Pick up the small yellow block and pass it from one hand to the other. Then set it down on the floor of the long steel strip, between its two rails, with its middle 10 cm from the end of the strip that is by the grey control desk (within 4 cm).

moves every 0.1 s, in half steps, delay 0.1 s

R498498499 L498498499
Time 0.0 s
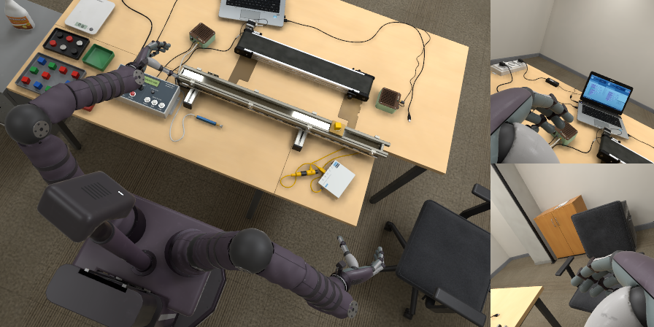C568 R620800302525547585596500471114t515476637i521609641m504609641r487610636l472611618e521713283 L457791466579553529532504405114t515524637i521391641m504391641r487390636l472389618e385715357

Rm500498500
Ri498500500m500476498r500488501l500497502
Ri496500500m501443479r501451491l498472508
Ri495500500m502433452r502429464l501433494
Ri496500500m502454446r504440438l505424460
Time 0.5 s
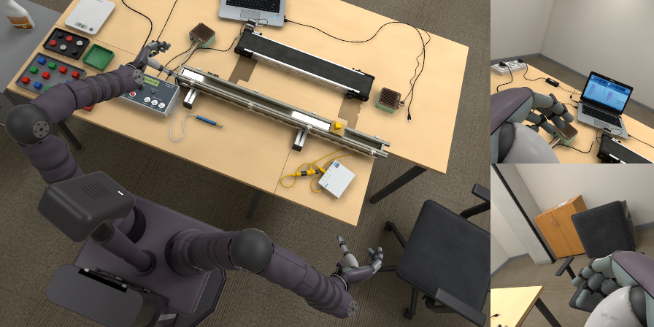C568 R620800302525547585596500471097t515476637i518609641m505566629r488576633l471593625e521713283 L457791466579554529532504405114t515524637i521391641m504391641r487390636l472389618e385715357

Rm502482463r503471451l507454439 L498500499
Rl504487453
Rm500499495r500499492l502502483
Rr500500493l501501495
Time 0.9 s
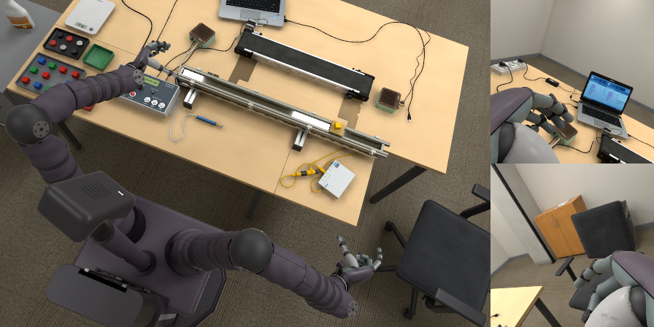C568 R620800302525547585596500471082t515475637i515609641m507535582r492531576l477531566e521713283 L457791466579553529532504405114t515524637i521391641m504391641r487390636l472389618e385715357

Lm500502500
Rl500501497 Li498500500m500520499r500512501l500503502
Li496500500m500553482r501549491l498528508
Li495500500m502566459r502571464l501567494
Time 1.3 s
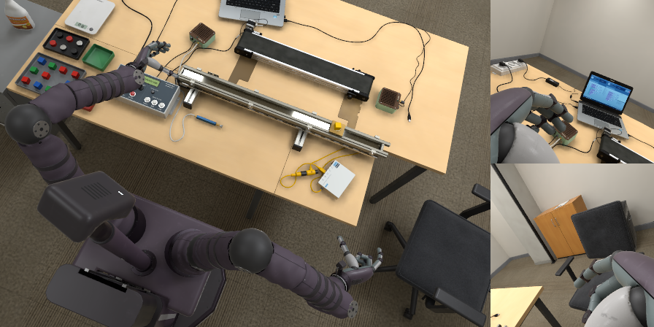C568 R620800302525547585596500471082t515475637i515609641m506535580r492532570l478532563e521713283 L457791466579553529532504405107t515524637i519391641m504415638r488408636l471397622e385715357

Li496500500m503550444r504560438l505576460
Lr503529451l507546439
Lr501506471l504513453
L498498499m500500494r500500490l502498483
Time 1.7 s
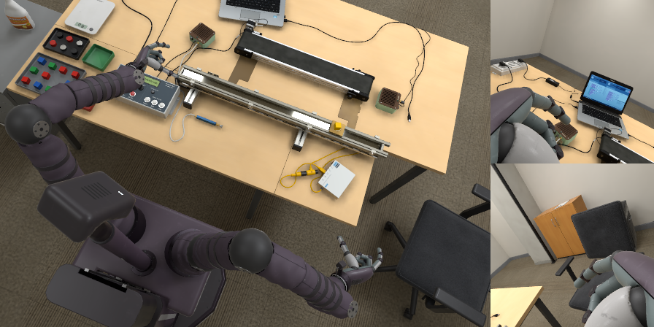C568 R620800302525547585596500471082t515475637i515609641m506535580r492532570l478532563e521713283 L457791466579554529532504405082t515525637i515391641m507465583r491468578l477471574e385715357

Rt500501500i500499500 Lm500500498l501499495
R499498511t500511502i500488500
R502500530498498499500t500513502 Ll500499497
R505500559496498500500t500515502i500488500
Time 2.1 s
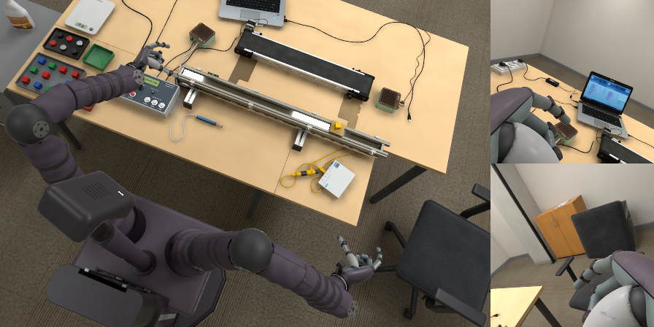C568 R620800303525547585596500472069t515483639i515600641m506535580r492532570l478532563e521713283 L457791466579554529532504405082t515525637i515391641m507465580r491468570l478469563e385715357

R509502586493496501500i500488500
R511506612488494501500i500488500
R513510634486492501500i500490500
R515514646483490502500t500504498
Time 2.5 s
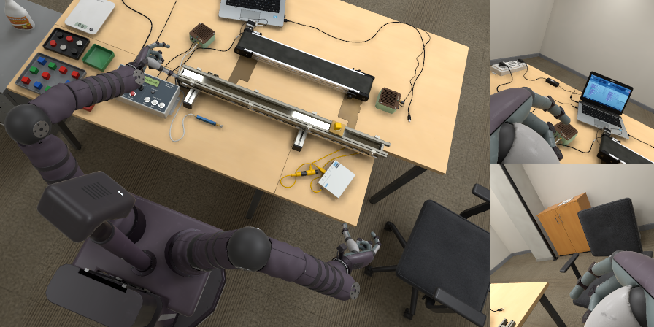C568 R621801316523550583597499474052t515493641i515587641m506535580r492532570l478532563e520713284 L457791466579553529532504405082t515525637i515391641m507465580r491468570l478468563e385715357

R516516653483490502500t500502500i500495500m500500499
R516518653480490503500t500515501i500483498m500500497r500501497l500500497
R515520655480490503500t500503500i500501500m501500500r500501500l500499500
R515522655478490502500i500505500m500500501r500500501l500500501
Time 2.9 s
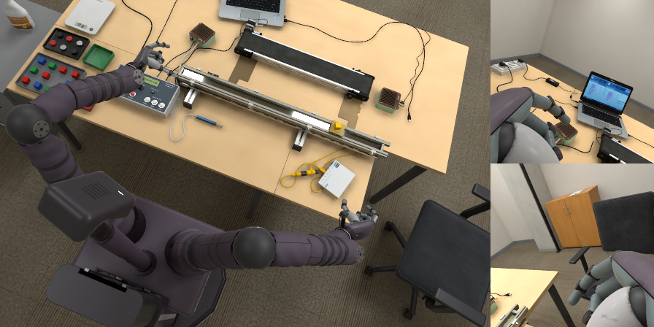C568 R624805342517560578598498480036t515503641i515574640m506535578r492532568l478532561e525714285 L457791466579554529532504405082t515525637i515391641m507465580r491468570l478468563e385715357

R515524655480490503500t500497499
R514524645481490501500
R513524629483490502500
R512522615483492502500
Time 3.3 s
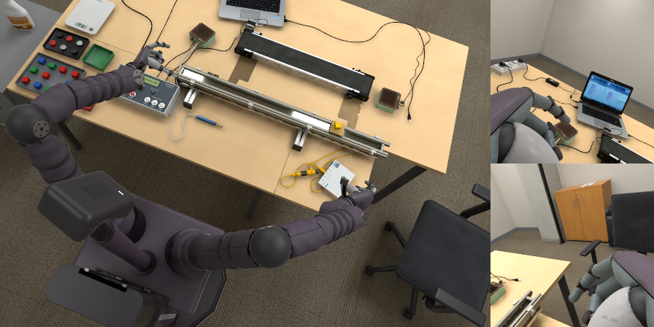C568 R627809365512568572599498486044t515500640i515584640m506535580r492532570l478532563e536719287 L457791466579554529532504405082t515525637i515391641m507465580r491468570l478468563e385715357

R511520603486492501500
R509518593488494501500e542524549
R510516584488494501500e533520558
R508516583488494501500
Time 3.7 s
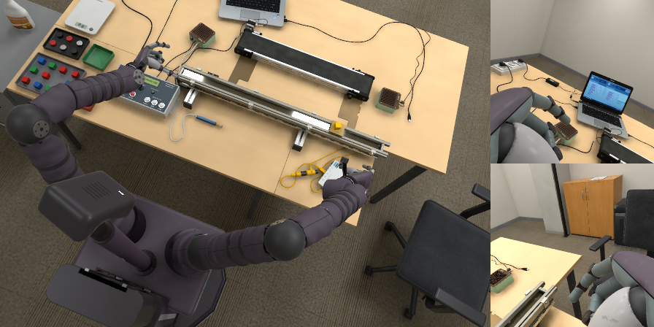C568 R628813381508573568600498490044t515500640i515584640m506535580r492532570l478532563e544723293 L457791466579554529532504405082t515525637i515391641m507465580r491468570l478468563e385715357

R512522597486494501500
R515530621484492501500
R515538637484490501500
R516544644481490501500
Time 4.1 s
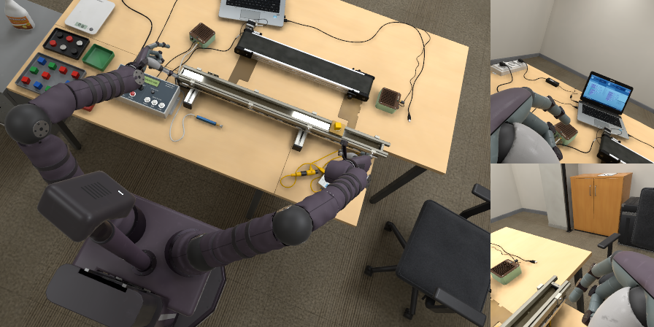C568 R629818395505578563600499494044t515500640i515584640m506535580r492532570l478532563e548727301 L457791466579554529532504405082t515525637i515391641m507465580r491468570l478468563e385715357

R516550644483490502500
R514556643484492501500
R512562626487494500500
R508562608488494501500
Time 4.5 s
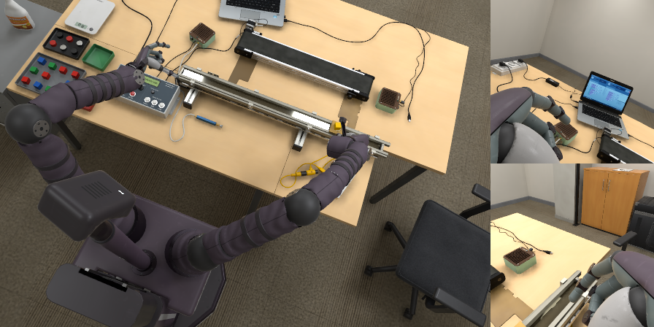C568 R632826417500583555600500500044t515500640i515584640m506535580r492532570l478532563e558739316 L457791466579554529532504405082t515525637i515391641m507465580r491468570l478468563e385715357

R506556578
R502548551
R501532528
hold
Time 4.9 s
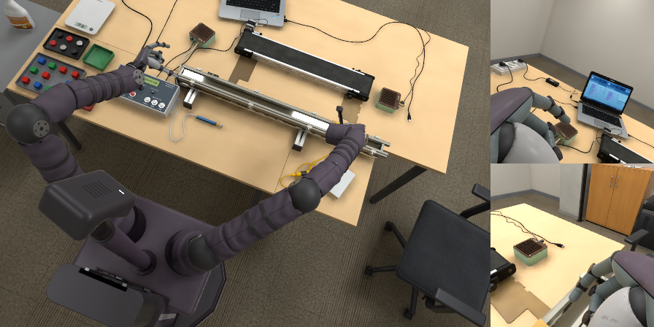C568 R633835429499586551600501502044t515500640i515584640m506535580r492532570l478532563e563751327 L457791466579554529532504405082t515525637i515391641m507465580r491468570l478468563e385715357

hold
hold
hold
hold
hold
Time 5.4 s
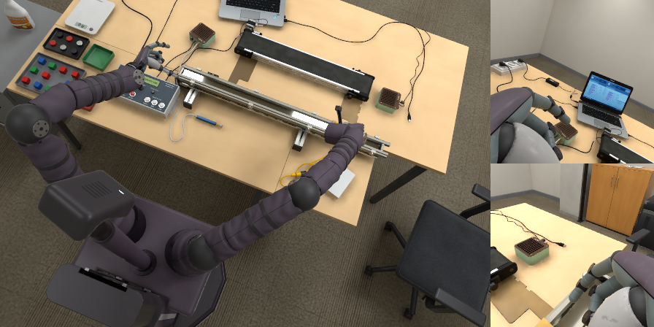C568 R633837430499586552600500502044t515500640i515584640m506535580r492532570l478532563e563753329 L457791466579554529532504405082t515525637i515391641m507465580r491468570l478468563e385715357

hold
R497496496
hold
hold
R497496496
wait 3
R497502510t500505500i500495500
R497508523i500499500l500500499e496516525
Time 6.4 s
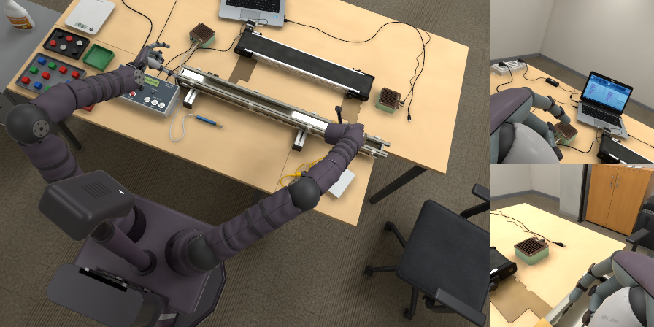C568 R633837430499586552600500502044t515500640i515584640m506535580r492532570l478532563e563753329 L457791466579554529532504405082t515525637i515391641m507465580r491468570l478468563e385715357

R496526537t500510500i500490499m500500498r500500498l500500498
R498542542t500502500i500496500m501500500r499500500l500500499
R497558539t500506500i500495500
R498566533t500501500i500499500m500500501r500500501l500500501
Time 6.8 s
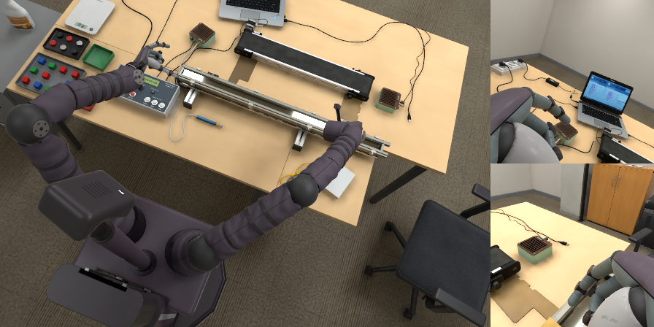C568 R633840434499586552600500502032t515508640i515576640m506535579r491532569l478532562e563756333 L457791466579554529532504405082t515525637i515391641m507465580r491468570l478468563e385715357

R497564523t500511499i501484497m500500498r500501498l500500499
R497554514t500499500i500497501m499500500r501500500l500500501
R498540508t500501500i500498500
R498528504t500497500i499507501r500500501l500500501
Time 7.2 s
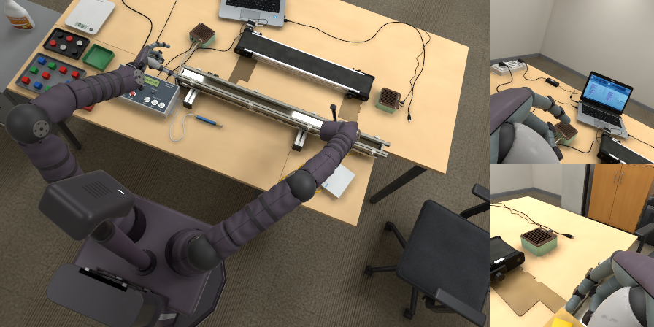C568 R633851439499586552600500502023t515513640i515568640m506535579r491532569l478532562e563765339 L457791466579554529532504405082t515525637i515391641m507465580r491468570l478468563e385715357

Ri500503500
hold
hold
hold
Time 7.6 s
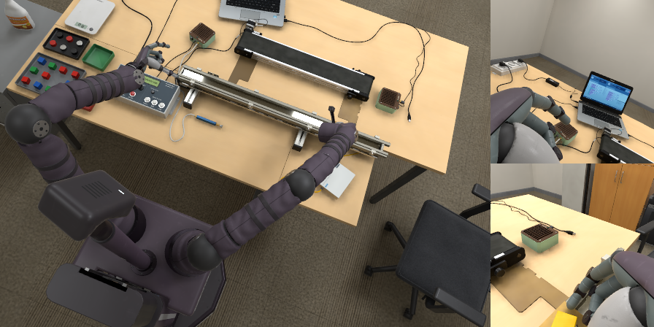C568 R633854440499586552600500502027t515512639i515573640m506535580r491532570l478532563e563766340 L457791466579554529532504405082t515525637i515391641m507465580r491468570l478468563e385715357

Rt500506500i500495500
Rt500512500i500489500
Rt500512500i500489500
Rt500499500i500499500
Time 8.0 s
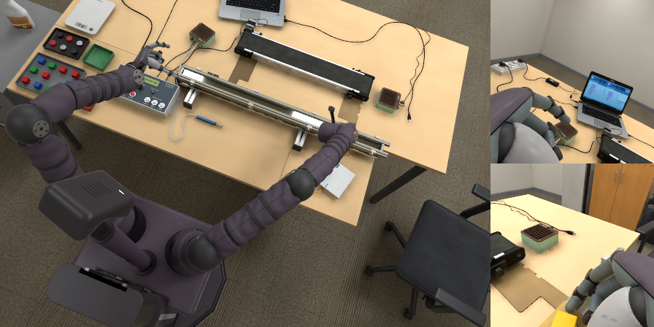C568 R633854440499586552600500502016t515519639i515565640m506535580r491532570l478532563e563766340 L457791466579554529532504405082t515525637i515391641m507465580r491468570l478468563e385715357

Rt500503499i500496499m500500499r500500499l500500499
Rt500502500i500496500m501500500r500500501
Rt500504500i500496500r500500501l500499500
Rt500503501i500497501m500500501r500500501l500500501
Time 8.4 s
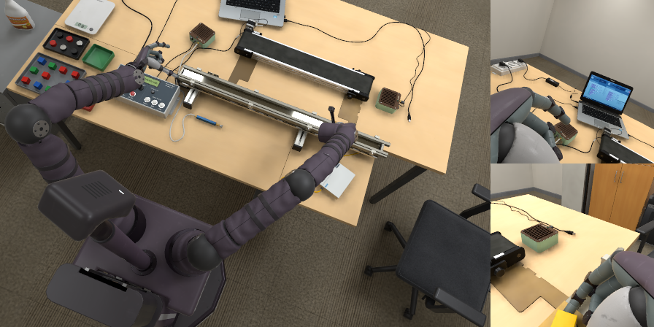C568 R633854440499586552600500502010t515523639i515561640m507535579r491532570l478532562e563766340 L457791466579554529532504405082t515525637i515391641m507465580r491468570l478468563e385715357

Rt500503500i500497499m500500499r500500499l500501500
Rt501508498i501492497m500500496r500500496l500501497
Rt501511497i501489495
Rm500500496r500500496l500500497
Rt500513497i501488496m500500496r500501496l500501497
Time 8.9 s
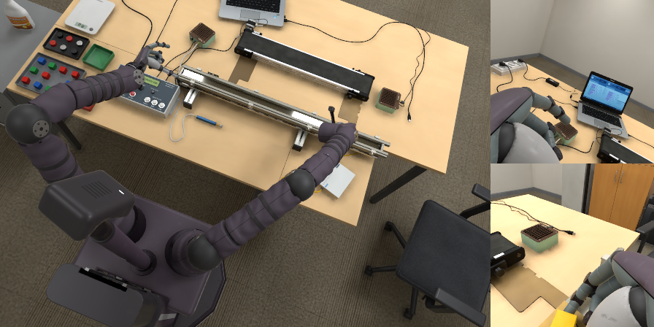C568 R633854440499586552600500502008t515524639i515559640m507535576r491532567l478532560e563766340 L457791466579554529532504405082t515525637i515391641m507465580r491468570l478468563e385715357

Rm500500496l500501497
Rm500500496r500501497l500501497
Rm500500496r500501497l500501497
hold
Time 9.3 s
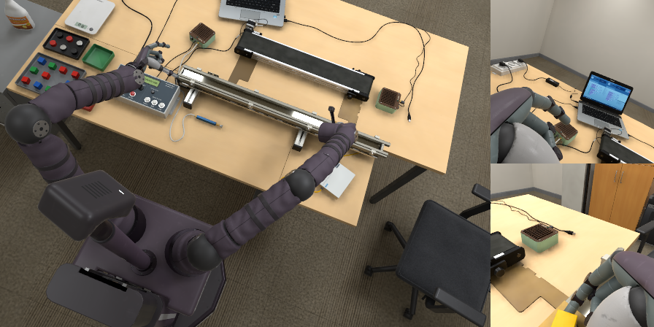C568 R633854440499586552600500502008t515524639i515559640m507535571r491534563l478533556e563766340 L457791466579554529532504405082t515525637i515391641m507465580r491468570l478468563e385715357

R497494496m500501497r500501497l500501497 L501498498t500495502i500506500
R496480498 L511500497496502500500t500489502i500512500
R492460498501498498500m500501498r500501497l499501498 L527504496491506500500t500489502i500512500
R478434499504494500500t501512497m500502498r500502498l499501499 L548510494484510501500t500487501i500512500
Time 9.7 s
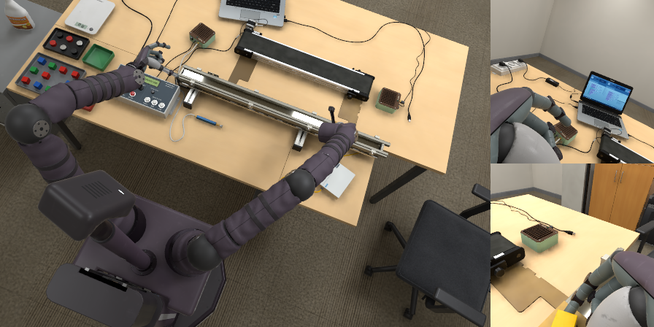C568 R632853439499586552600500502008t515524639i515559640m507536567r491535559l478535553e563765340 L458791466579554528531503405070t515517640i515399641m507465580r491468570l478468563e386715358

R462414500510490503500 L566516492479514500500t500488500i500512500
R437408503517486507500 L580516490475516500500t500489500i500512500
R418410504523482508500 L588518488470516500500t500491500i500512500
R396420508527478510500 L591518487468514501500t500488500i500512500
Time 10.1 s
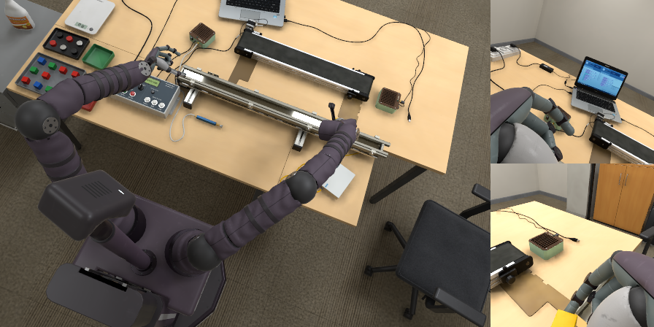C568 R628842440496583555600501505009t515525639i515559640m507538566r491537557l477536552e563758335 L466794465581556518526494404050t515503640i515413641m507465580r491468570l478468563e391715360

R381428507530476511500 L593518486464512504500i500506500
R368440509532472512500 L593518486464510504500t500493500i500506499m500500498r500500499l500500499
R362450508535472512500 L595520487461506504500t500504500i500502500m500500499r501500500l500501500
R358460511535470512500 L593522486461502504500t500502500i500503500l500501500
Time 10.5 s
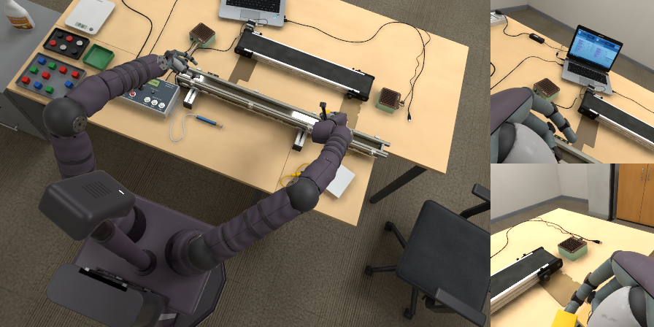C568 R608829442483572567598505519009t515525639i515559640m507538566r491537557l477536552e560745324 L483797462581559500518474405032t515492640i515424640m507465579r491468570l478468562e412716364

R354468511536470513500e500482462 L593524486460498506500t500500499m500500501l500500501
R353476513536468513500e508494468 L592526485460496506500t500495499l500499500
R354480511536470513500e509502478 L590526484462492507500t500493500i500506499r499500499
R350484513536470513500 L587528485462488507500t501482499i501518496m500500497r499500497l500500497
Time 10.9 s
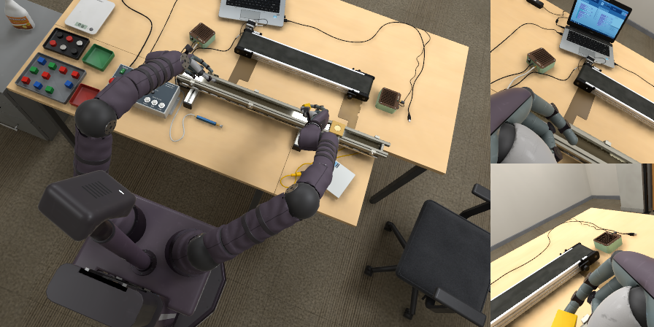C568 R589824444470559575594505534009t515525639i515559640m507538566r491537557l477536552e559742320 L496801460580559489519457412032t515492639i515426640m507465580r492468570l478468563e425719365

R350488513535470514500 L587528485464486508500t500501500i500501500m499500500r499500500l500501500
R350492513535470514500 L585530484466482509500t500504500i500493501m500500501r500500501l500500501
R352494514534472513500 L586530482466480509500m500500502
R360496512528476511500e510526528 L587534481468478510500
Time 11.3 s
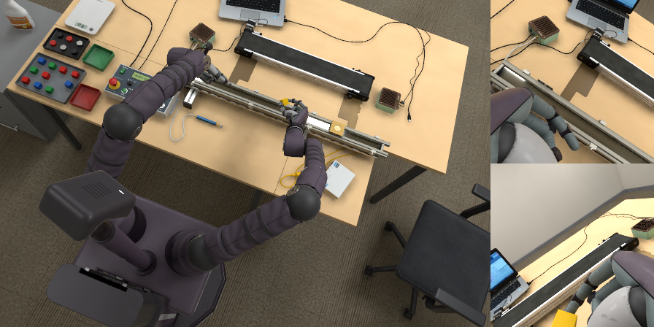C568 R565821446455542578587504549009t515525639i515559640m507538566r491537557l477536552e559743320 L510805457578560482527442423024t515487639i515431640m506465579r491468570l478469562e440725366

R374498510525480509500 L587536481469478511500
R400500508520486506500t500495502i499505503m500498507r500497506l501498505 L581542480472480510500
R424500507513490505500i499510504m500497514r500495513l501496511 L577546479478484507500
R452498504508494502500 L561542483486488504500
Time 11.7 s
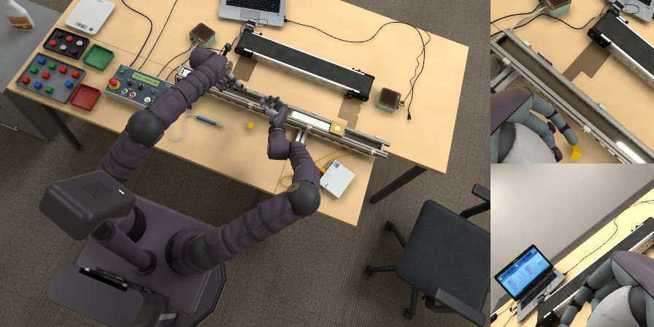C568 R545821448444529578581501559000t516534637i516550637m507537567r491536559l477535553e560746324 L523811454577561481539432438029t515490640i515426640m507465580r491468570l478468563e453734367

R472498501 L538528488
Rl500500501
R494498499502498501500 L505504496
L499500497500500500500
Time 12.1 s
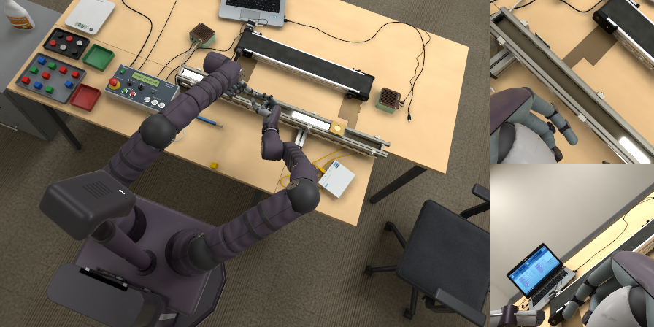C568 R539820449441525577579499561007t515525640i515559640m507535579r491532570l478532563e560747326 L531817452577561481543429444029t515490640i515426640m507465580r491468570l478468563e459739368

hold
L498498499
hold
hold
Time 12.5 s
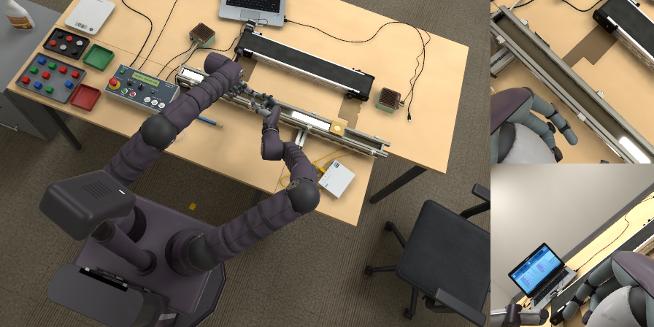C568 R539820449441525577579499561007t515525640i515559640m507535579r491532570l478532563e561747326 L532817452577561481543429444029t515490640i515426640m507465580r491468570l478468563e459740368

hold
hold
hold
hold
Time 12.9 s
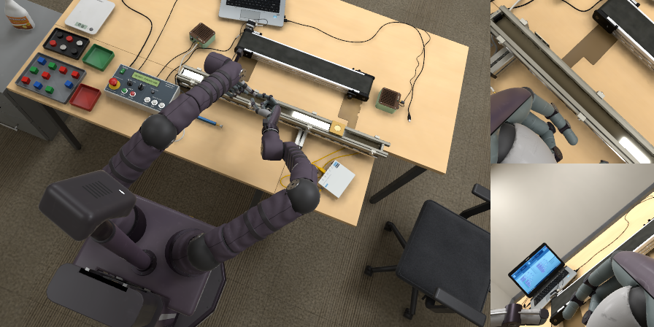C568 R539820449441525577579499561007t515525640i515559640m507535579r491532570l478532563e561747326 L532817452577561481543429444029t515490640i515426640m507465580r491468570l478468563e459740368

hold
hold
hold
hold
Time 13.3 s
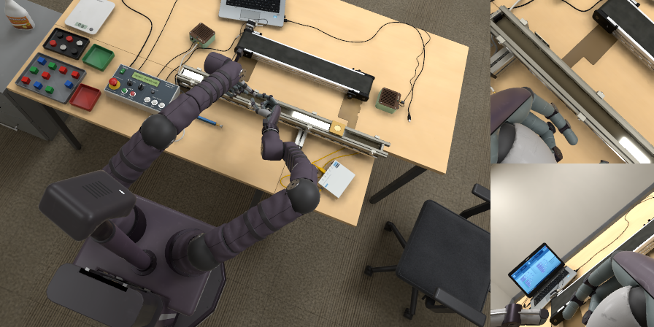C568 R539820449441525577579499561007t515525640i515559640m507535579r491532570l478532563e561747326 L532817452577561481543429444029t515490640i515426640m507465580r491468570l478468563e459740368

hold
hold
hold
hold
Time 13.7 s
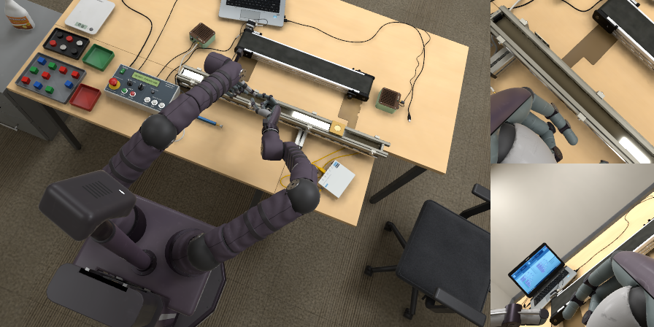C568 R539820449441525577579499561007t515525640i515559640m507535579r491532570l478532563e561747326 L532817452577561481543429444029t515490640i515426640m507465580r491468570l478468563e459740368

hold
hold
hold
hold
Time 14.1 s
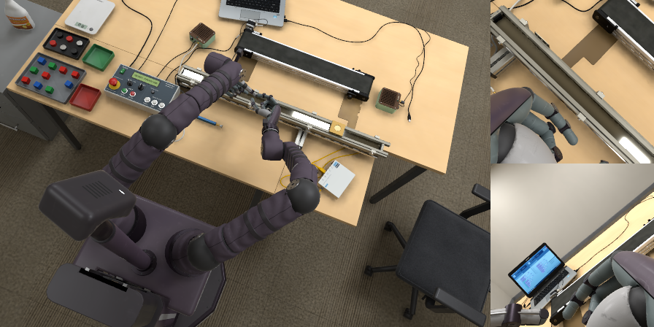C568 R539820449441525577579499561007t515525640i515559640m507535579r491532570l478532563e561747326 L532817452577561481543429444029t515490640i515426640m507465580r491468570l478468563e459740368

R494496499t500490500i500511500 L483498507499498502500
R487496500501496498500t500481500i500520500 L465498515496494503500
R476494499501494498500 L437500530494488503500
R462492500502490496500 L415500541493484505500
R444488500501484494500 L393500548490480506500
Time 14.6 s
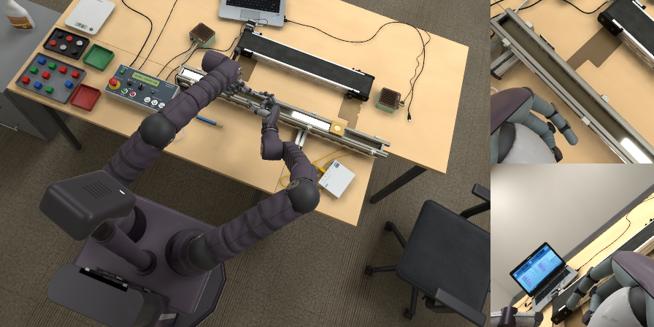C568 R537820449440525576578499563034t515507640i515577641m507535580r491532570l478532563e560747326 L526817455576562483546428448029t515490640i515426640m507465580r491468570l478468563e457739370

R426486499502478492500 L381500550489478508500
R403482496503472490500 L369502551486476509500
R385480491504466488500 L364502548486476509500
R370480485505460487500e487494516 L359504543486476509500
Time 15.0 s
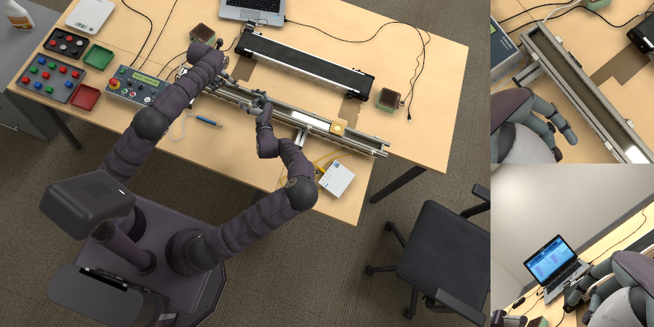C568 R525818448432527569570495571036t515506640i515579640m507535580r491532570l478532563e558746328 L508818463576564488555428458029t515490640i515426640m507465580r491468570l478468563e451737374

R359480480506456485500e485496519 L360502539486476509500
R353482474507454483500e484496521 L358502533485474508500
R353486470507452483500 L356502528485474508500
R352488462508452481500 L355502522486474506500
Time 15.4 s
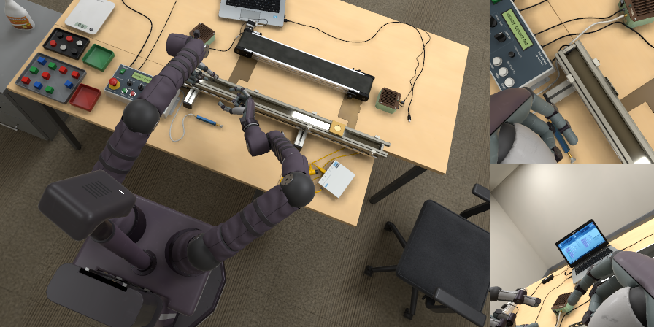C568 R506816445422530555554489583036t515506640i515579640m507535580r491532570l478532563e556745330 L489818469574566492562427469029t515490640i515426640m507465580r491468570l478468563e446736377

R355490457508450481500 L356502516484474505500e462496525
R357494449508450481500 L354502511484472505500e462498525
R362496445509450480500 L356502507483472507500e460498524
R366500440509450480500 L354502502483472507500e457496522
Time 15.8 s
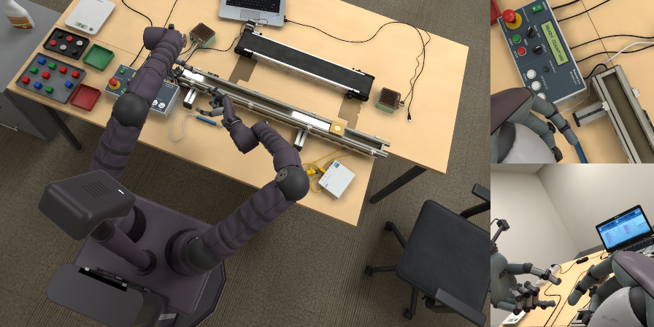C568 R481815437413537532526480594036t515506640i515579640m507535580r491532570l478532563e551743335 L464819473573568498568427487029t515490640i515426640m507465580r491468570l478468563e438734381

R373502437510450481500 L353502495483472507500e455496521
R378506435510450481500 L354502488482472504500e455496521
R383510431510452481500 L355502484482472504500
R389512428511452479500 L356500478482472504500
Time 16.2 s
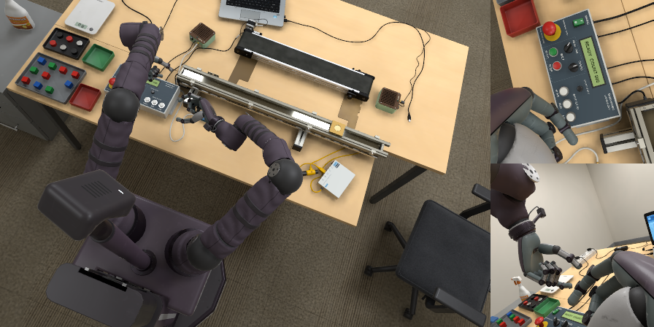C568 R461816426411545511498473596036t515506640i515579640m507535580r491532570l478532563e546741340 L442820473571570502570429504029t515490640i515426640m507465580r491468570l478468563e431733384

R394516426511452479500 L357500472480472503500
R402518425511452479500 L360498464480470503500
R408520426513452480500 L360500460480470503500
R415524425513452480500 L362498454480470503500
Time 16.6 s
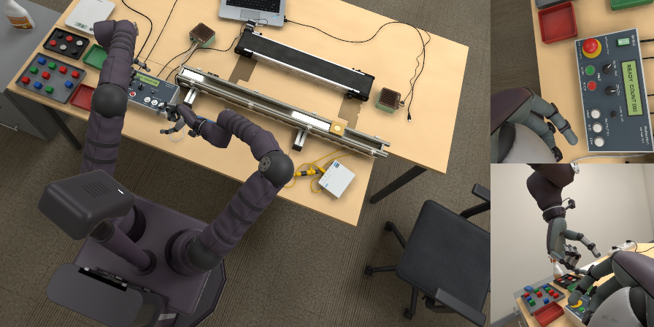C568 R447819416416553494474470592036t515506640i515579640m507535580r491532570l478532563e541740343 L422820470569572505570431520029t515490640i515426640m507465580r491468570l478468563e425732386

R420526424513452480500 L364498448481470501500
R425528424514452478500 L366498440479470500500
R430530427516452479500 L369496435479468500500
R436532428517452480500 L372496430478468499500
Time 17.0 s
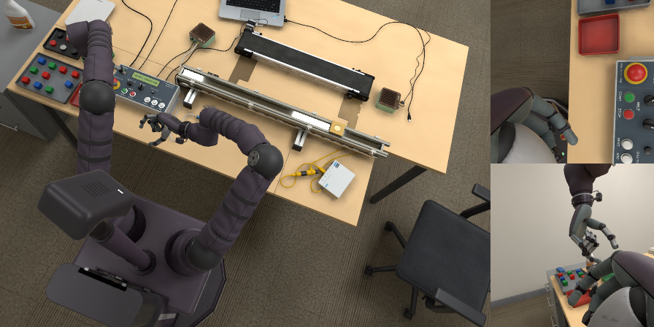C568 R433824402427564476446468577036t515506640i515579640m507535580r491532570l478532563e531738349 L398820461567573510564435541029t515490640i515426640m507465580r491468570l478468563e415730387

R440534430517452480500 L375494425479468498500
R445538432517452480500 L379492417479468498500e452500504
R449538434517454480500 L383492413479466498500
R454540437517454480500 L389490407479466498500
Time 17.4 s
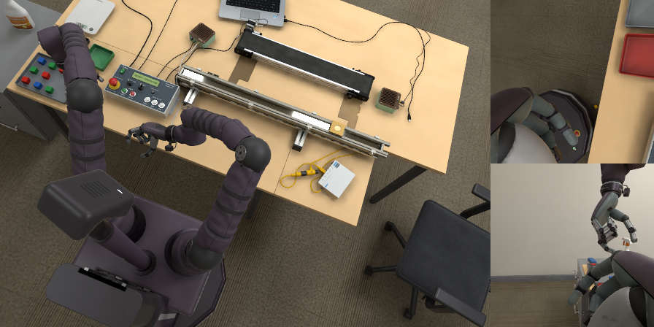C568 R425829392440573466427468560036t515506640i515579640m507535580r491532570l478532563e525737352 L381820452566574513556440556029t515490640i515426640m507465580r491468570l478468563e408730387

R458542439517454480500 L393488403478466495500
R462544444519454481500 L397488396478464495500
R465544447519454481500 L402488394479464493500
R467544451521454482500 L414486398480466494500
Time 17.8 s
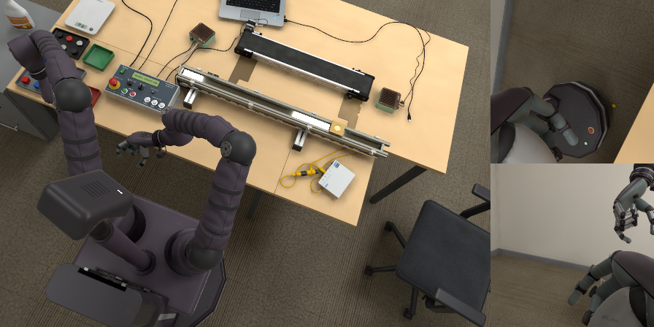C568 R418838382460583461410473534036t515506640i515579640m507535580r491532570l478532563e512737357 L361818436565574517541447574029t515490640i515426640m507465580r491468570l478468563e399729385

R469546452522454480500 L428488405481472492500
R471546457524454481500 L445488424485478494500
R471548460523454483500 L462492444488484496500
R473548465523454483500 L479492464
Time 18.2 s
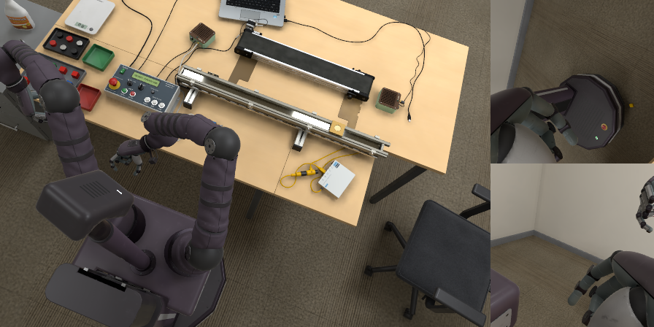C568 R414845375478590463402480508036t515506640i515579640m507535580r491532570l478532563e500737359 L350817422565573520527453584029t515490640i515426640m507465580r491468570l478468563e393728384

R474550468523454483500e413504506
R474550473525456484500e410504502 L498496490498498499500
R475548475525456484500 L500498496
R476544481524460485500
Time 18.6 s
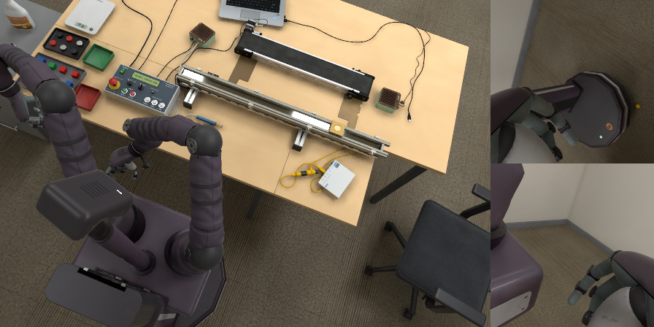C568 R411854371495596471402489482036t515506640i515579640m507535580r491532570l478532563e487738360 L348816419565573521524455586029t515490640i515426640m507465580r491468570l478468563e392728384

R479538484522464489500
R483530489516472491500
R489522492513478493500
R494514494
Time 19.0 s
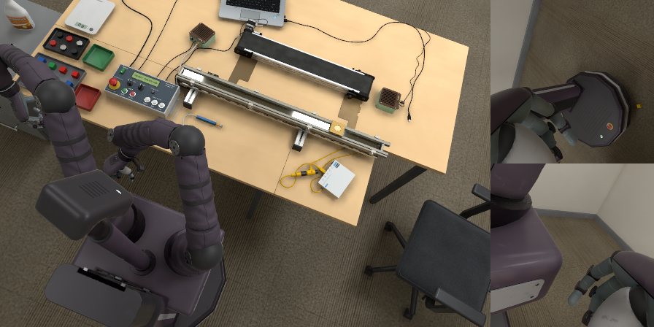C568 R408860369505598481407498463036t515506640i515579640m507535580r491532570l478532563e478739359 L348816419565573521524455586029t515490640i515426640m507465580r491468570l478468563e392728384

hold
R499502497
hold
hold
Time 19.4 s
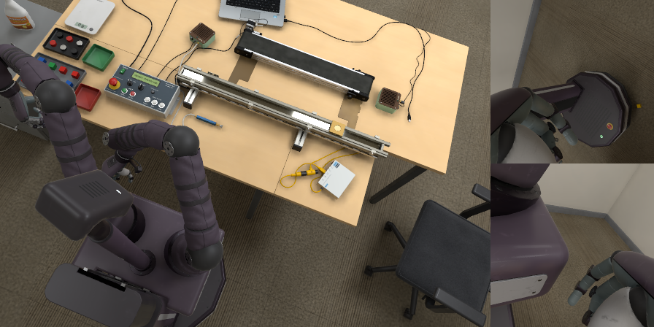C568 R408861369507598484409500459036t515506640i515579640m507535580r491532570l478532563e476739359 L348816419565573520524455586029t515490640i515426640m507465580r491468570l478468563e392728384

hold
hold
R502498496 L503496495
hold
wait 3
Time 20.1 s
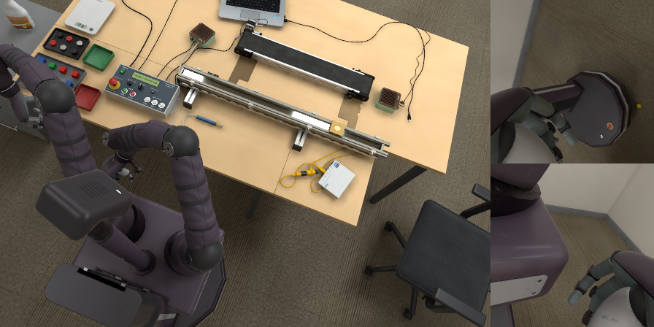C568 R408861369507598484409500459036t515506640i515579640m507535580r491532570l478532563e477739359 L348816419565573521524455586029t515490640i515426640m507465580r491468570l478468563e392728384

R501500498
R501506498e498506499 L502504496e504510505
R501512498e498514499 L502510496e504518505
R502522496e498524499 L502520496e503526504
R502530496e500532500 L501528498e499534502
R502538496e500540500 L501536498e499542502
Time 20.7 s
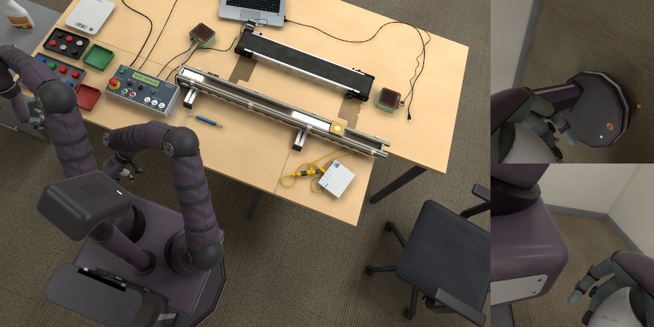C568 R408863369507598484409500459036t515506640i515579640m507535580r491532570l478532563e476741359 L348818419565573520524455586029t515490640i515426640m507465580r491468570l478468563e393730384

R501546498e500548500 L501546498e499550502
R501554498e499556502 L501554498e499556502
R501562498e498562504 L502562496e500560504
R501568498e497566505 L502566496e499562506
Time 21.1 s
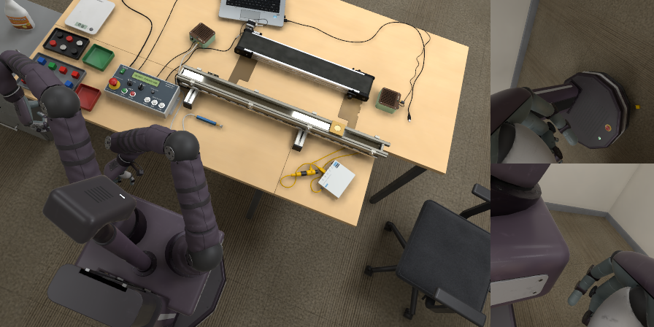C568 R408870369507598484409500459036t515506640i515579640m507535580r491532570l478532563e476748359 L348825419565573520524455586029t515490640i515426640m507465580r491468570l478468563e393737384

R501566498e497564505 L502566496e500562504
R501562498e498562504 L501560498e500560504
R501556498e499558502 L501556498e499558502
R501556498e499558502 L501554498e499558502
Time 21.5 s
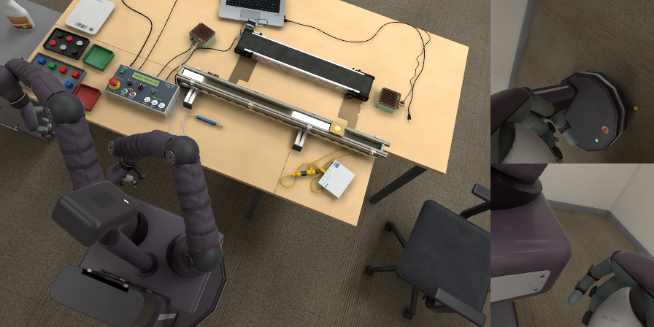C568 R408882369507598484409500459036t515506640i515579640m507535580r491532570l478532563e476760360 L348836419565573520524455586029t515490640i515426640m507465580r491468570l478468563e393748385

R501552498e498556499 L501552498e500558500
R501554498e498558499 L499554497e500558500
R501556498e498558499 L500556496e500560500
R501560498e499560502 L502558496e501560503
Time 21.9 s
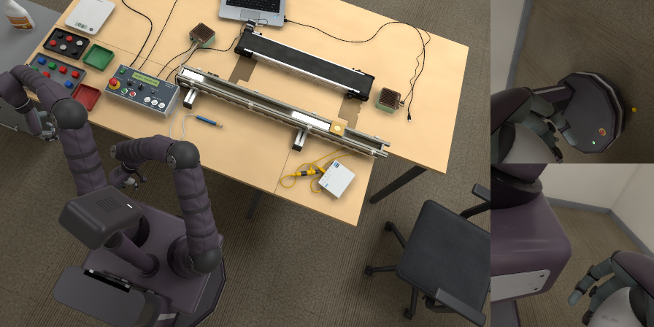C568 R408890369507598484409500459036t515506640i515579640m507535580r491532570l478532563e476769360 L348845419565573520524455586029t515490640i515426640m507465580r491468570l478468563e392757385

R501558498e499560502 L502556496e501560503
R501556498e500558500 L501554498e501558503
R501554498e500556500 L501552498e500558500
R501552498e501556498 L501552498e500558500
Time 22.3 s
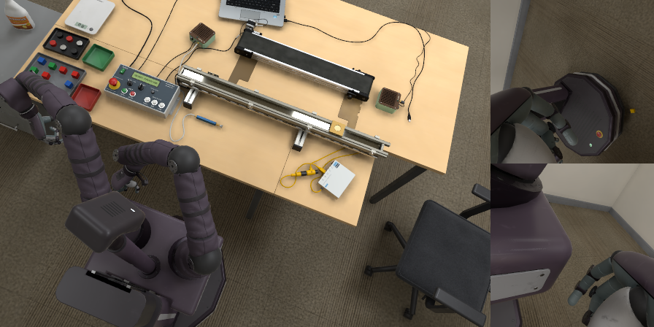C568 R408898369507598484409500459036t515506640i515579640m507535580r491532570l478532563e476776360 L348853419565573521524455586029t515490640i515426640m507465580r491468570l478468563e393764385

R501556498e500558500 L501556498e500560500
R501556498e498558499 L501556498e500560500
R501558498e498558499 L501556498e500560500
R501560498e497560501 L501558498e499560502
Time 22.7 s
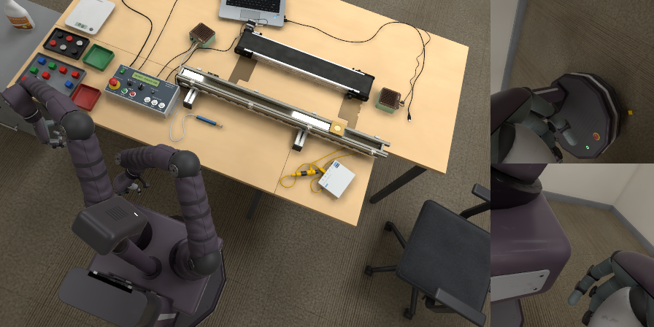C568 R408908369507598484409500459036t515506640i515579640m507535580r491532570l478532563e476787360 L348863419565573520524455586029t515490640i515426640m507465580r491468570l478468563e392775385

R501558498e499560502 L501558498e499560502
R501556498e500558500 L501556498e501560503
R501554498e500558500 L502554496e502558501
R501554498e500556500 L502552496e500558500
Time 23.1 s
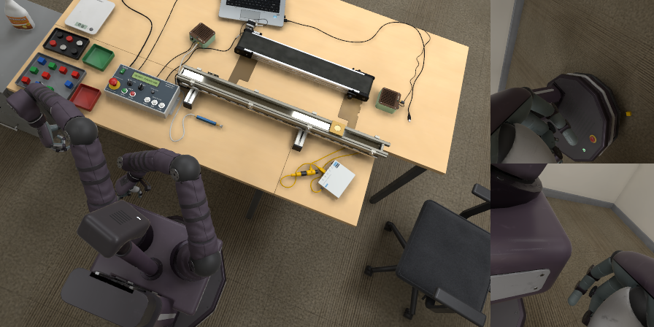C568 R408916369507598484409500459036t515506640i515579640m507535580r491532570l478532563e476794360 L348871419565573520524455586029t515490640i515426640m507465580r491468570l478468563e392782385

R501556498e500558500 L502556496e500558500
R501556498e500558500 L501556498e500558500
R501558498e499560502 L501558498e499560502
R501556498e500558500 L501554498e499558502
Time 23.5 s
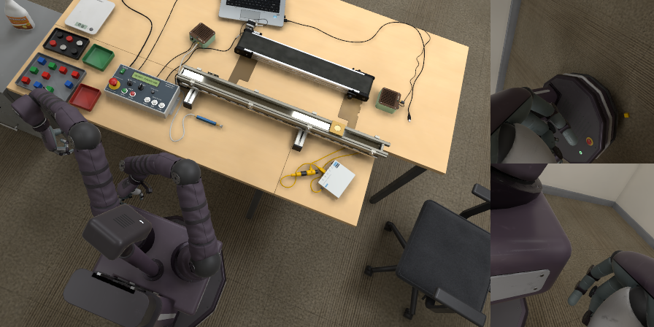C568 R408926369507598484409500459036t515506640i515579640m507535580r491532570l478532563e476805360 L348881419565573520524455586029t515490640i515426640m507465580r491468570l478468563e392793385

R501556498e500558500 L501554498e499558502
R501556498e500558500 L501554498e501558503
R501556498e498558499 L501556498e501558503
R501556498e498558499 L501554498e499558502
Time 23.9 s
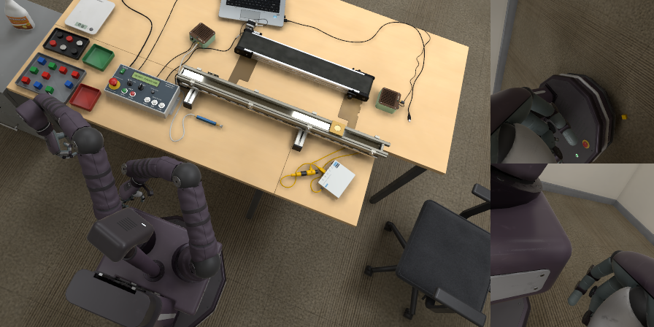C568 R408934369507598484409500459036t515506640i515579640m507535580r491532570l478532563e476811360 L348889419565573520524455586029t515490640i515426640m507465580r491468570l478468563e392800385

R501554498e498556499 L501554498e500558500
R501554498e500558500 L501554498e500558500
R501556498e500558500 L501556498e499560502
R501558498e499560502 L501556498e499560502
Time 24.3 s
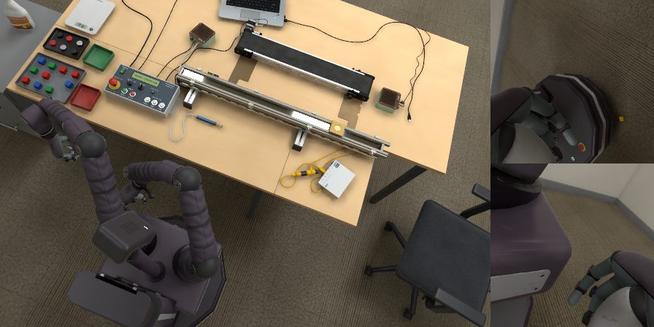C568 R408943369507598484409500459036t515506640i515579640m507535580r491532570l478532563e476820360 L348897419565573520524455586029t515490640i515426640m507465580r491468570l478468563e392808385

R501556498e500558500 L501556498e499560502
R500556500e500558500 L501554498e500558500
R500554500e500556500 L501552498e500558500
R498550499e499554497 L501548498e501556498
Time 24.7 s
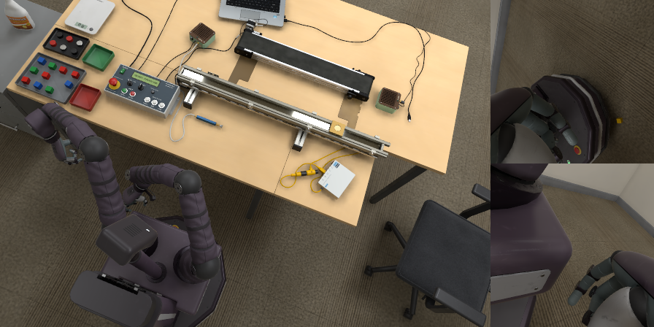C568 R408952369507598484409500459036t515506640i515579640m507535580r491532570l478532563e476829360 L348906419565573520524455586029t515490640i515426640m507465580r491468570l478468563e392817385

R499544497e501550494 L501542498e502554496
R501534498e501540494 L501534498e502546496
R501526498e502530496 L501526498e501534498
R501516498e501520498 L501516498e500520500
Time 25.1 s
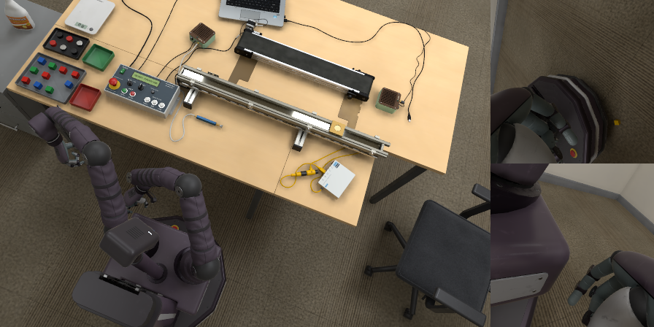C568 R408959369507598484409500459036t515506640i515579640m507535580r491532570l478532563e476837359 L348914419565573521524455586029t515490640i515426640m507465580r491468570l478468563e393826384

hold
hold
hold
hold
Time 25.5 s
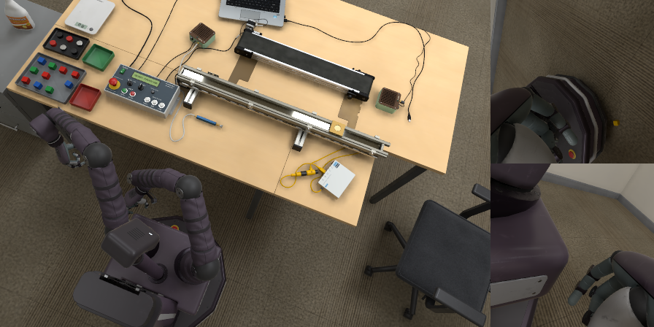C568 R408961369507598484409500459036t515506640i515579640m507535580r491532570l478532563e476839359 L348916419565573521524455586029t515490640i515426640m507465580r491468570l478468563e393828384

R500502500 L499502497
R500512500e499514502 L499512497e499514502
R500528500e499530502 L501528498e499530502
R501548498e499548502 L501546498e501546503
R501562498e497560505 L501562498e502558505
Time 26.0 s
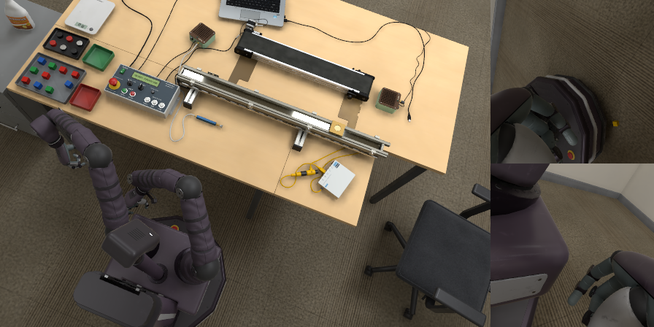C568 R408964369507598484409500459036t515506640i515579640m507535580r491532570l478532563e476841359 L348918419565573521524455586029t515490640i515426640m507465580r491468570l478468563e392830384

R501566498e497564505 L501566498e499562506
R501562498e498562504 L501562498e500560504
R500556500e499558502 L501556498e500558500
R500554500e500558500 L501554498e500558500
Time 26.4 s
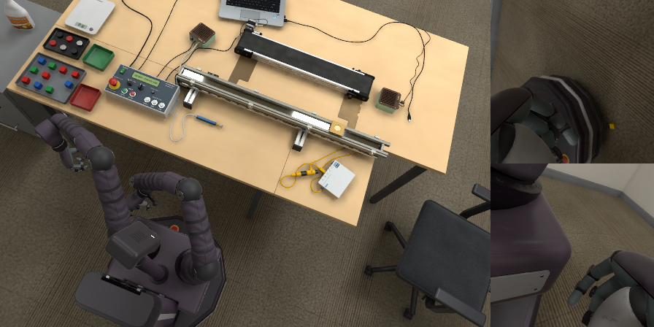C568 R408975369507598484409500459036t515506640i515579640m507535580r491532570l478532563e476852360 L348930418565573520524455586029t515490640i515426640m507465580r491468570l478468563e392841385

R501558498e500560500 L501556498e500560500
R501558498e498560499 L501556498e500560500
R501552498e500556496 L501550498e501558498
R500536500e501542494 L500534500e502546496
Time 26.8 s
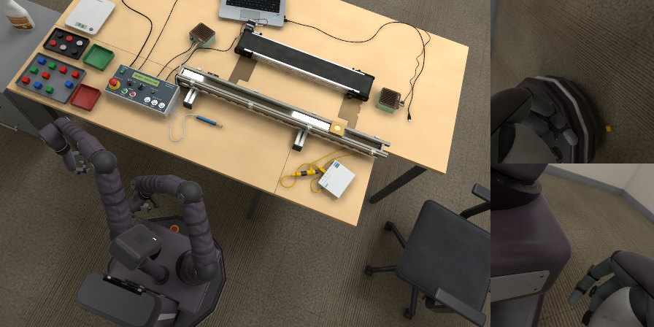C568 R408984369507598484409500459036t515506640i515579640m507535580r491532570l478532563e476861360 L348939418565573520524455586029t515490640i515426640m507465580r491468570l478468563e392850385

L500518500
hold
hold
hold
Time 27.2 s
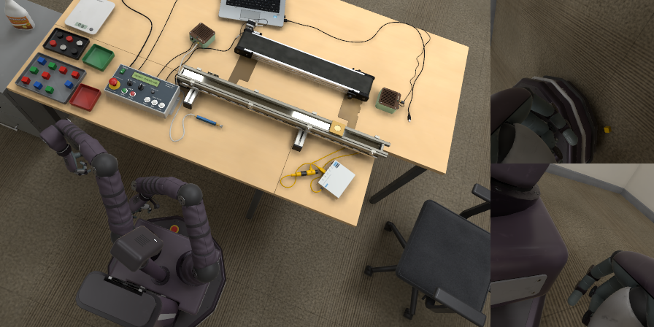C568 R408986369507598484409500459036t515506640i515579640m507535580r491532570l478532563e476864359 L348941419565573521524455586029t515490640i515426640m507465580r491468570l478468563e393853384

R493516505
R486534513496498498500
R482564525493498496500
R488588532489498494500
R500614538485498494500
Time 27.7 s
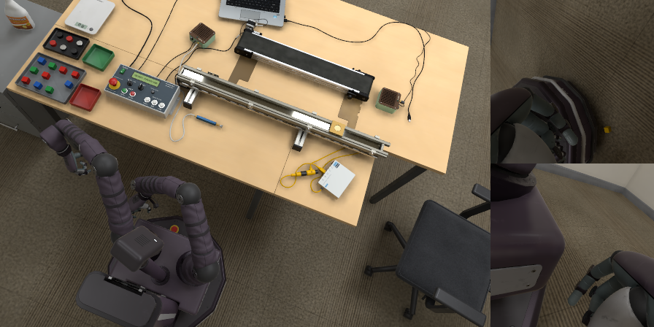C568 R406990370508598482409500459036t515506640i515579640m507535580r491532570l478532563e474868362 L348941419565573521524455586029t515490640i515426640m507465580r491468570l478468563e393853384

R513630539481498492500
R526642536480498491500
R535644532478498491500e474646549
R541646529481498490500e480650542
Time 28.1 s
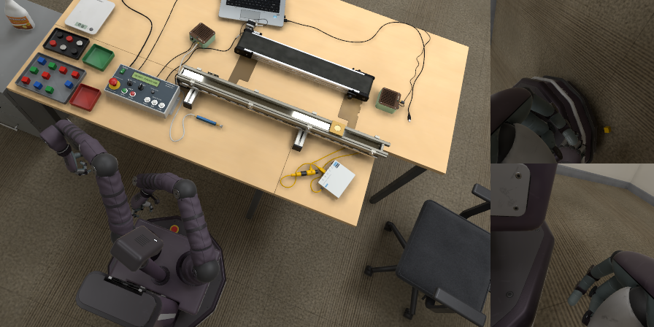C568 R407999376512596473409500458036t515506640i515579640m507535580r491532570l478532563e469887371 L348941419565573521524455586029t515490640i515426640m507465580r491468570l478468563e393853384

R541644524482498491500e485652533
R537634520486498493500e491642522
R531618514489498494500e491628513
R522594509e491598504
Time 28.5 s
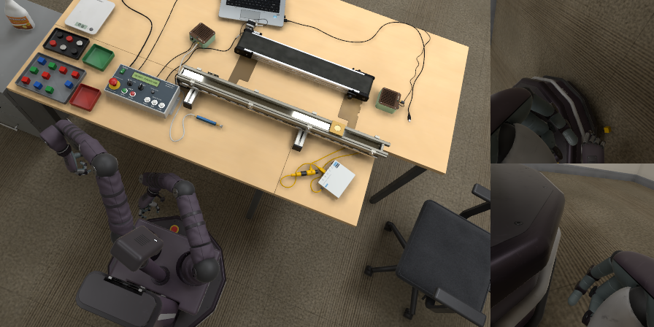C568 R414999380518591463410500456036t515506640i515579640m507535580r491532570l478532563e466915378 L348941419565573521524455586029t515490640i515426640m507465580r491468570l478468563e393853384

R513570505
R506542501500500500500
hold
hold
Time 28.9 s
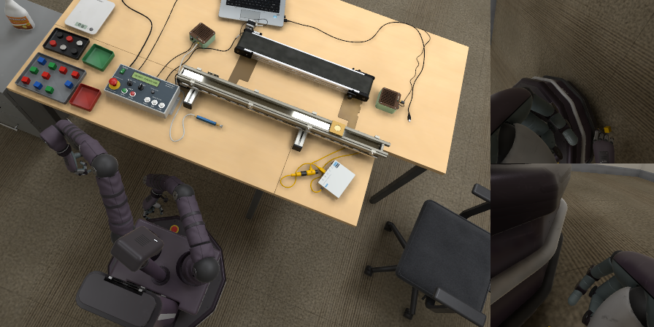C568 R416999381519590461410500456036t515506640i515579640m507535580r491532570l478532563e465923378 L348941419565573521524455586029t515490640i515426640m507465580r491468570l478468563e393854384

hold
L501498498
R500498500
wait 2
R499498502
hold
R499498502
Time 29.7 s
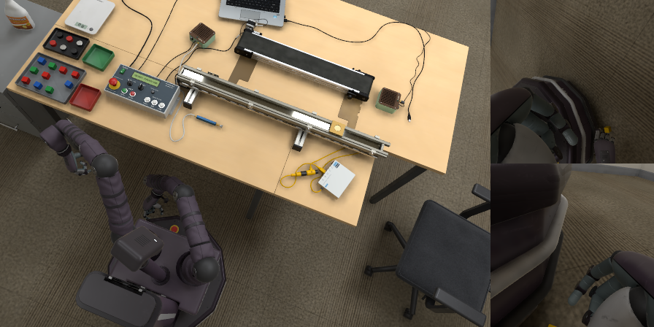C568 R416999381519590461410500456036t515506640i515579640m507535580r491532570l478532563e465924378 L348941419565573520524455586029t515490640i515426640m507465580r491468570l478468563e393854384

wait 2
R498508492t500505500i500495500
R497518485
R493538478500498500500t500505500i500495500
R493556476t500501500i500499500
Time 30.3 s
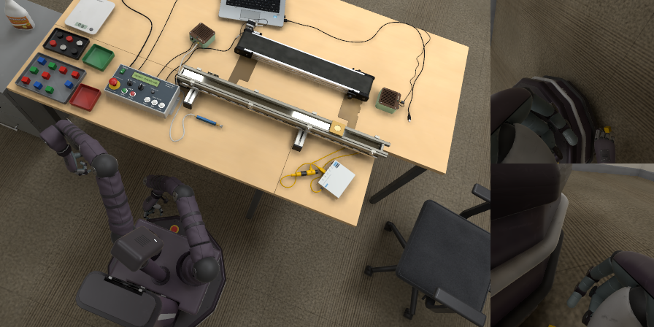C568 R416999380519590461410500456029t515510640i515574641m507535580r491532570l478532563e465925378 L348941419565573520524455586029t515490640i515426640m507465580r491468570l478468563e393854384

R493568478t500505499i500495499m500500498r500501498l500500498
R496574482500498500500t500497500i500499500m499500500r500501500l499500500
R498568487t500502500i500493499m500500499r500500499l500500499
R499558493t500497500i500501500m500500501r500500501l500500501
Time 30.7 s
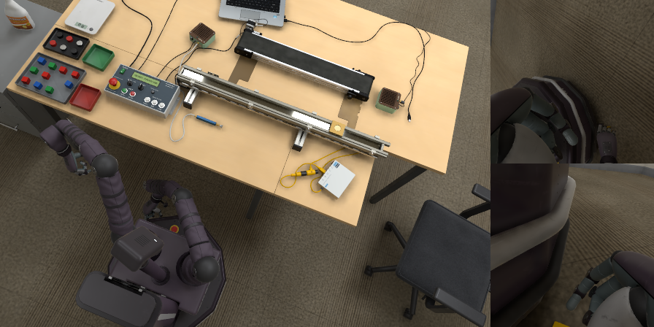C568 R415999377520590461411500455026t515512640i515571640m506535579r491533570l477532562e463933376 L348941419565573520524455586029t515490640i515426640m507465580r491468570l478468563e393854384

R500542496t500501500
R501528498t500499500i500504501m500500501
R500516500
hold
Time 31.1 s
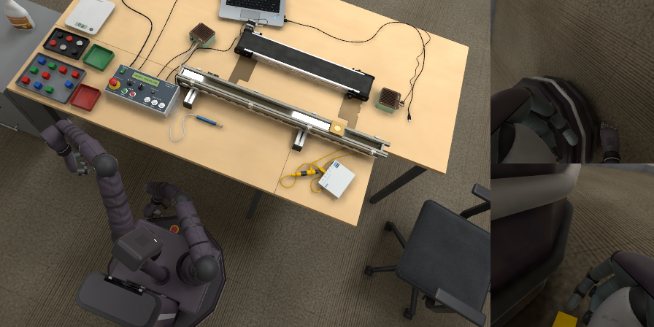C568 R415999376520590461411500455027t515511640i515572640m507535580r491532570l478532562e462941374 L348941419565573520524455586029t515490640i515426640m507465580r491468570l478468563e393854384

hold
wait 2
Rt500512500i500488500
hold
Rt500512500i500488500
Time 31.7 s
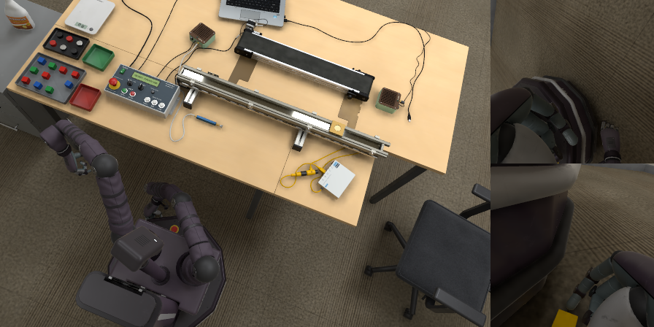C568 R415999376520590461411500455019t515517640i515566641m507535580r491532570l478532562e462942374 L348941419565573520524455586029t515490640i515426640m507465580r491468570l478468563e393854384

Rt500502499i500497499
Rt500506498i500493497m500500497r500500497l500500498
Rt501510497i501488495m500500496r500500496l500500497
Rt501512498m500500496
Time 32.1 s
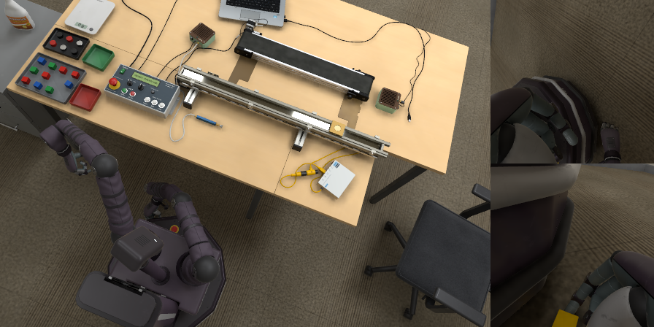C568 R415999376520590461411500455008t515523639i515559640m507535577r491533568l478532561e462942374 L348941419565573520524455586029t515490640i515426640m507465580r491468570l478468563e393854384

Ri502489497m500500496r500501496l500501497
Rt501512498m500500496l500501497
Ri501488496m500500496r500501497l500501497
Rm500500496r500501497l500501497
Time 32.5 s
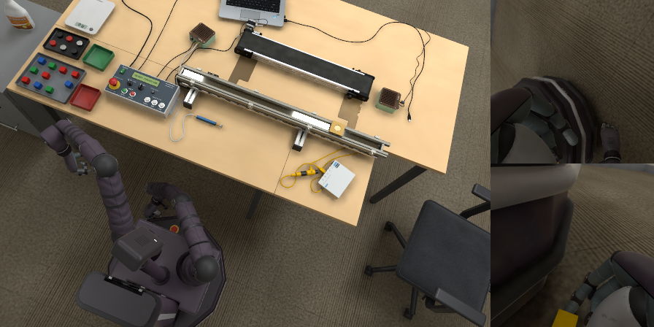C568 R415999376520590461411500455008t515524639i516559640m507535573r491533564l478533557e462942374 L348941419565573520524455586029t515490640i515426640m507465580r491468570l478468563e393854384

hold
Rm500500496r500501497l500501497
R499488502 L500496500502500501500
R496472503m500501498r500501497l500501498 L496492503504500502500
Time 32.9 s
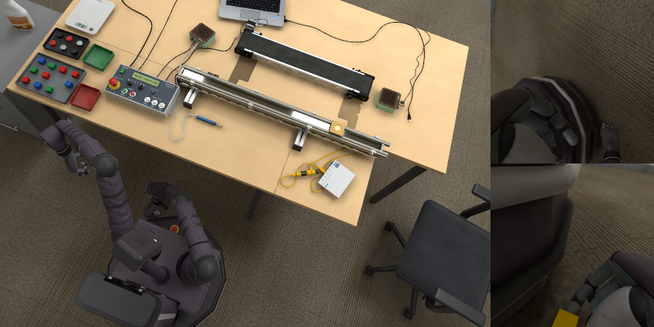C568 R415999376520590461411500455008t515524639i515559640m507535568r491535560l478534554e462942374 L348941419565573521524455586029t515490640i515426640m507465580r491468570l478468563e393854384

R493444505499500502500 L492486507504500505500
R493418505m500502499r500502498l499501499 L485478510506502506500
R491390504e502396513 L483472516510502507500
R490370502503500499500e503374511 L479468518511504508500
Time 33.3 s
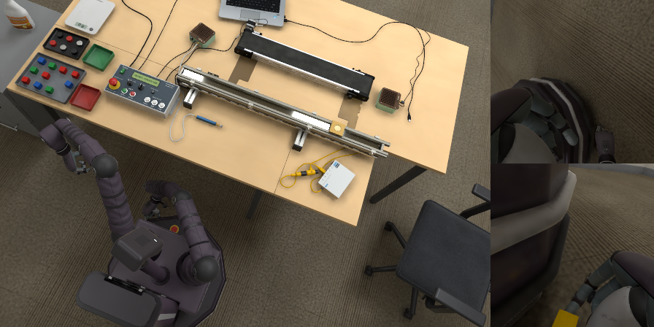C568 R414999377519590461411499455009t515524639i515559640m507537566r491536558l477535552e463936376 L347939420564574522525453585029t515490640i515426640m507465580r491468570l478468563e393853383

R488356501505500498500e508354502 L477464522510504510500
R488350496512502499500e510342494 L475464521510504510500
R485346494517504502500 L475462521512502511500
R482346491524506506500 L476462519512502511500
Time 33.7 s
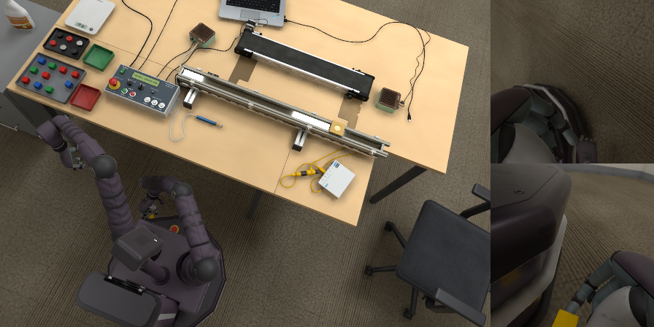C568 R412999377519592465410502456009t515524639i515559640m507537566r491537557l477535552e464908376 L342934424560576525530450581029t515490640i515426640m507465580r491468570l478468563e392851381

R477346488526510507500t500511497m500501499 L476460519512502511500
R473348486526516511500 L476458519512502511500
R469350486521520516500 L477458517513502509500
R465352484515524519500 L477458517513502509500
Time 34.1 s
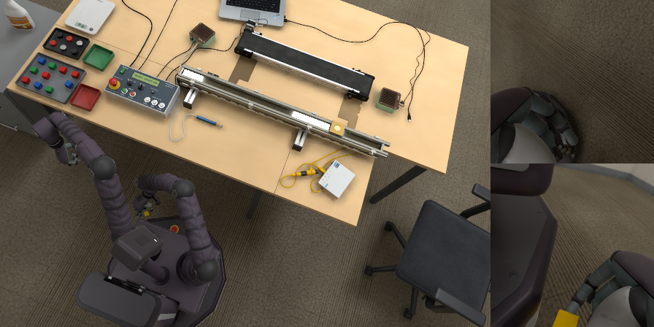C568 R408999376513596476408503461009t515524639i515559640m507538565r491537557l477535552e467889372 L339929427556577529533447578029t515490640i515426640m507465580r491468570l478468563e392850380

R463352485508526523500e558394450 L477458517510502510500
R462354487503528524500 L476458515510502510500
R461354488498530526500 L478458516510502510500
R460356490494530528500 L479458514512502511500
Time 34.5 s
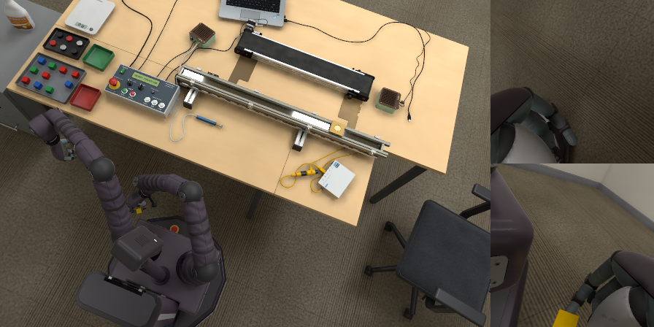C568 R401986374496598480403492477009t515524639i515559640m507538565r491537557l477535552e479868362 L334922430552579533537444574029t515490640i515426640m507465580r491468570l478468563e391849377

R460356490491530529500 L479458514512504511500
R462356491489528530500 L477456513512502511500
R466362491489526530500 L478458511510502510500
R471374491488522527500 L481460510510502507500
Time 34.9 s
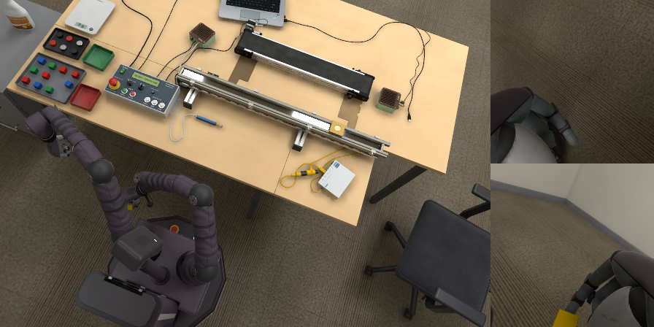C568 R394966373480596478403478491009t515524639i515559640m507538565r491537557l477535552e488861358 L331916433549579537541442570029t515490640i515426640m507465580r491468570l478468563e391848376

R477396492490518524500e543474475 L485468508508502506500
R482420495492512519500e531480480 L490474506506502506500
R488446496495508513500 L494482503504500505500
hold
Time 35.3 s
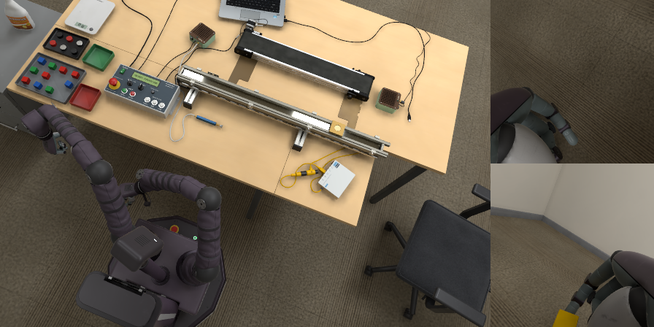C568 R390950372467591476406466501009t515524639i515559640m507538565r491537557l477535552e495856353 L329912434546579539544441568029t515490640i515426640m507465580r491468570l478468563e390847375

hold
R499494497
hold
hold
hold
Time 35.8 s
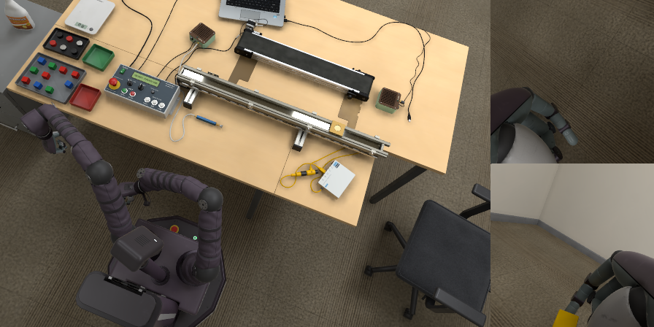C568 R389947372464590475407464503009t515524639i515559640m507538565r491537557l477535552e497855353 L328911434545580540544441567029t515490640i515426640m507465580r491468570l478468563e391847374

hold
hold
hold
R502500496
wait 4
R500494500 L501494498
R500488500e499490502 L501488498e501492503
R500480500e499482502 L501480498e501484503
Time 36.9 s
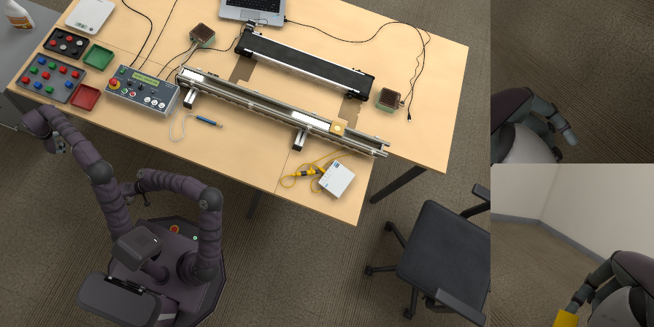C568 R389947372464590475407464503009t515524639i515559640m507538565r491537557l477535552e497855352 L328911434545580540544441567029t515490640i515426640m507465580r491468570l478468563e391847374

R501472498e499472502 L501470498e501472503
R501464498e499464502 L499464497e499464502
R501456498e499456502 L499454497e499456502
R501446498e500448500 L501446498e499448502
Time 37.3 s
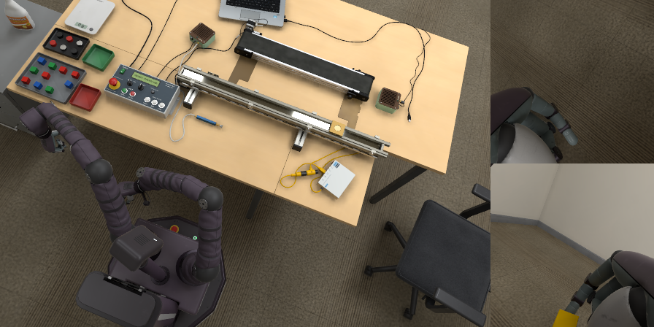C568 R389943372464590475407464503009t515524639i515559640m507538565r491537557l477535552e497850353 L328906434545580540544441567029t515490640i515426640m507465580r491468570l478468563e391842374

R501438498e499442497 L501438498e500444500
R501430498e498438495 L501430498e498442499
R501428498e499436493 L501428498e498442499
R500432500e499438497 L501432498e498442499
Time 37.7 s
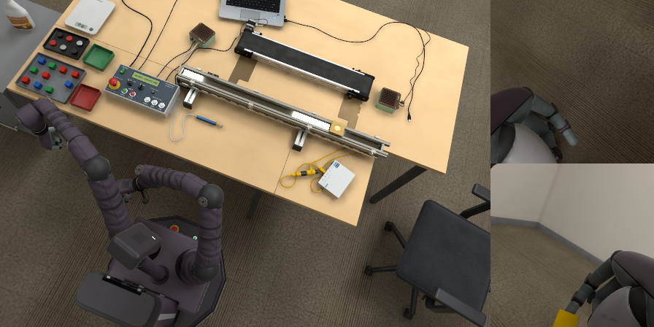C568 R389934372464590475407464503009t515524639i515559640m507538565r491537557l477535552e497841352 L328897434545580540544441567029t515490640i515426640m507465580r491468570l478468563e390833374

R501436498e498440499 L501434498e500442500
R501440498e499442502 L501438498e499442502
R501440498e499442502 L501438498e499442502
R501440498e499442502 L501438498e499442502
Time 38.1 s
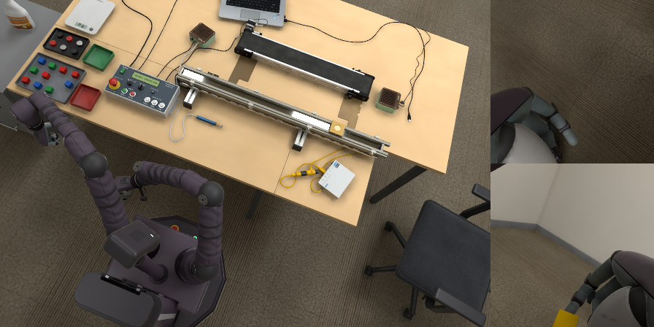C568 R389925372464590475407464503009t515524639i515559640m507538565r491537557l477535552e497834352 L328888434545580540544441567029t515490640i515426640m507465580r491468570l478468563e390826374

R501438498e498440499 L501438498e500442500
R501440498e499442502 L502440496e500442500
R501438498e498442499 L502438496e500442500
R501440498e499444502 L502440496e499444502
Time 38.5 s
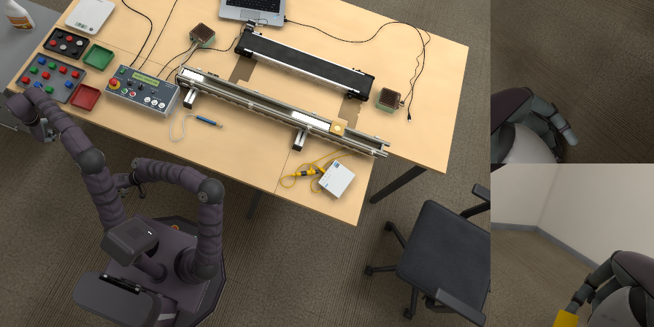C568 R389916372464590475407464503009t515524639i515559640m507538565r491537557l477535552e497824351 L328879435545580540544441567029t515490640i515426640m507465580r491468570l478468563e390817374

R501442498e499444502 L501440498e499444502
R501444498e499444502 L501442498e499444502
R501444498e498444504 L501442498e499444502
R501440498e497442501 L501440498e499442502
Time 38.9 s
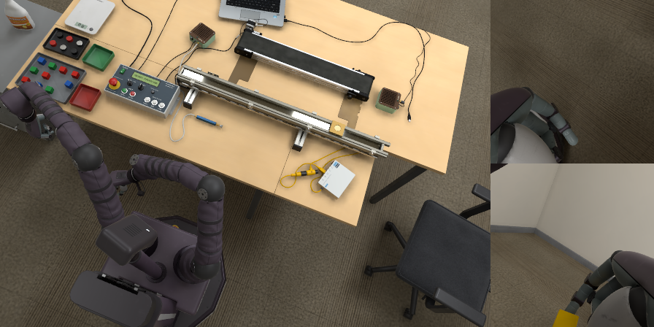C568 R389907372464590475407464503009t515524639i515559640m507538565r491537557l477535552e497816352 L328870434545580540544441567029t515490640i515426640m507465580r491468570l478468563e390808374

R501440498e499442502 L501440498e499442502
R501440498e499442502 L501440498e499442502
R501438498e500442500 L501438498e499442502
R501440498e498442499 L502438496e499442502
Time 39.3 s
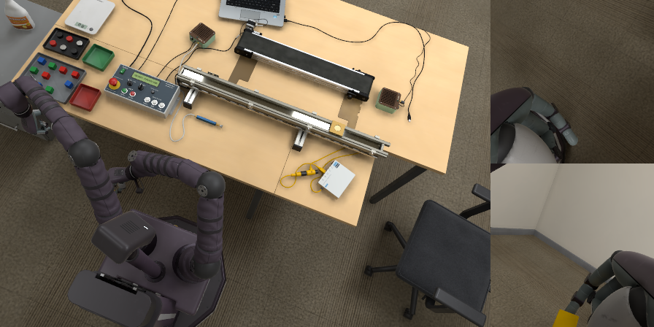C568 R389898372464590475407464503009t515524639i515559640m507538565r491537557l477535552e497806352 L328861435545580540544441567029t515490640i515426640m507465580r491468570l478468563e390799374

R501440498e498442499 L502438496e499442502
R501442498e499444502 L502440496e499442502
R501440498t499511498e499442502 L501440498e499442502
R501438498e500440500 L501438498e497442501
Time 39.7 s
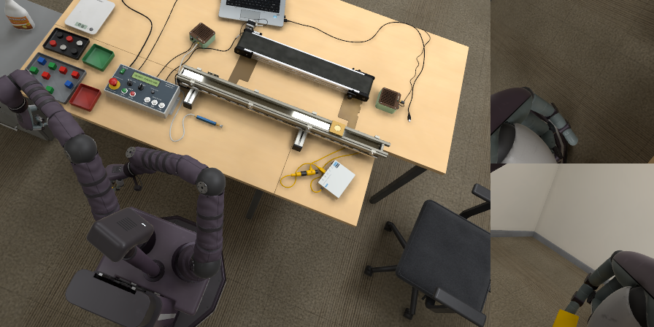C568 R389888372464590475407464503009t515524639i515559640m507538565r491537557l477535552e497795352 L328851434545580540544441567029t515490640i515426640m507465580r491468570l478468563e391787374

R501440498e499442502 L501438498e499442502
R501438498e497442501 L502438496e499442502
R501438498e497442501 L502438496e499442502
R501438498e498442499 L502438496e499442502
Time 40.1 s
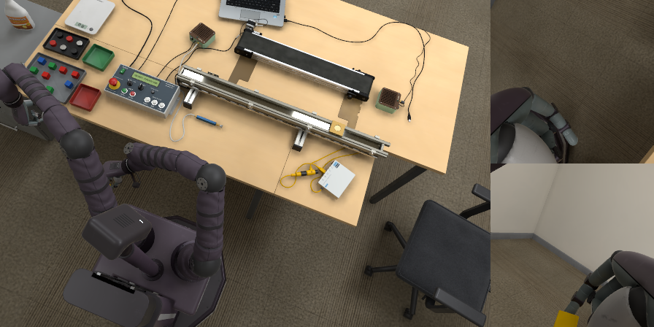C568 R389878372464590475407464503009t513524639i515559640m507538565r491537557l477535552e497786352 L328842434545580540544441567029t515490640i515426640m507465580r491468570l478468563e391778374

R501440498e499442502 L501440498e497444501
R499442497e499444502 L501440498e499444502
R499444497t502511497i502489496e499444502 L501442498e499444502
R501442498e499444502 L502442496e499444502
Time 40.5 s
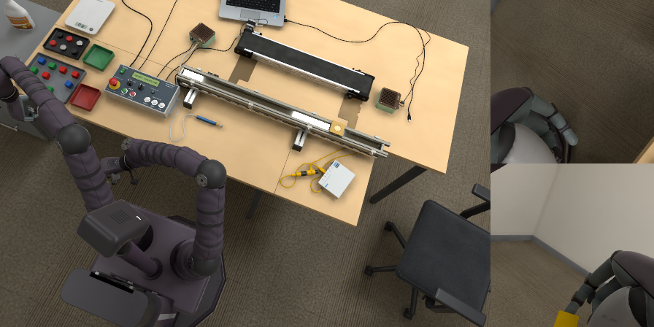C568 R389869372464590475407464503009t513524639i515559640m507538565r491537557l477535552e497777352 L328833435545580540544441567029t515490640i515426640m507465580r491468570l478468563e391769374

R502442496e499444502 L502442496e499444502
R502442496e500442500 L502440496e499444502
R502442496e499444502 L501440498e499444502
R501440498e497442501 L501440498e499444502
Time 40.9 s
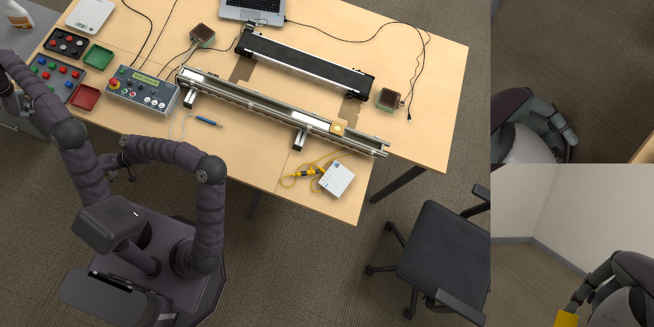C568 R389861372464590475407464503009t514524639i515559640m507538565r491537557l477535552e497768352 L328824434545580540544441567029t515490640i515426640m507465580r491468570l478468563e391760374

R501442498e499444502 L501442498e499444502
R501446498e498446504 L502446496e499444502
R501452498e498450508 L502452496e501444503
R501462498e498458508 L502460496e501452503
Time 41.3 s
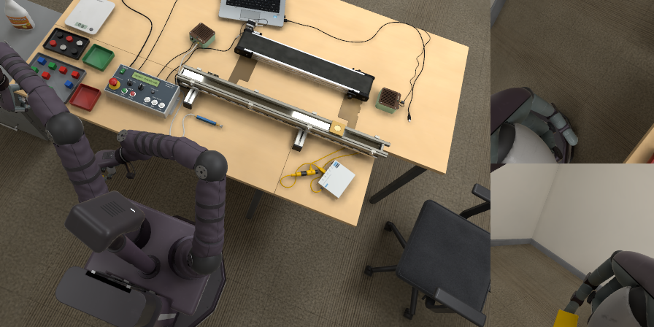C568 R389853372464590475407464503009t514524639i515559640m507538565r491537557l477535552e497762352 L328816435545580540544441567029t515490640i515426640m507465580r491468570l478468563e391754374

R501470498t502511498i501488496e499468506 L502468496e498466504
R501480498e498480504 Le499480502
hold
L501492498
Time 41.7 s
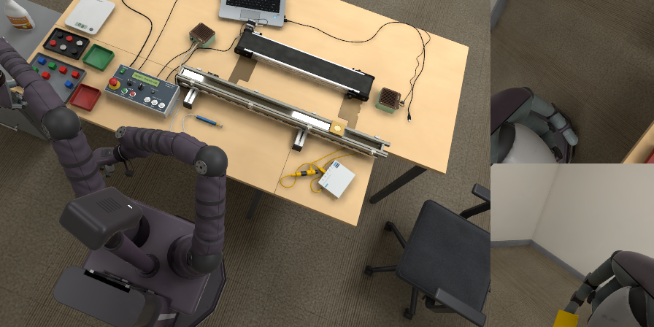C568 R389848372464590475407464503009t514524639i515559640m507538565r491537557l477535552e497756353 L328811434545580540544441567029t515490640i515426640m507465580r491468570l478468563e391747374

hold
hold
L502496496
hold
hold
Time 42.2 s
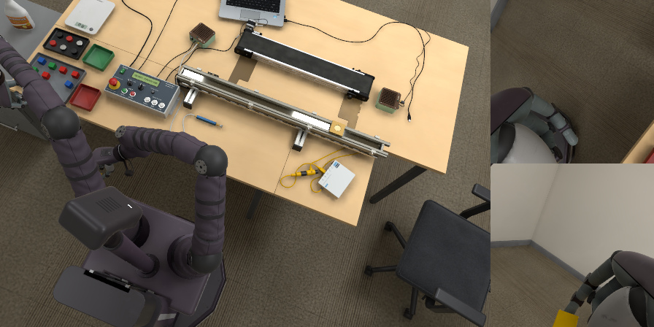C568 R389847372464590475407464503010t514524639i515559640m507538565r491537557l477535552e497755353 L328811435545580540544441567029t515490640i515426640m507465580r491468570l478468563e391747374

R509482500497506501500 L514494507503506499500
R517466507494512503500 L527490521504510500500
R528442515488522505500 L549484540507518499500
R538424522485528508500 L569478553510524498500
R547414532481536510500t502512497i501489496 L590474566513530498500
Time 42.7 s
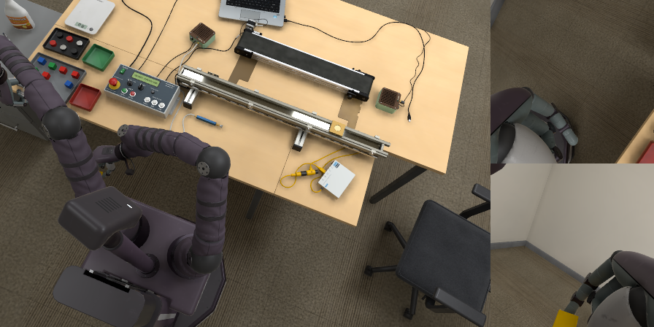C568 R391842373461589475408463511010t514524639i515559640m507538565r491537557l477535552e502752348 L333810438548578539548439563029t515490640i515426640m507465580r491468570l478468563e392746374

R556410539479540514500 L603472570513534498500
R561414548478544516500 L614470572513538498500
R564420554478546516500 L619470570515538497500
R567430558478546516500 L622470565515538497500
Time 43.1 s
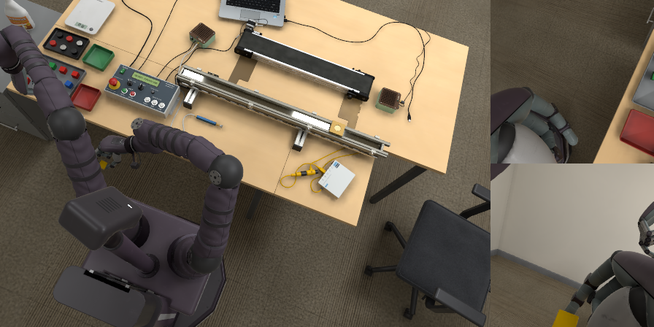C568 R399829380450583475416459534009t515524639i515559640m507538565r491537557l477535552e512748340 L349806449556576534558435550029t515490640i515426640m507465580r491468570l478468563e397746374

R569438562478546516500 L625470559515538497500
R573448568478546516500 L628472554515538497500
R575456572478546516500 L630472549515536497500
R579464573480546517500 L632472545515536497500
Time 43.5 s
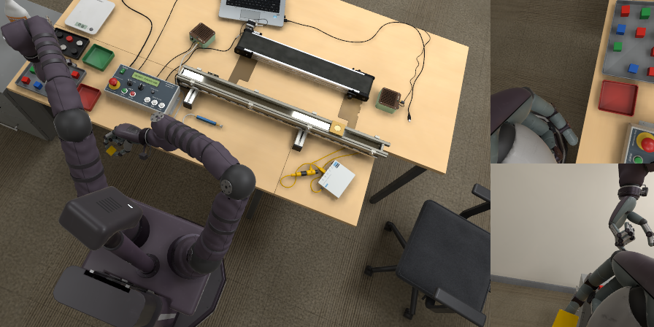C568 R409819390438575480431458559009t515524639i515559640m507538565r491537557l477535552e519746332 L368802459563572528565431532029t515490640i515426640m507465580r491468570l478468563e402745372

R582470575479548518500 L635472540515536497500
R588478578481548519500 L636472534515536497500e538498493
R591484580481548519500 L639474528514534496500e538498493
R596490580483546518500 L640476522514534496500e539496491
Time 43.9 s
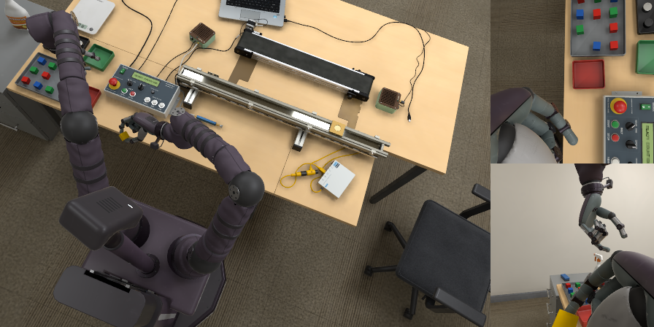C568 R419814402428568488449460576009t515524639i515559640m507538565r491537557l477535552e523746329 L386798465569570522568428515029t515490640i515426640m507465580r491468570l478468563e405744371

R600496580483548518500 L640476518514534496500e535496489
R603500579483548518500 L641478511514534494500e534496487
R608504578483548518500 L641478507514534496500
R611508577485548519500e531514496 L643482503514532496500
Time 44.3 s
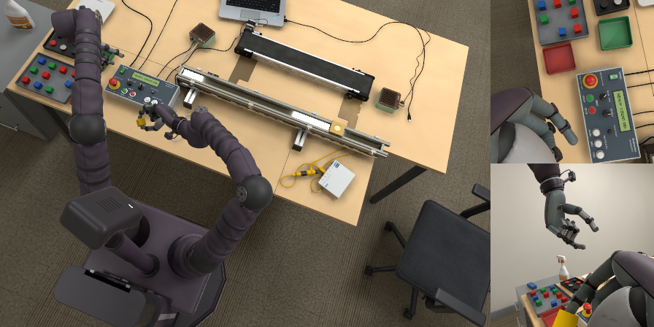C568 R436813417419559503477465591009t515524639i515559640m507538565r491537557l477535552e530747327 L411794468574566512567426496029t515490640i515426640m507465580r491468570l478468563e413743369

R616512575485548519500 L643482499515532497500
R623514572487548520500 L642486492514530496500
R626514569487548520500 L643488487514530496500
R631516565487548520500 L643492483514530496500
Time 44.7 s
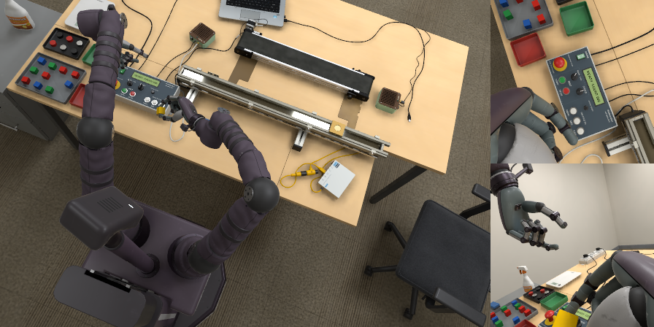C568 R451814428417552517501471596009t515524639i515559640m507538565r491537557l477535552e533749326 L430792468576565505564426481029t515490640i515426640m507465580r491468570l478468563e417743367

R634516560487548520500 L642494480514528496500
R639518553489548521500 L640498475512528495500
R642516548489548521500 L639502472512526495500
R646516541491548522500 L639510468509524496500e548506482
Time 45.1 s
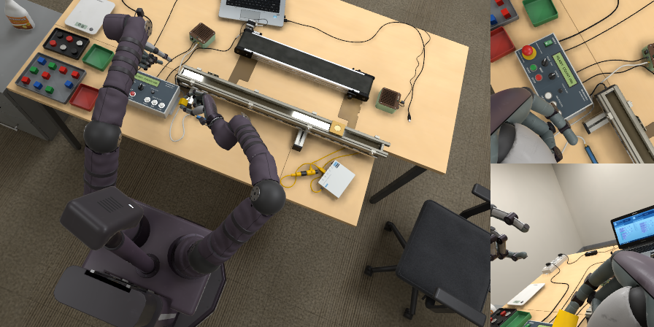C568 R474817441418544537532481593009t515524639i515559640m507538565r491537557l477535552e539752325 L455791465578563497558427464029t515490640i515426640m507465580r491468570l478468563e423743363

R647514535491548520500 L638516467509522496500e551508484
R647512526491548520500 L637522464509522496500
R646508519492548519500 L635530463509520496500
R637504511493544517500 L630540465508516498500
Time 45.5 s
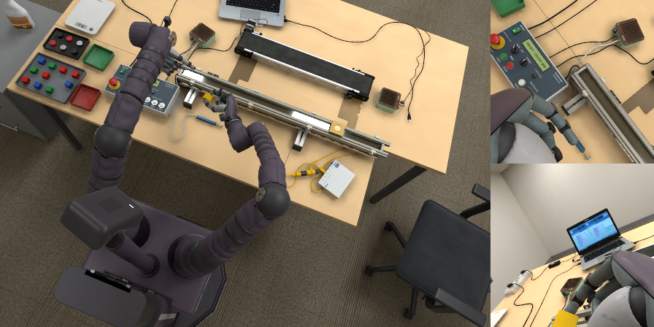C568 R497819447425538555556490583009t515524639i515559640m507538565r491537557l477535552e541752322 L477794460578562490551428454029t515490640i515426640m507465580r491468570l478468563e431744361

R620502505494538515500 L627550465506514497500
R595500500496530512500 L621564469
R569498498497522510500 L613574471503506499500
R542498497 L601580476
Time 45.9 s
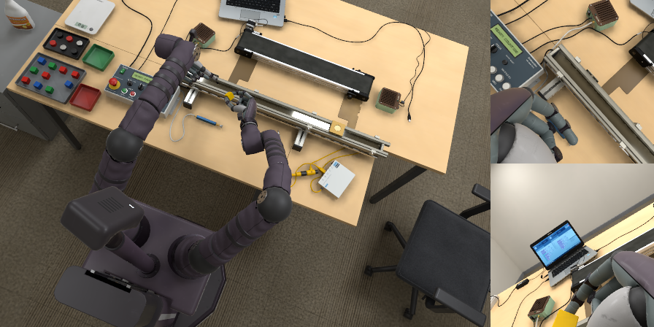C568 R516820449435534567571498570009t515524639i515559640m507538565r491537557l477535552e542752320 L497802455578561486547428448029t515490640i515426640m507465580r491468570l478468563e440747359

L590578480
L576568484
L564556486
L549540490
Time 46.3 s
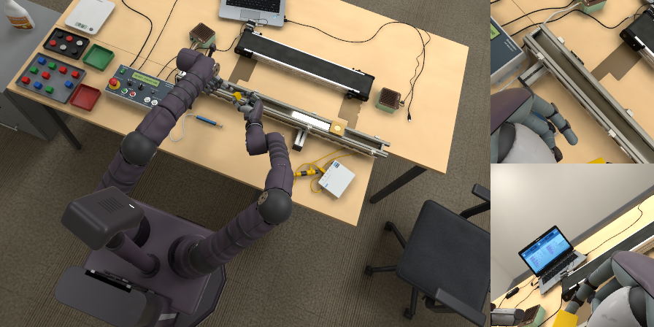C568 R521820449437533570574500567009t515524639i515559640m507538565r491537557l477535552e542752319 L510813452577562486547429447029t515490640i515426640m507465580r491468570l478468563e446750359

Rt500512497 L536530492e530520500
L521518495e521514500
Le513510500
hold
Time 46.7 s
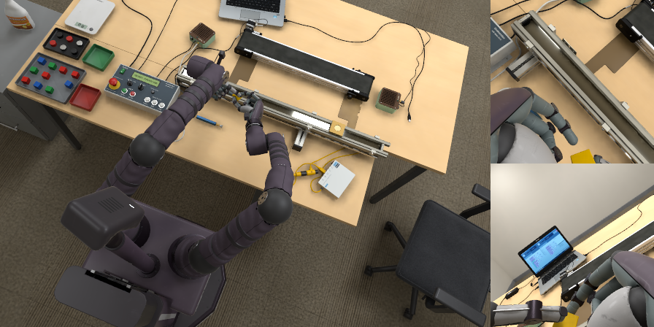C568 R521820449437533570574500567009t514524639i515559640m507538565r491537557l477535552e542751319 L517819451578561486547429447029t515490640i515426640m507465580r491468570l478468563e451753359

hold
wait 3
R496498500 L496498500
R494496499
hold
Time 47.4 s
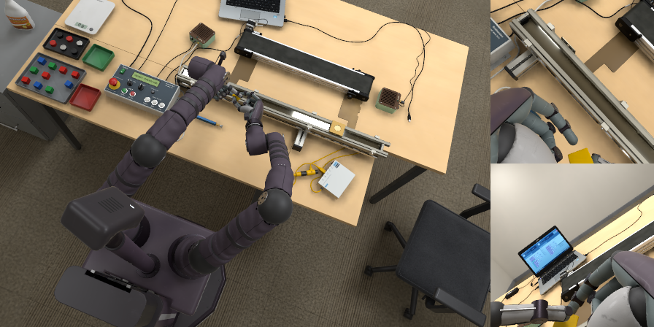C568 R520820449437533570574500567009t514524639i515559640m507538565r491537557l477535552e542752319 L518819451578561486547429447029t515490640i515426640m507465580r491468570l478468563e451754359

hold
hold
L497500496t500493500i500505500
Lt500487500i500511500
Li500511500
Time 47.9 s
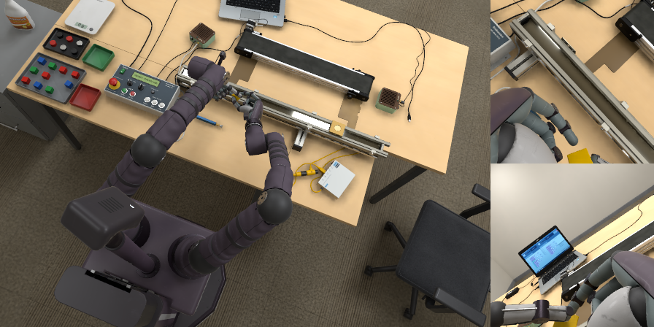C568 R520819449437533570574500567009t514524639i515559640m507538565r491537557l477535552e542751319 L517819451578561486547429447021t515484640i515431640m507465580r491468570l478468563e451753359

Lt500491500i500510500
Lt500500499i500502499m500500499r500500499l500500499
R498498499 Lt500496498i500504498m500500496r500500497l500500497
Lt501491498i501507497r500500496
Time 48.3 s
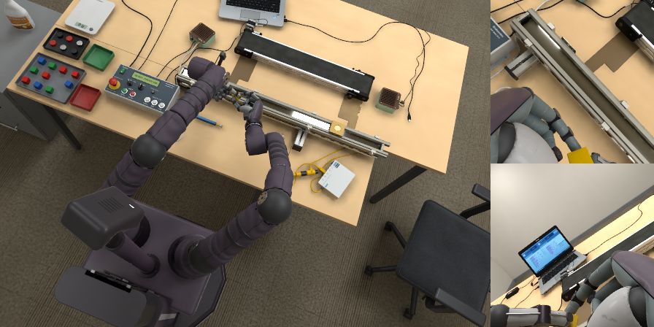C568 R520819449437533570574500567009t514524639i515559640m507538565r491537557l477535552e542751319 L517819451578561486547429447012t515479639i516439639m507465579r491468569l478468562e451753359

Lm500500496r500500496l500500497
Lt501489498i501509498m500500496r500499496l500499497
Lt500488498m500500496r500499496l500499497
Li500510498m500500496r500499497l500499497
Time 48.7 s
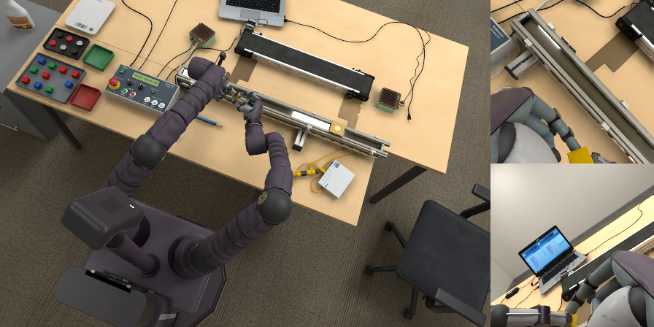C568 R520819449437533570574500567009t514524639i515559640m507538565r491537557l477535552e542751319 L518819451578561486547429447009t516477639i516442639m507465573r491467563l478467558e451753359

Lm500500496r500499497l500499497
Rt501509498i501491497 Li501510496m500500496r500499497l500499497
Rt500503499i500497499 Lt501488497m500499496r500499497l500499497
Rt500499500i500501500
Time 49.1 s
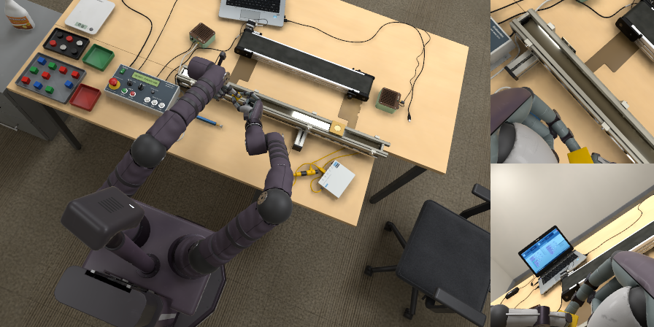C568 R520819449437533570574500567010t514524639i515559640m507538565r491537557l477535552e542751319 L517819451578561486547429447009t515477639i515442640m507465569r491466560l478466555e451753359

Rt500497500i500503500 Li501510497m500498498r500498498l499499498
Rt500495500i500505500
Rt501490500i501510500m500498506r500498505l501498504
Rt501492500m500497509r500496508l501497507
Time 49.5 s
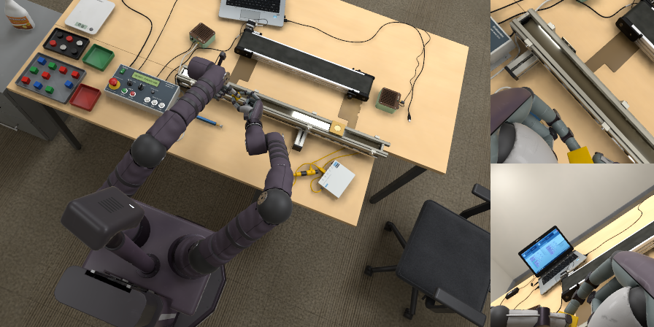C568 R520819449437533570574500567018t514518639i515565640m507537566r491536558l477535553e542751319 L517819451578561486547429447009t515476639i515441640m507463566r491464558l477465552e451753359

Rt501496500m500498510r500496508l501497507
R499498497m500500507r500498506l500499506 L496496500
R505496491m500500505r500499505 L488490510
R513492484m500500504 L475482525
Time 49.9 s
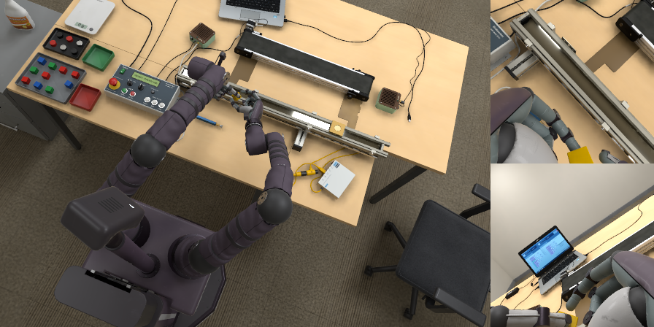C568 R520819449437533570574500567024t515514639i515571640m507535577r491532568l478532561e542751319 L517819451578561486547429447009t515476639i515441640m507463566r491464558l477465552e451753359

R527486474l500500501e508496472 L456484549506494506500
R540480467e508494464 L440490570510490515500
R555476466500502500500 L433504584517482523500
R567476468500504500500 L429518591522478532500
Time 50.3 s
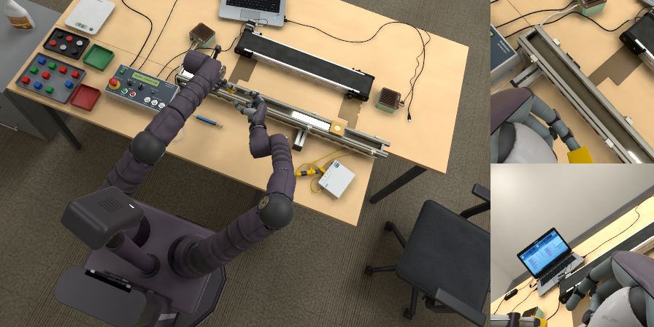C568 R526817445437533570574500567024t515514639i515571640m507535580r491532570l478532562e543750314 L510818461574566492553434447009t515476639i515441640m507463566r491464558l477465552e451755363

R575478474500506500500 L430530590524476535500
R578480480500508500500 L434540585528474537500
R575482487501508498500 L440548579528474537500
R567484493 L445554575528474537500
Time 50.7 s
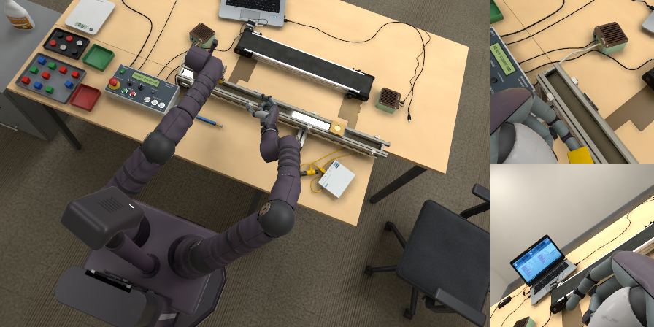C568 R538814442440533572577500564024t515514639i515571640m507535580r491532570l478532562e543749310 L499824476560579510571453447009t515476639i515441640m507463566r491464558l477465552e459763365

R551488498500506500500 L446560571528474537500
R538492500500504500500 L449568570530472538500
L451580567530472538500
L456590562528474537500
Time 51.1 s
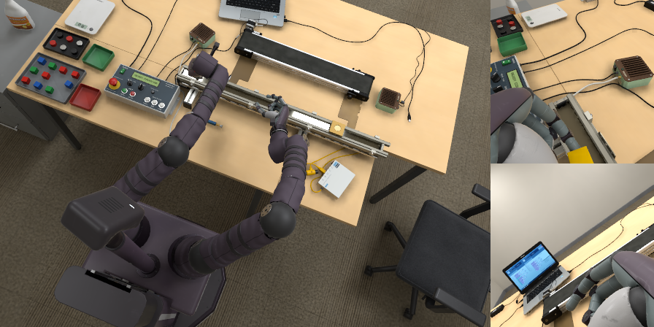C568 R546813442441533574578500562024t515514639i515571640m507535580r491532570l478532562e544750309 L490835488540587530585477454009t515476639i515441640m507463566r491464558l477465552e469776368

R503498499 L463598553525476534500
L471596541521480529500
L480584525517486520500t500489498i502512496l500499500
L488564514510492512500
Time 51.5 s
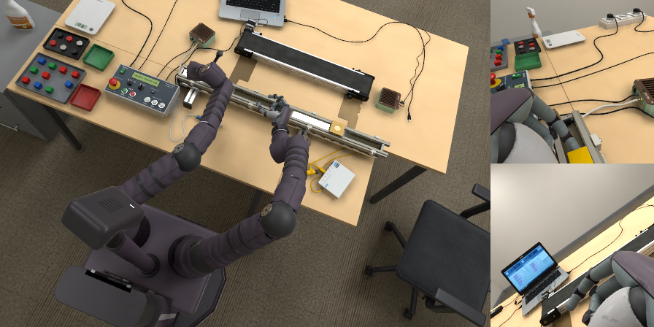C568 R546813442441533574578500562024t515514639i515571640m507535580r491532570l478532562e544750309 L484850496521588543592497462009t515476639i515441640m507463566r491464558l477465552e477794371

L493540505
hold
hold
hold
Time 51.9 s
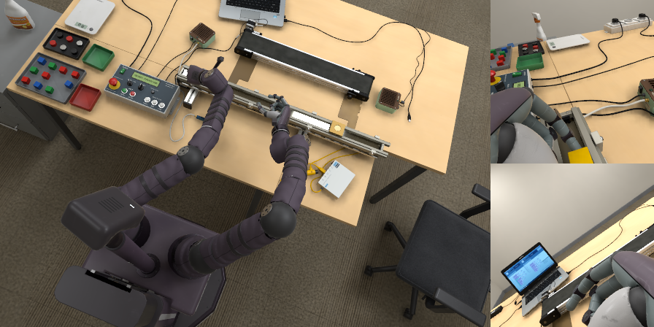C568 R546813442441533574578500562024t515514639i515571640m507535580r491532570l478532562e544750309 L483855497518587545593499464009t515476639i516441640m507463566r491464558l477464552e478798371

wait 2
L498500499
L496504498
L496508498
L496512498
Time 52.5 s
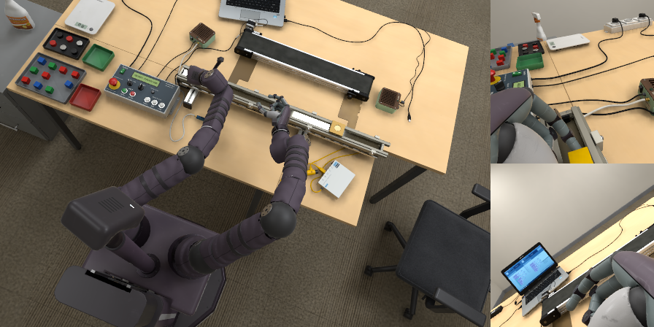C568 R546813442441533574578500562024t515514639i515571640m507535580r491532570l478532562e544750309 L483856497518587545593500464009t515476639i516441640m507463566r491464558l477464552e478798371

L498514499
L498514499
L496514498
L496514498t502489498
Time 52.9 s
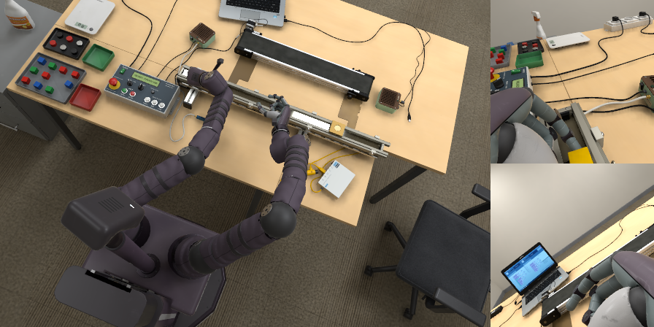C568 R546813442441533574578500562024t515514639i515571640m507535580r491532570l478532562e544750309 L483858497518587545593500463009t515476639i516441640m507463566r491464558l477464552e478799371

L496514498
L498514499
L498514499
L498514499
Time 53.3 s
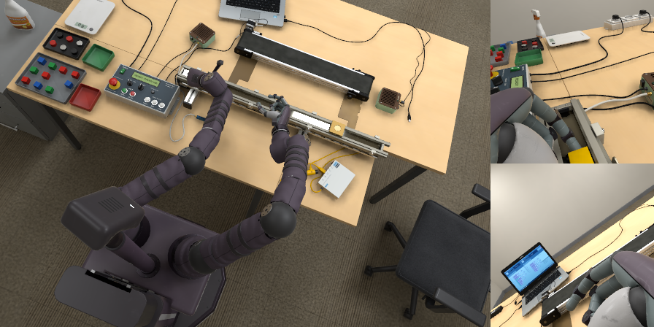C568 R546813442441533574578500562024t515514639i515571640m507535580r491532570l478532562e544750309 L483861497518587545593500463009t516477640i516442640m507463566r491464558l477464552e479801371

L496514498
L498498499
L498496499
hold
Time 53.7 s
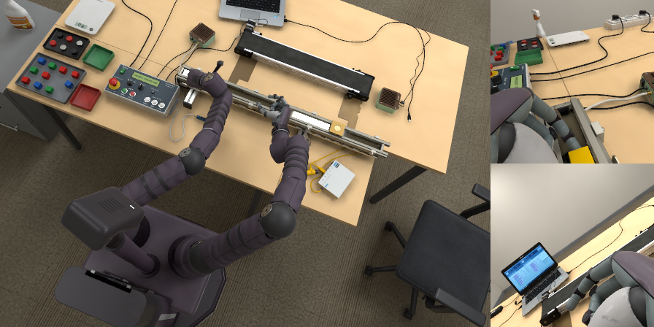C568 R546813442441533574578500562024t515514639i515571640m507535580r491532570l478532562e544750309 L483861497518587545593500464010t516477640i516442640m507463566r491464558l477464552e479801371

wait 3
Lt500493499i500506498
Lt500499500i500501500
Lt500502500i500498500
Lt500504500i500496500
Lt500509500i500491500m500501503r500501502l500501502
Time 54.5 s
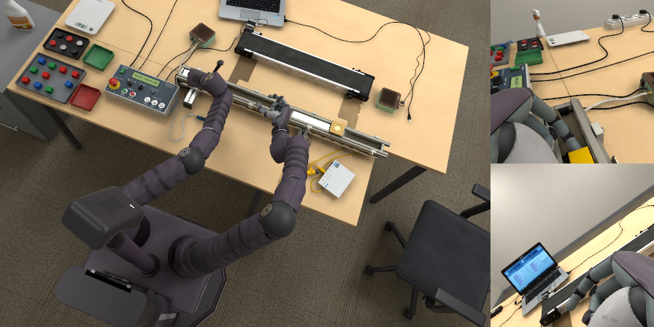C568 R546813442441533574578500562024t515514639i515571640m507535580r491532570l478532562e544750309 L483861497518587545593500463012t516479640i516440640m507463566r491464558l477464552e479801371

Lt500509500i500489501m500501507r500502506l501503506
Lt500506500i500492501m500503509r500502506l501503507
Li499497500m500501509r500501507l501502507
Lm500500506r500502506l500501504
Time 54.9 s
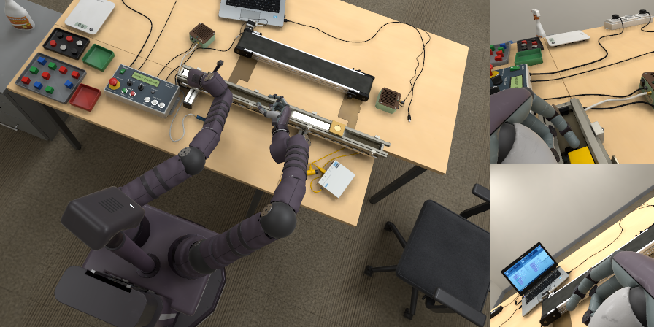C568 R546813442441533574578500562024t515514639i515571640m507535580r491532570l478532562e544750309 L483861497518587545593500464025t516487640i516429641m507465574r491466564l478467559e479801371

Lm500499504r500502505l500501503
L496492498m500500502
L497480496r500500502
L498460495r500500501
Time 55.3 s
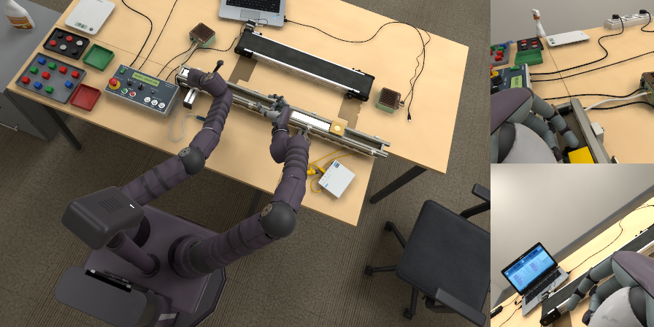C568 R546813442441533574578500562024t515514639i515571640m507535580r491532570l478532562e544750309 L483860497518587545593499464026t516488640i515430640m507465579r491468569l478468562e479800371

L499438493
L500418487
L501404480
L502400474
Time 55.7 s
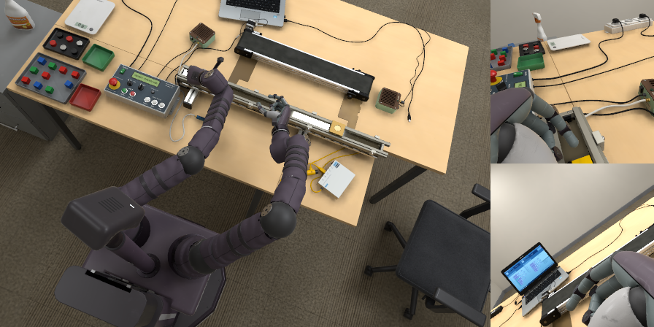C568 R546813442441533574578500562024t515514639i515571640m507535580r491532570l478532562e544750309 L483853496518587545593499464025t516488640i515430640m507465579r491468570l478468562e478796370

L502406474
L502420474
L502438479
L502456483
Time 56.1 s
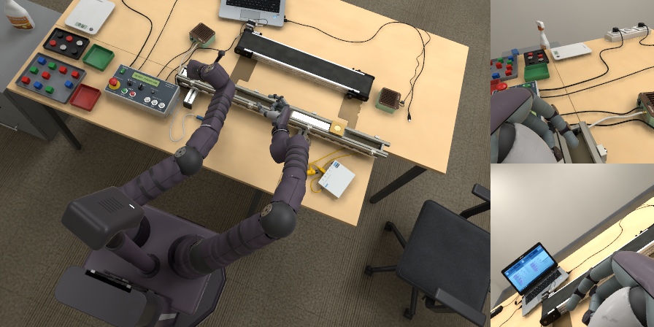C568 R546813442441533574578500562024t515514639i515571640m507535580r491532570l478532562e544750309 L484839492518587545593499463025t516488640i515430640m507465579r491468570l478468562e477789366

hold
hold
hold
hold
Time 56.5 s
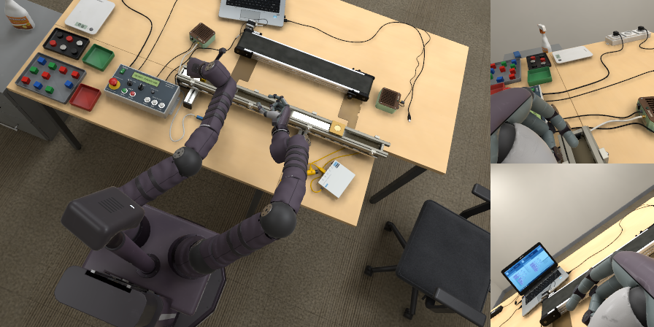C568 R546813442441533574578500562024t515514639i515571640m507535580r491532570l478532562e544750309 L484833490518587545593500464025t516488640i515430640m507465579r491468570l478468562e476786364

L496498498
hold
hold
hold
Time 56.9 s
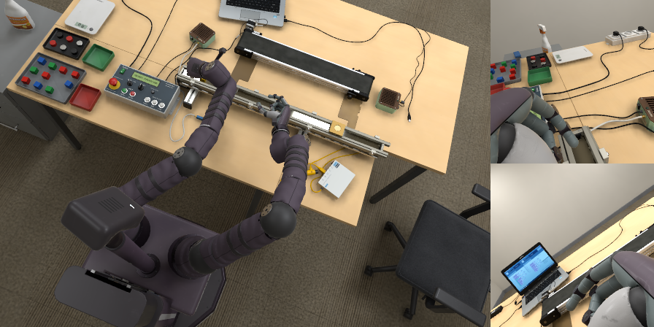C568 R546813442441533574578500562024t515514639i515571640m507535580r491532570l478532562e544750309 L484833490518587545593500464025t516488640i515430640m507465579r491468570l478468562e476786364

hold
hold
hold
hold
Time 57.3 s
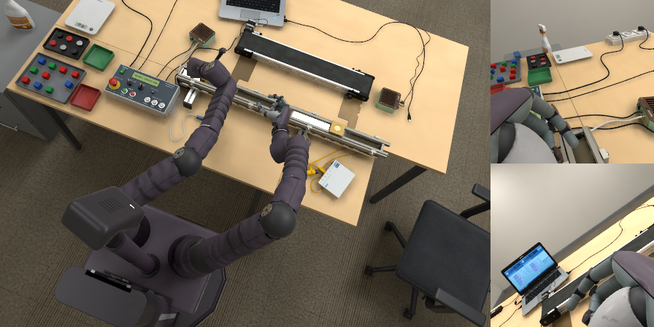C568 R546813442441533574578500562024t515514639i515571640m507535580r491532570l478532562e544750309 L484833490518587545593500464025t516488640i515430640m507465579r491468570l478468562e476786364

done
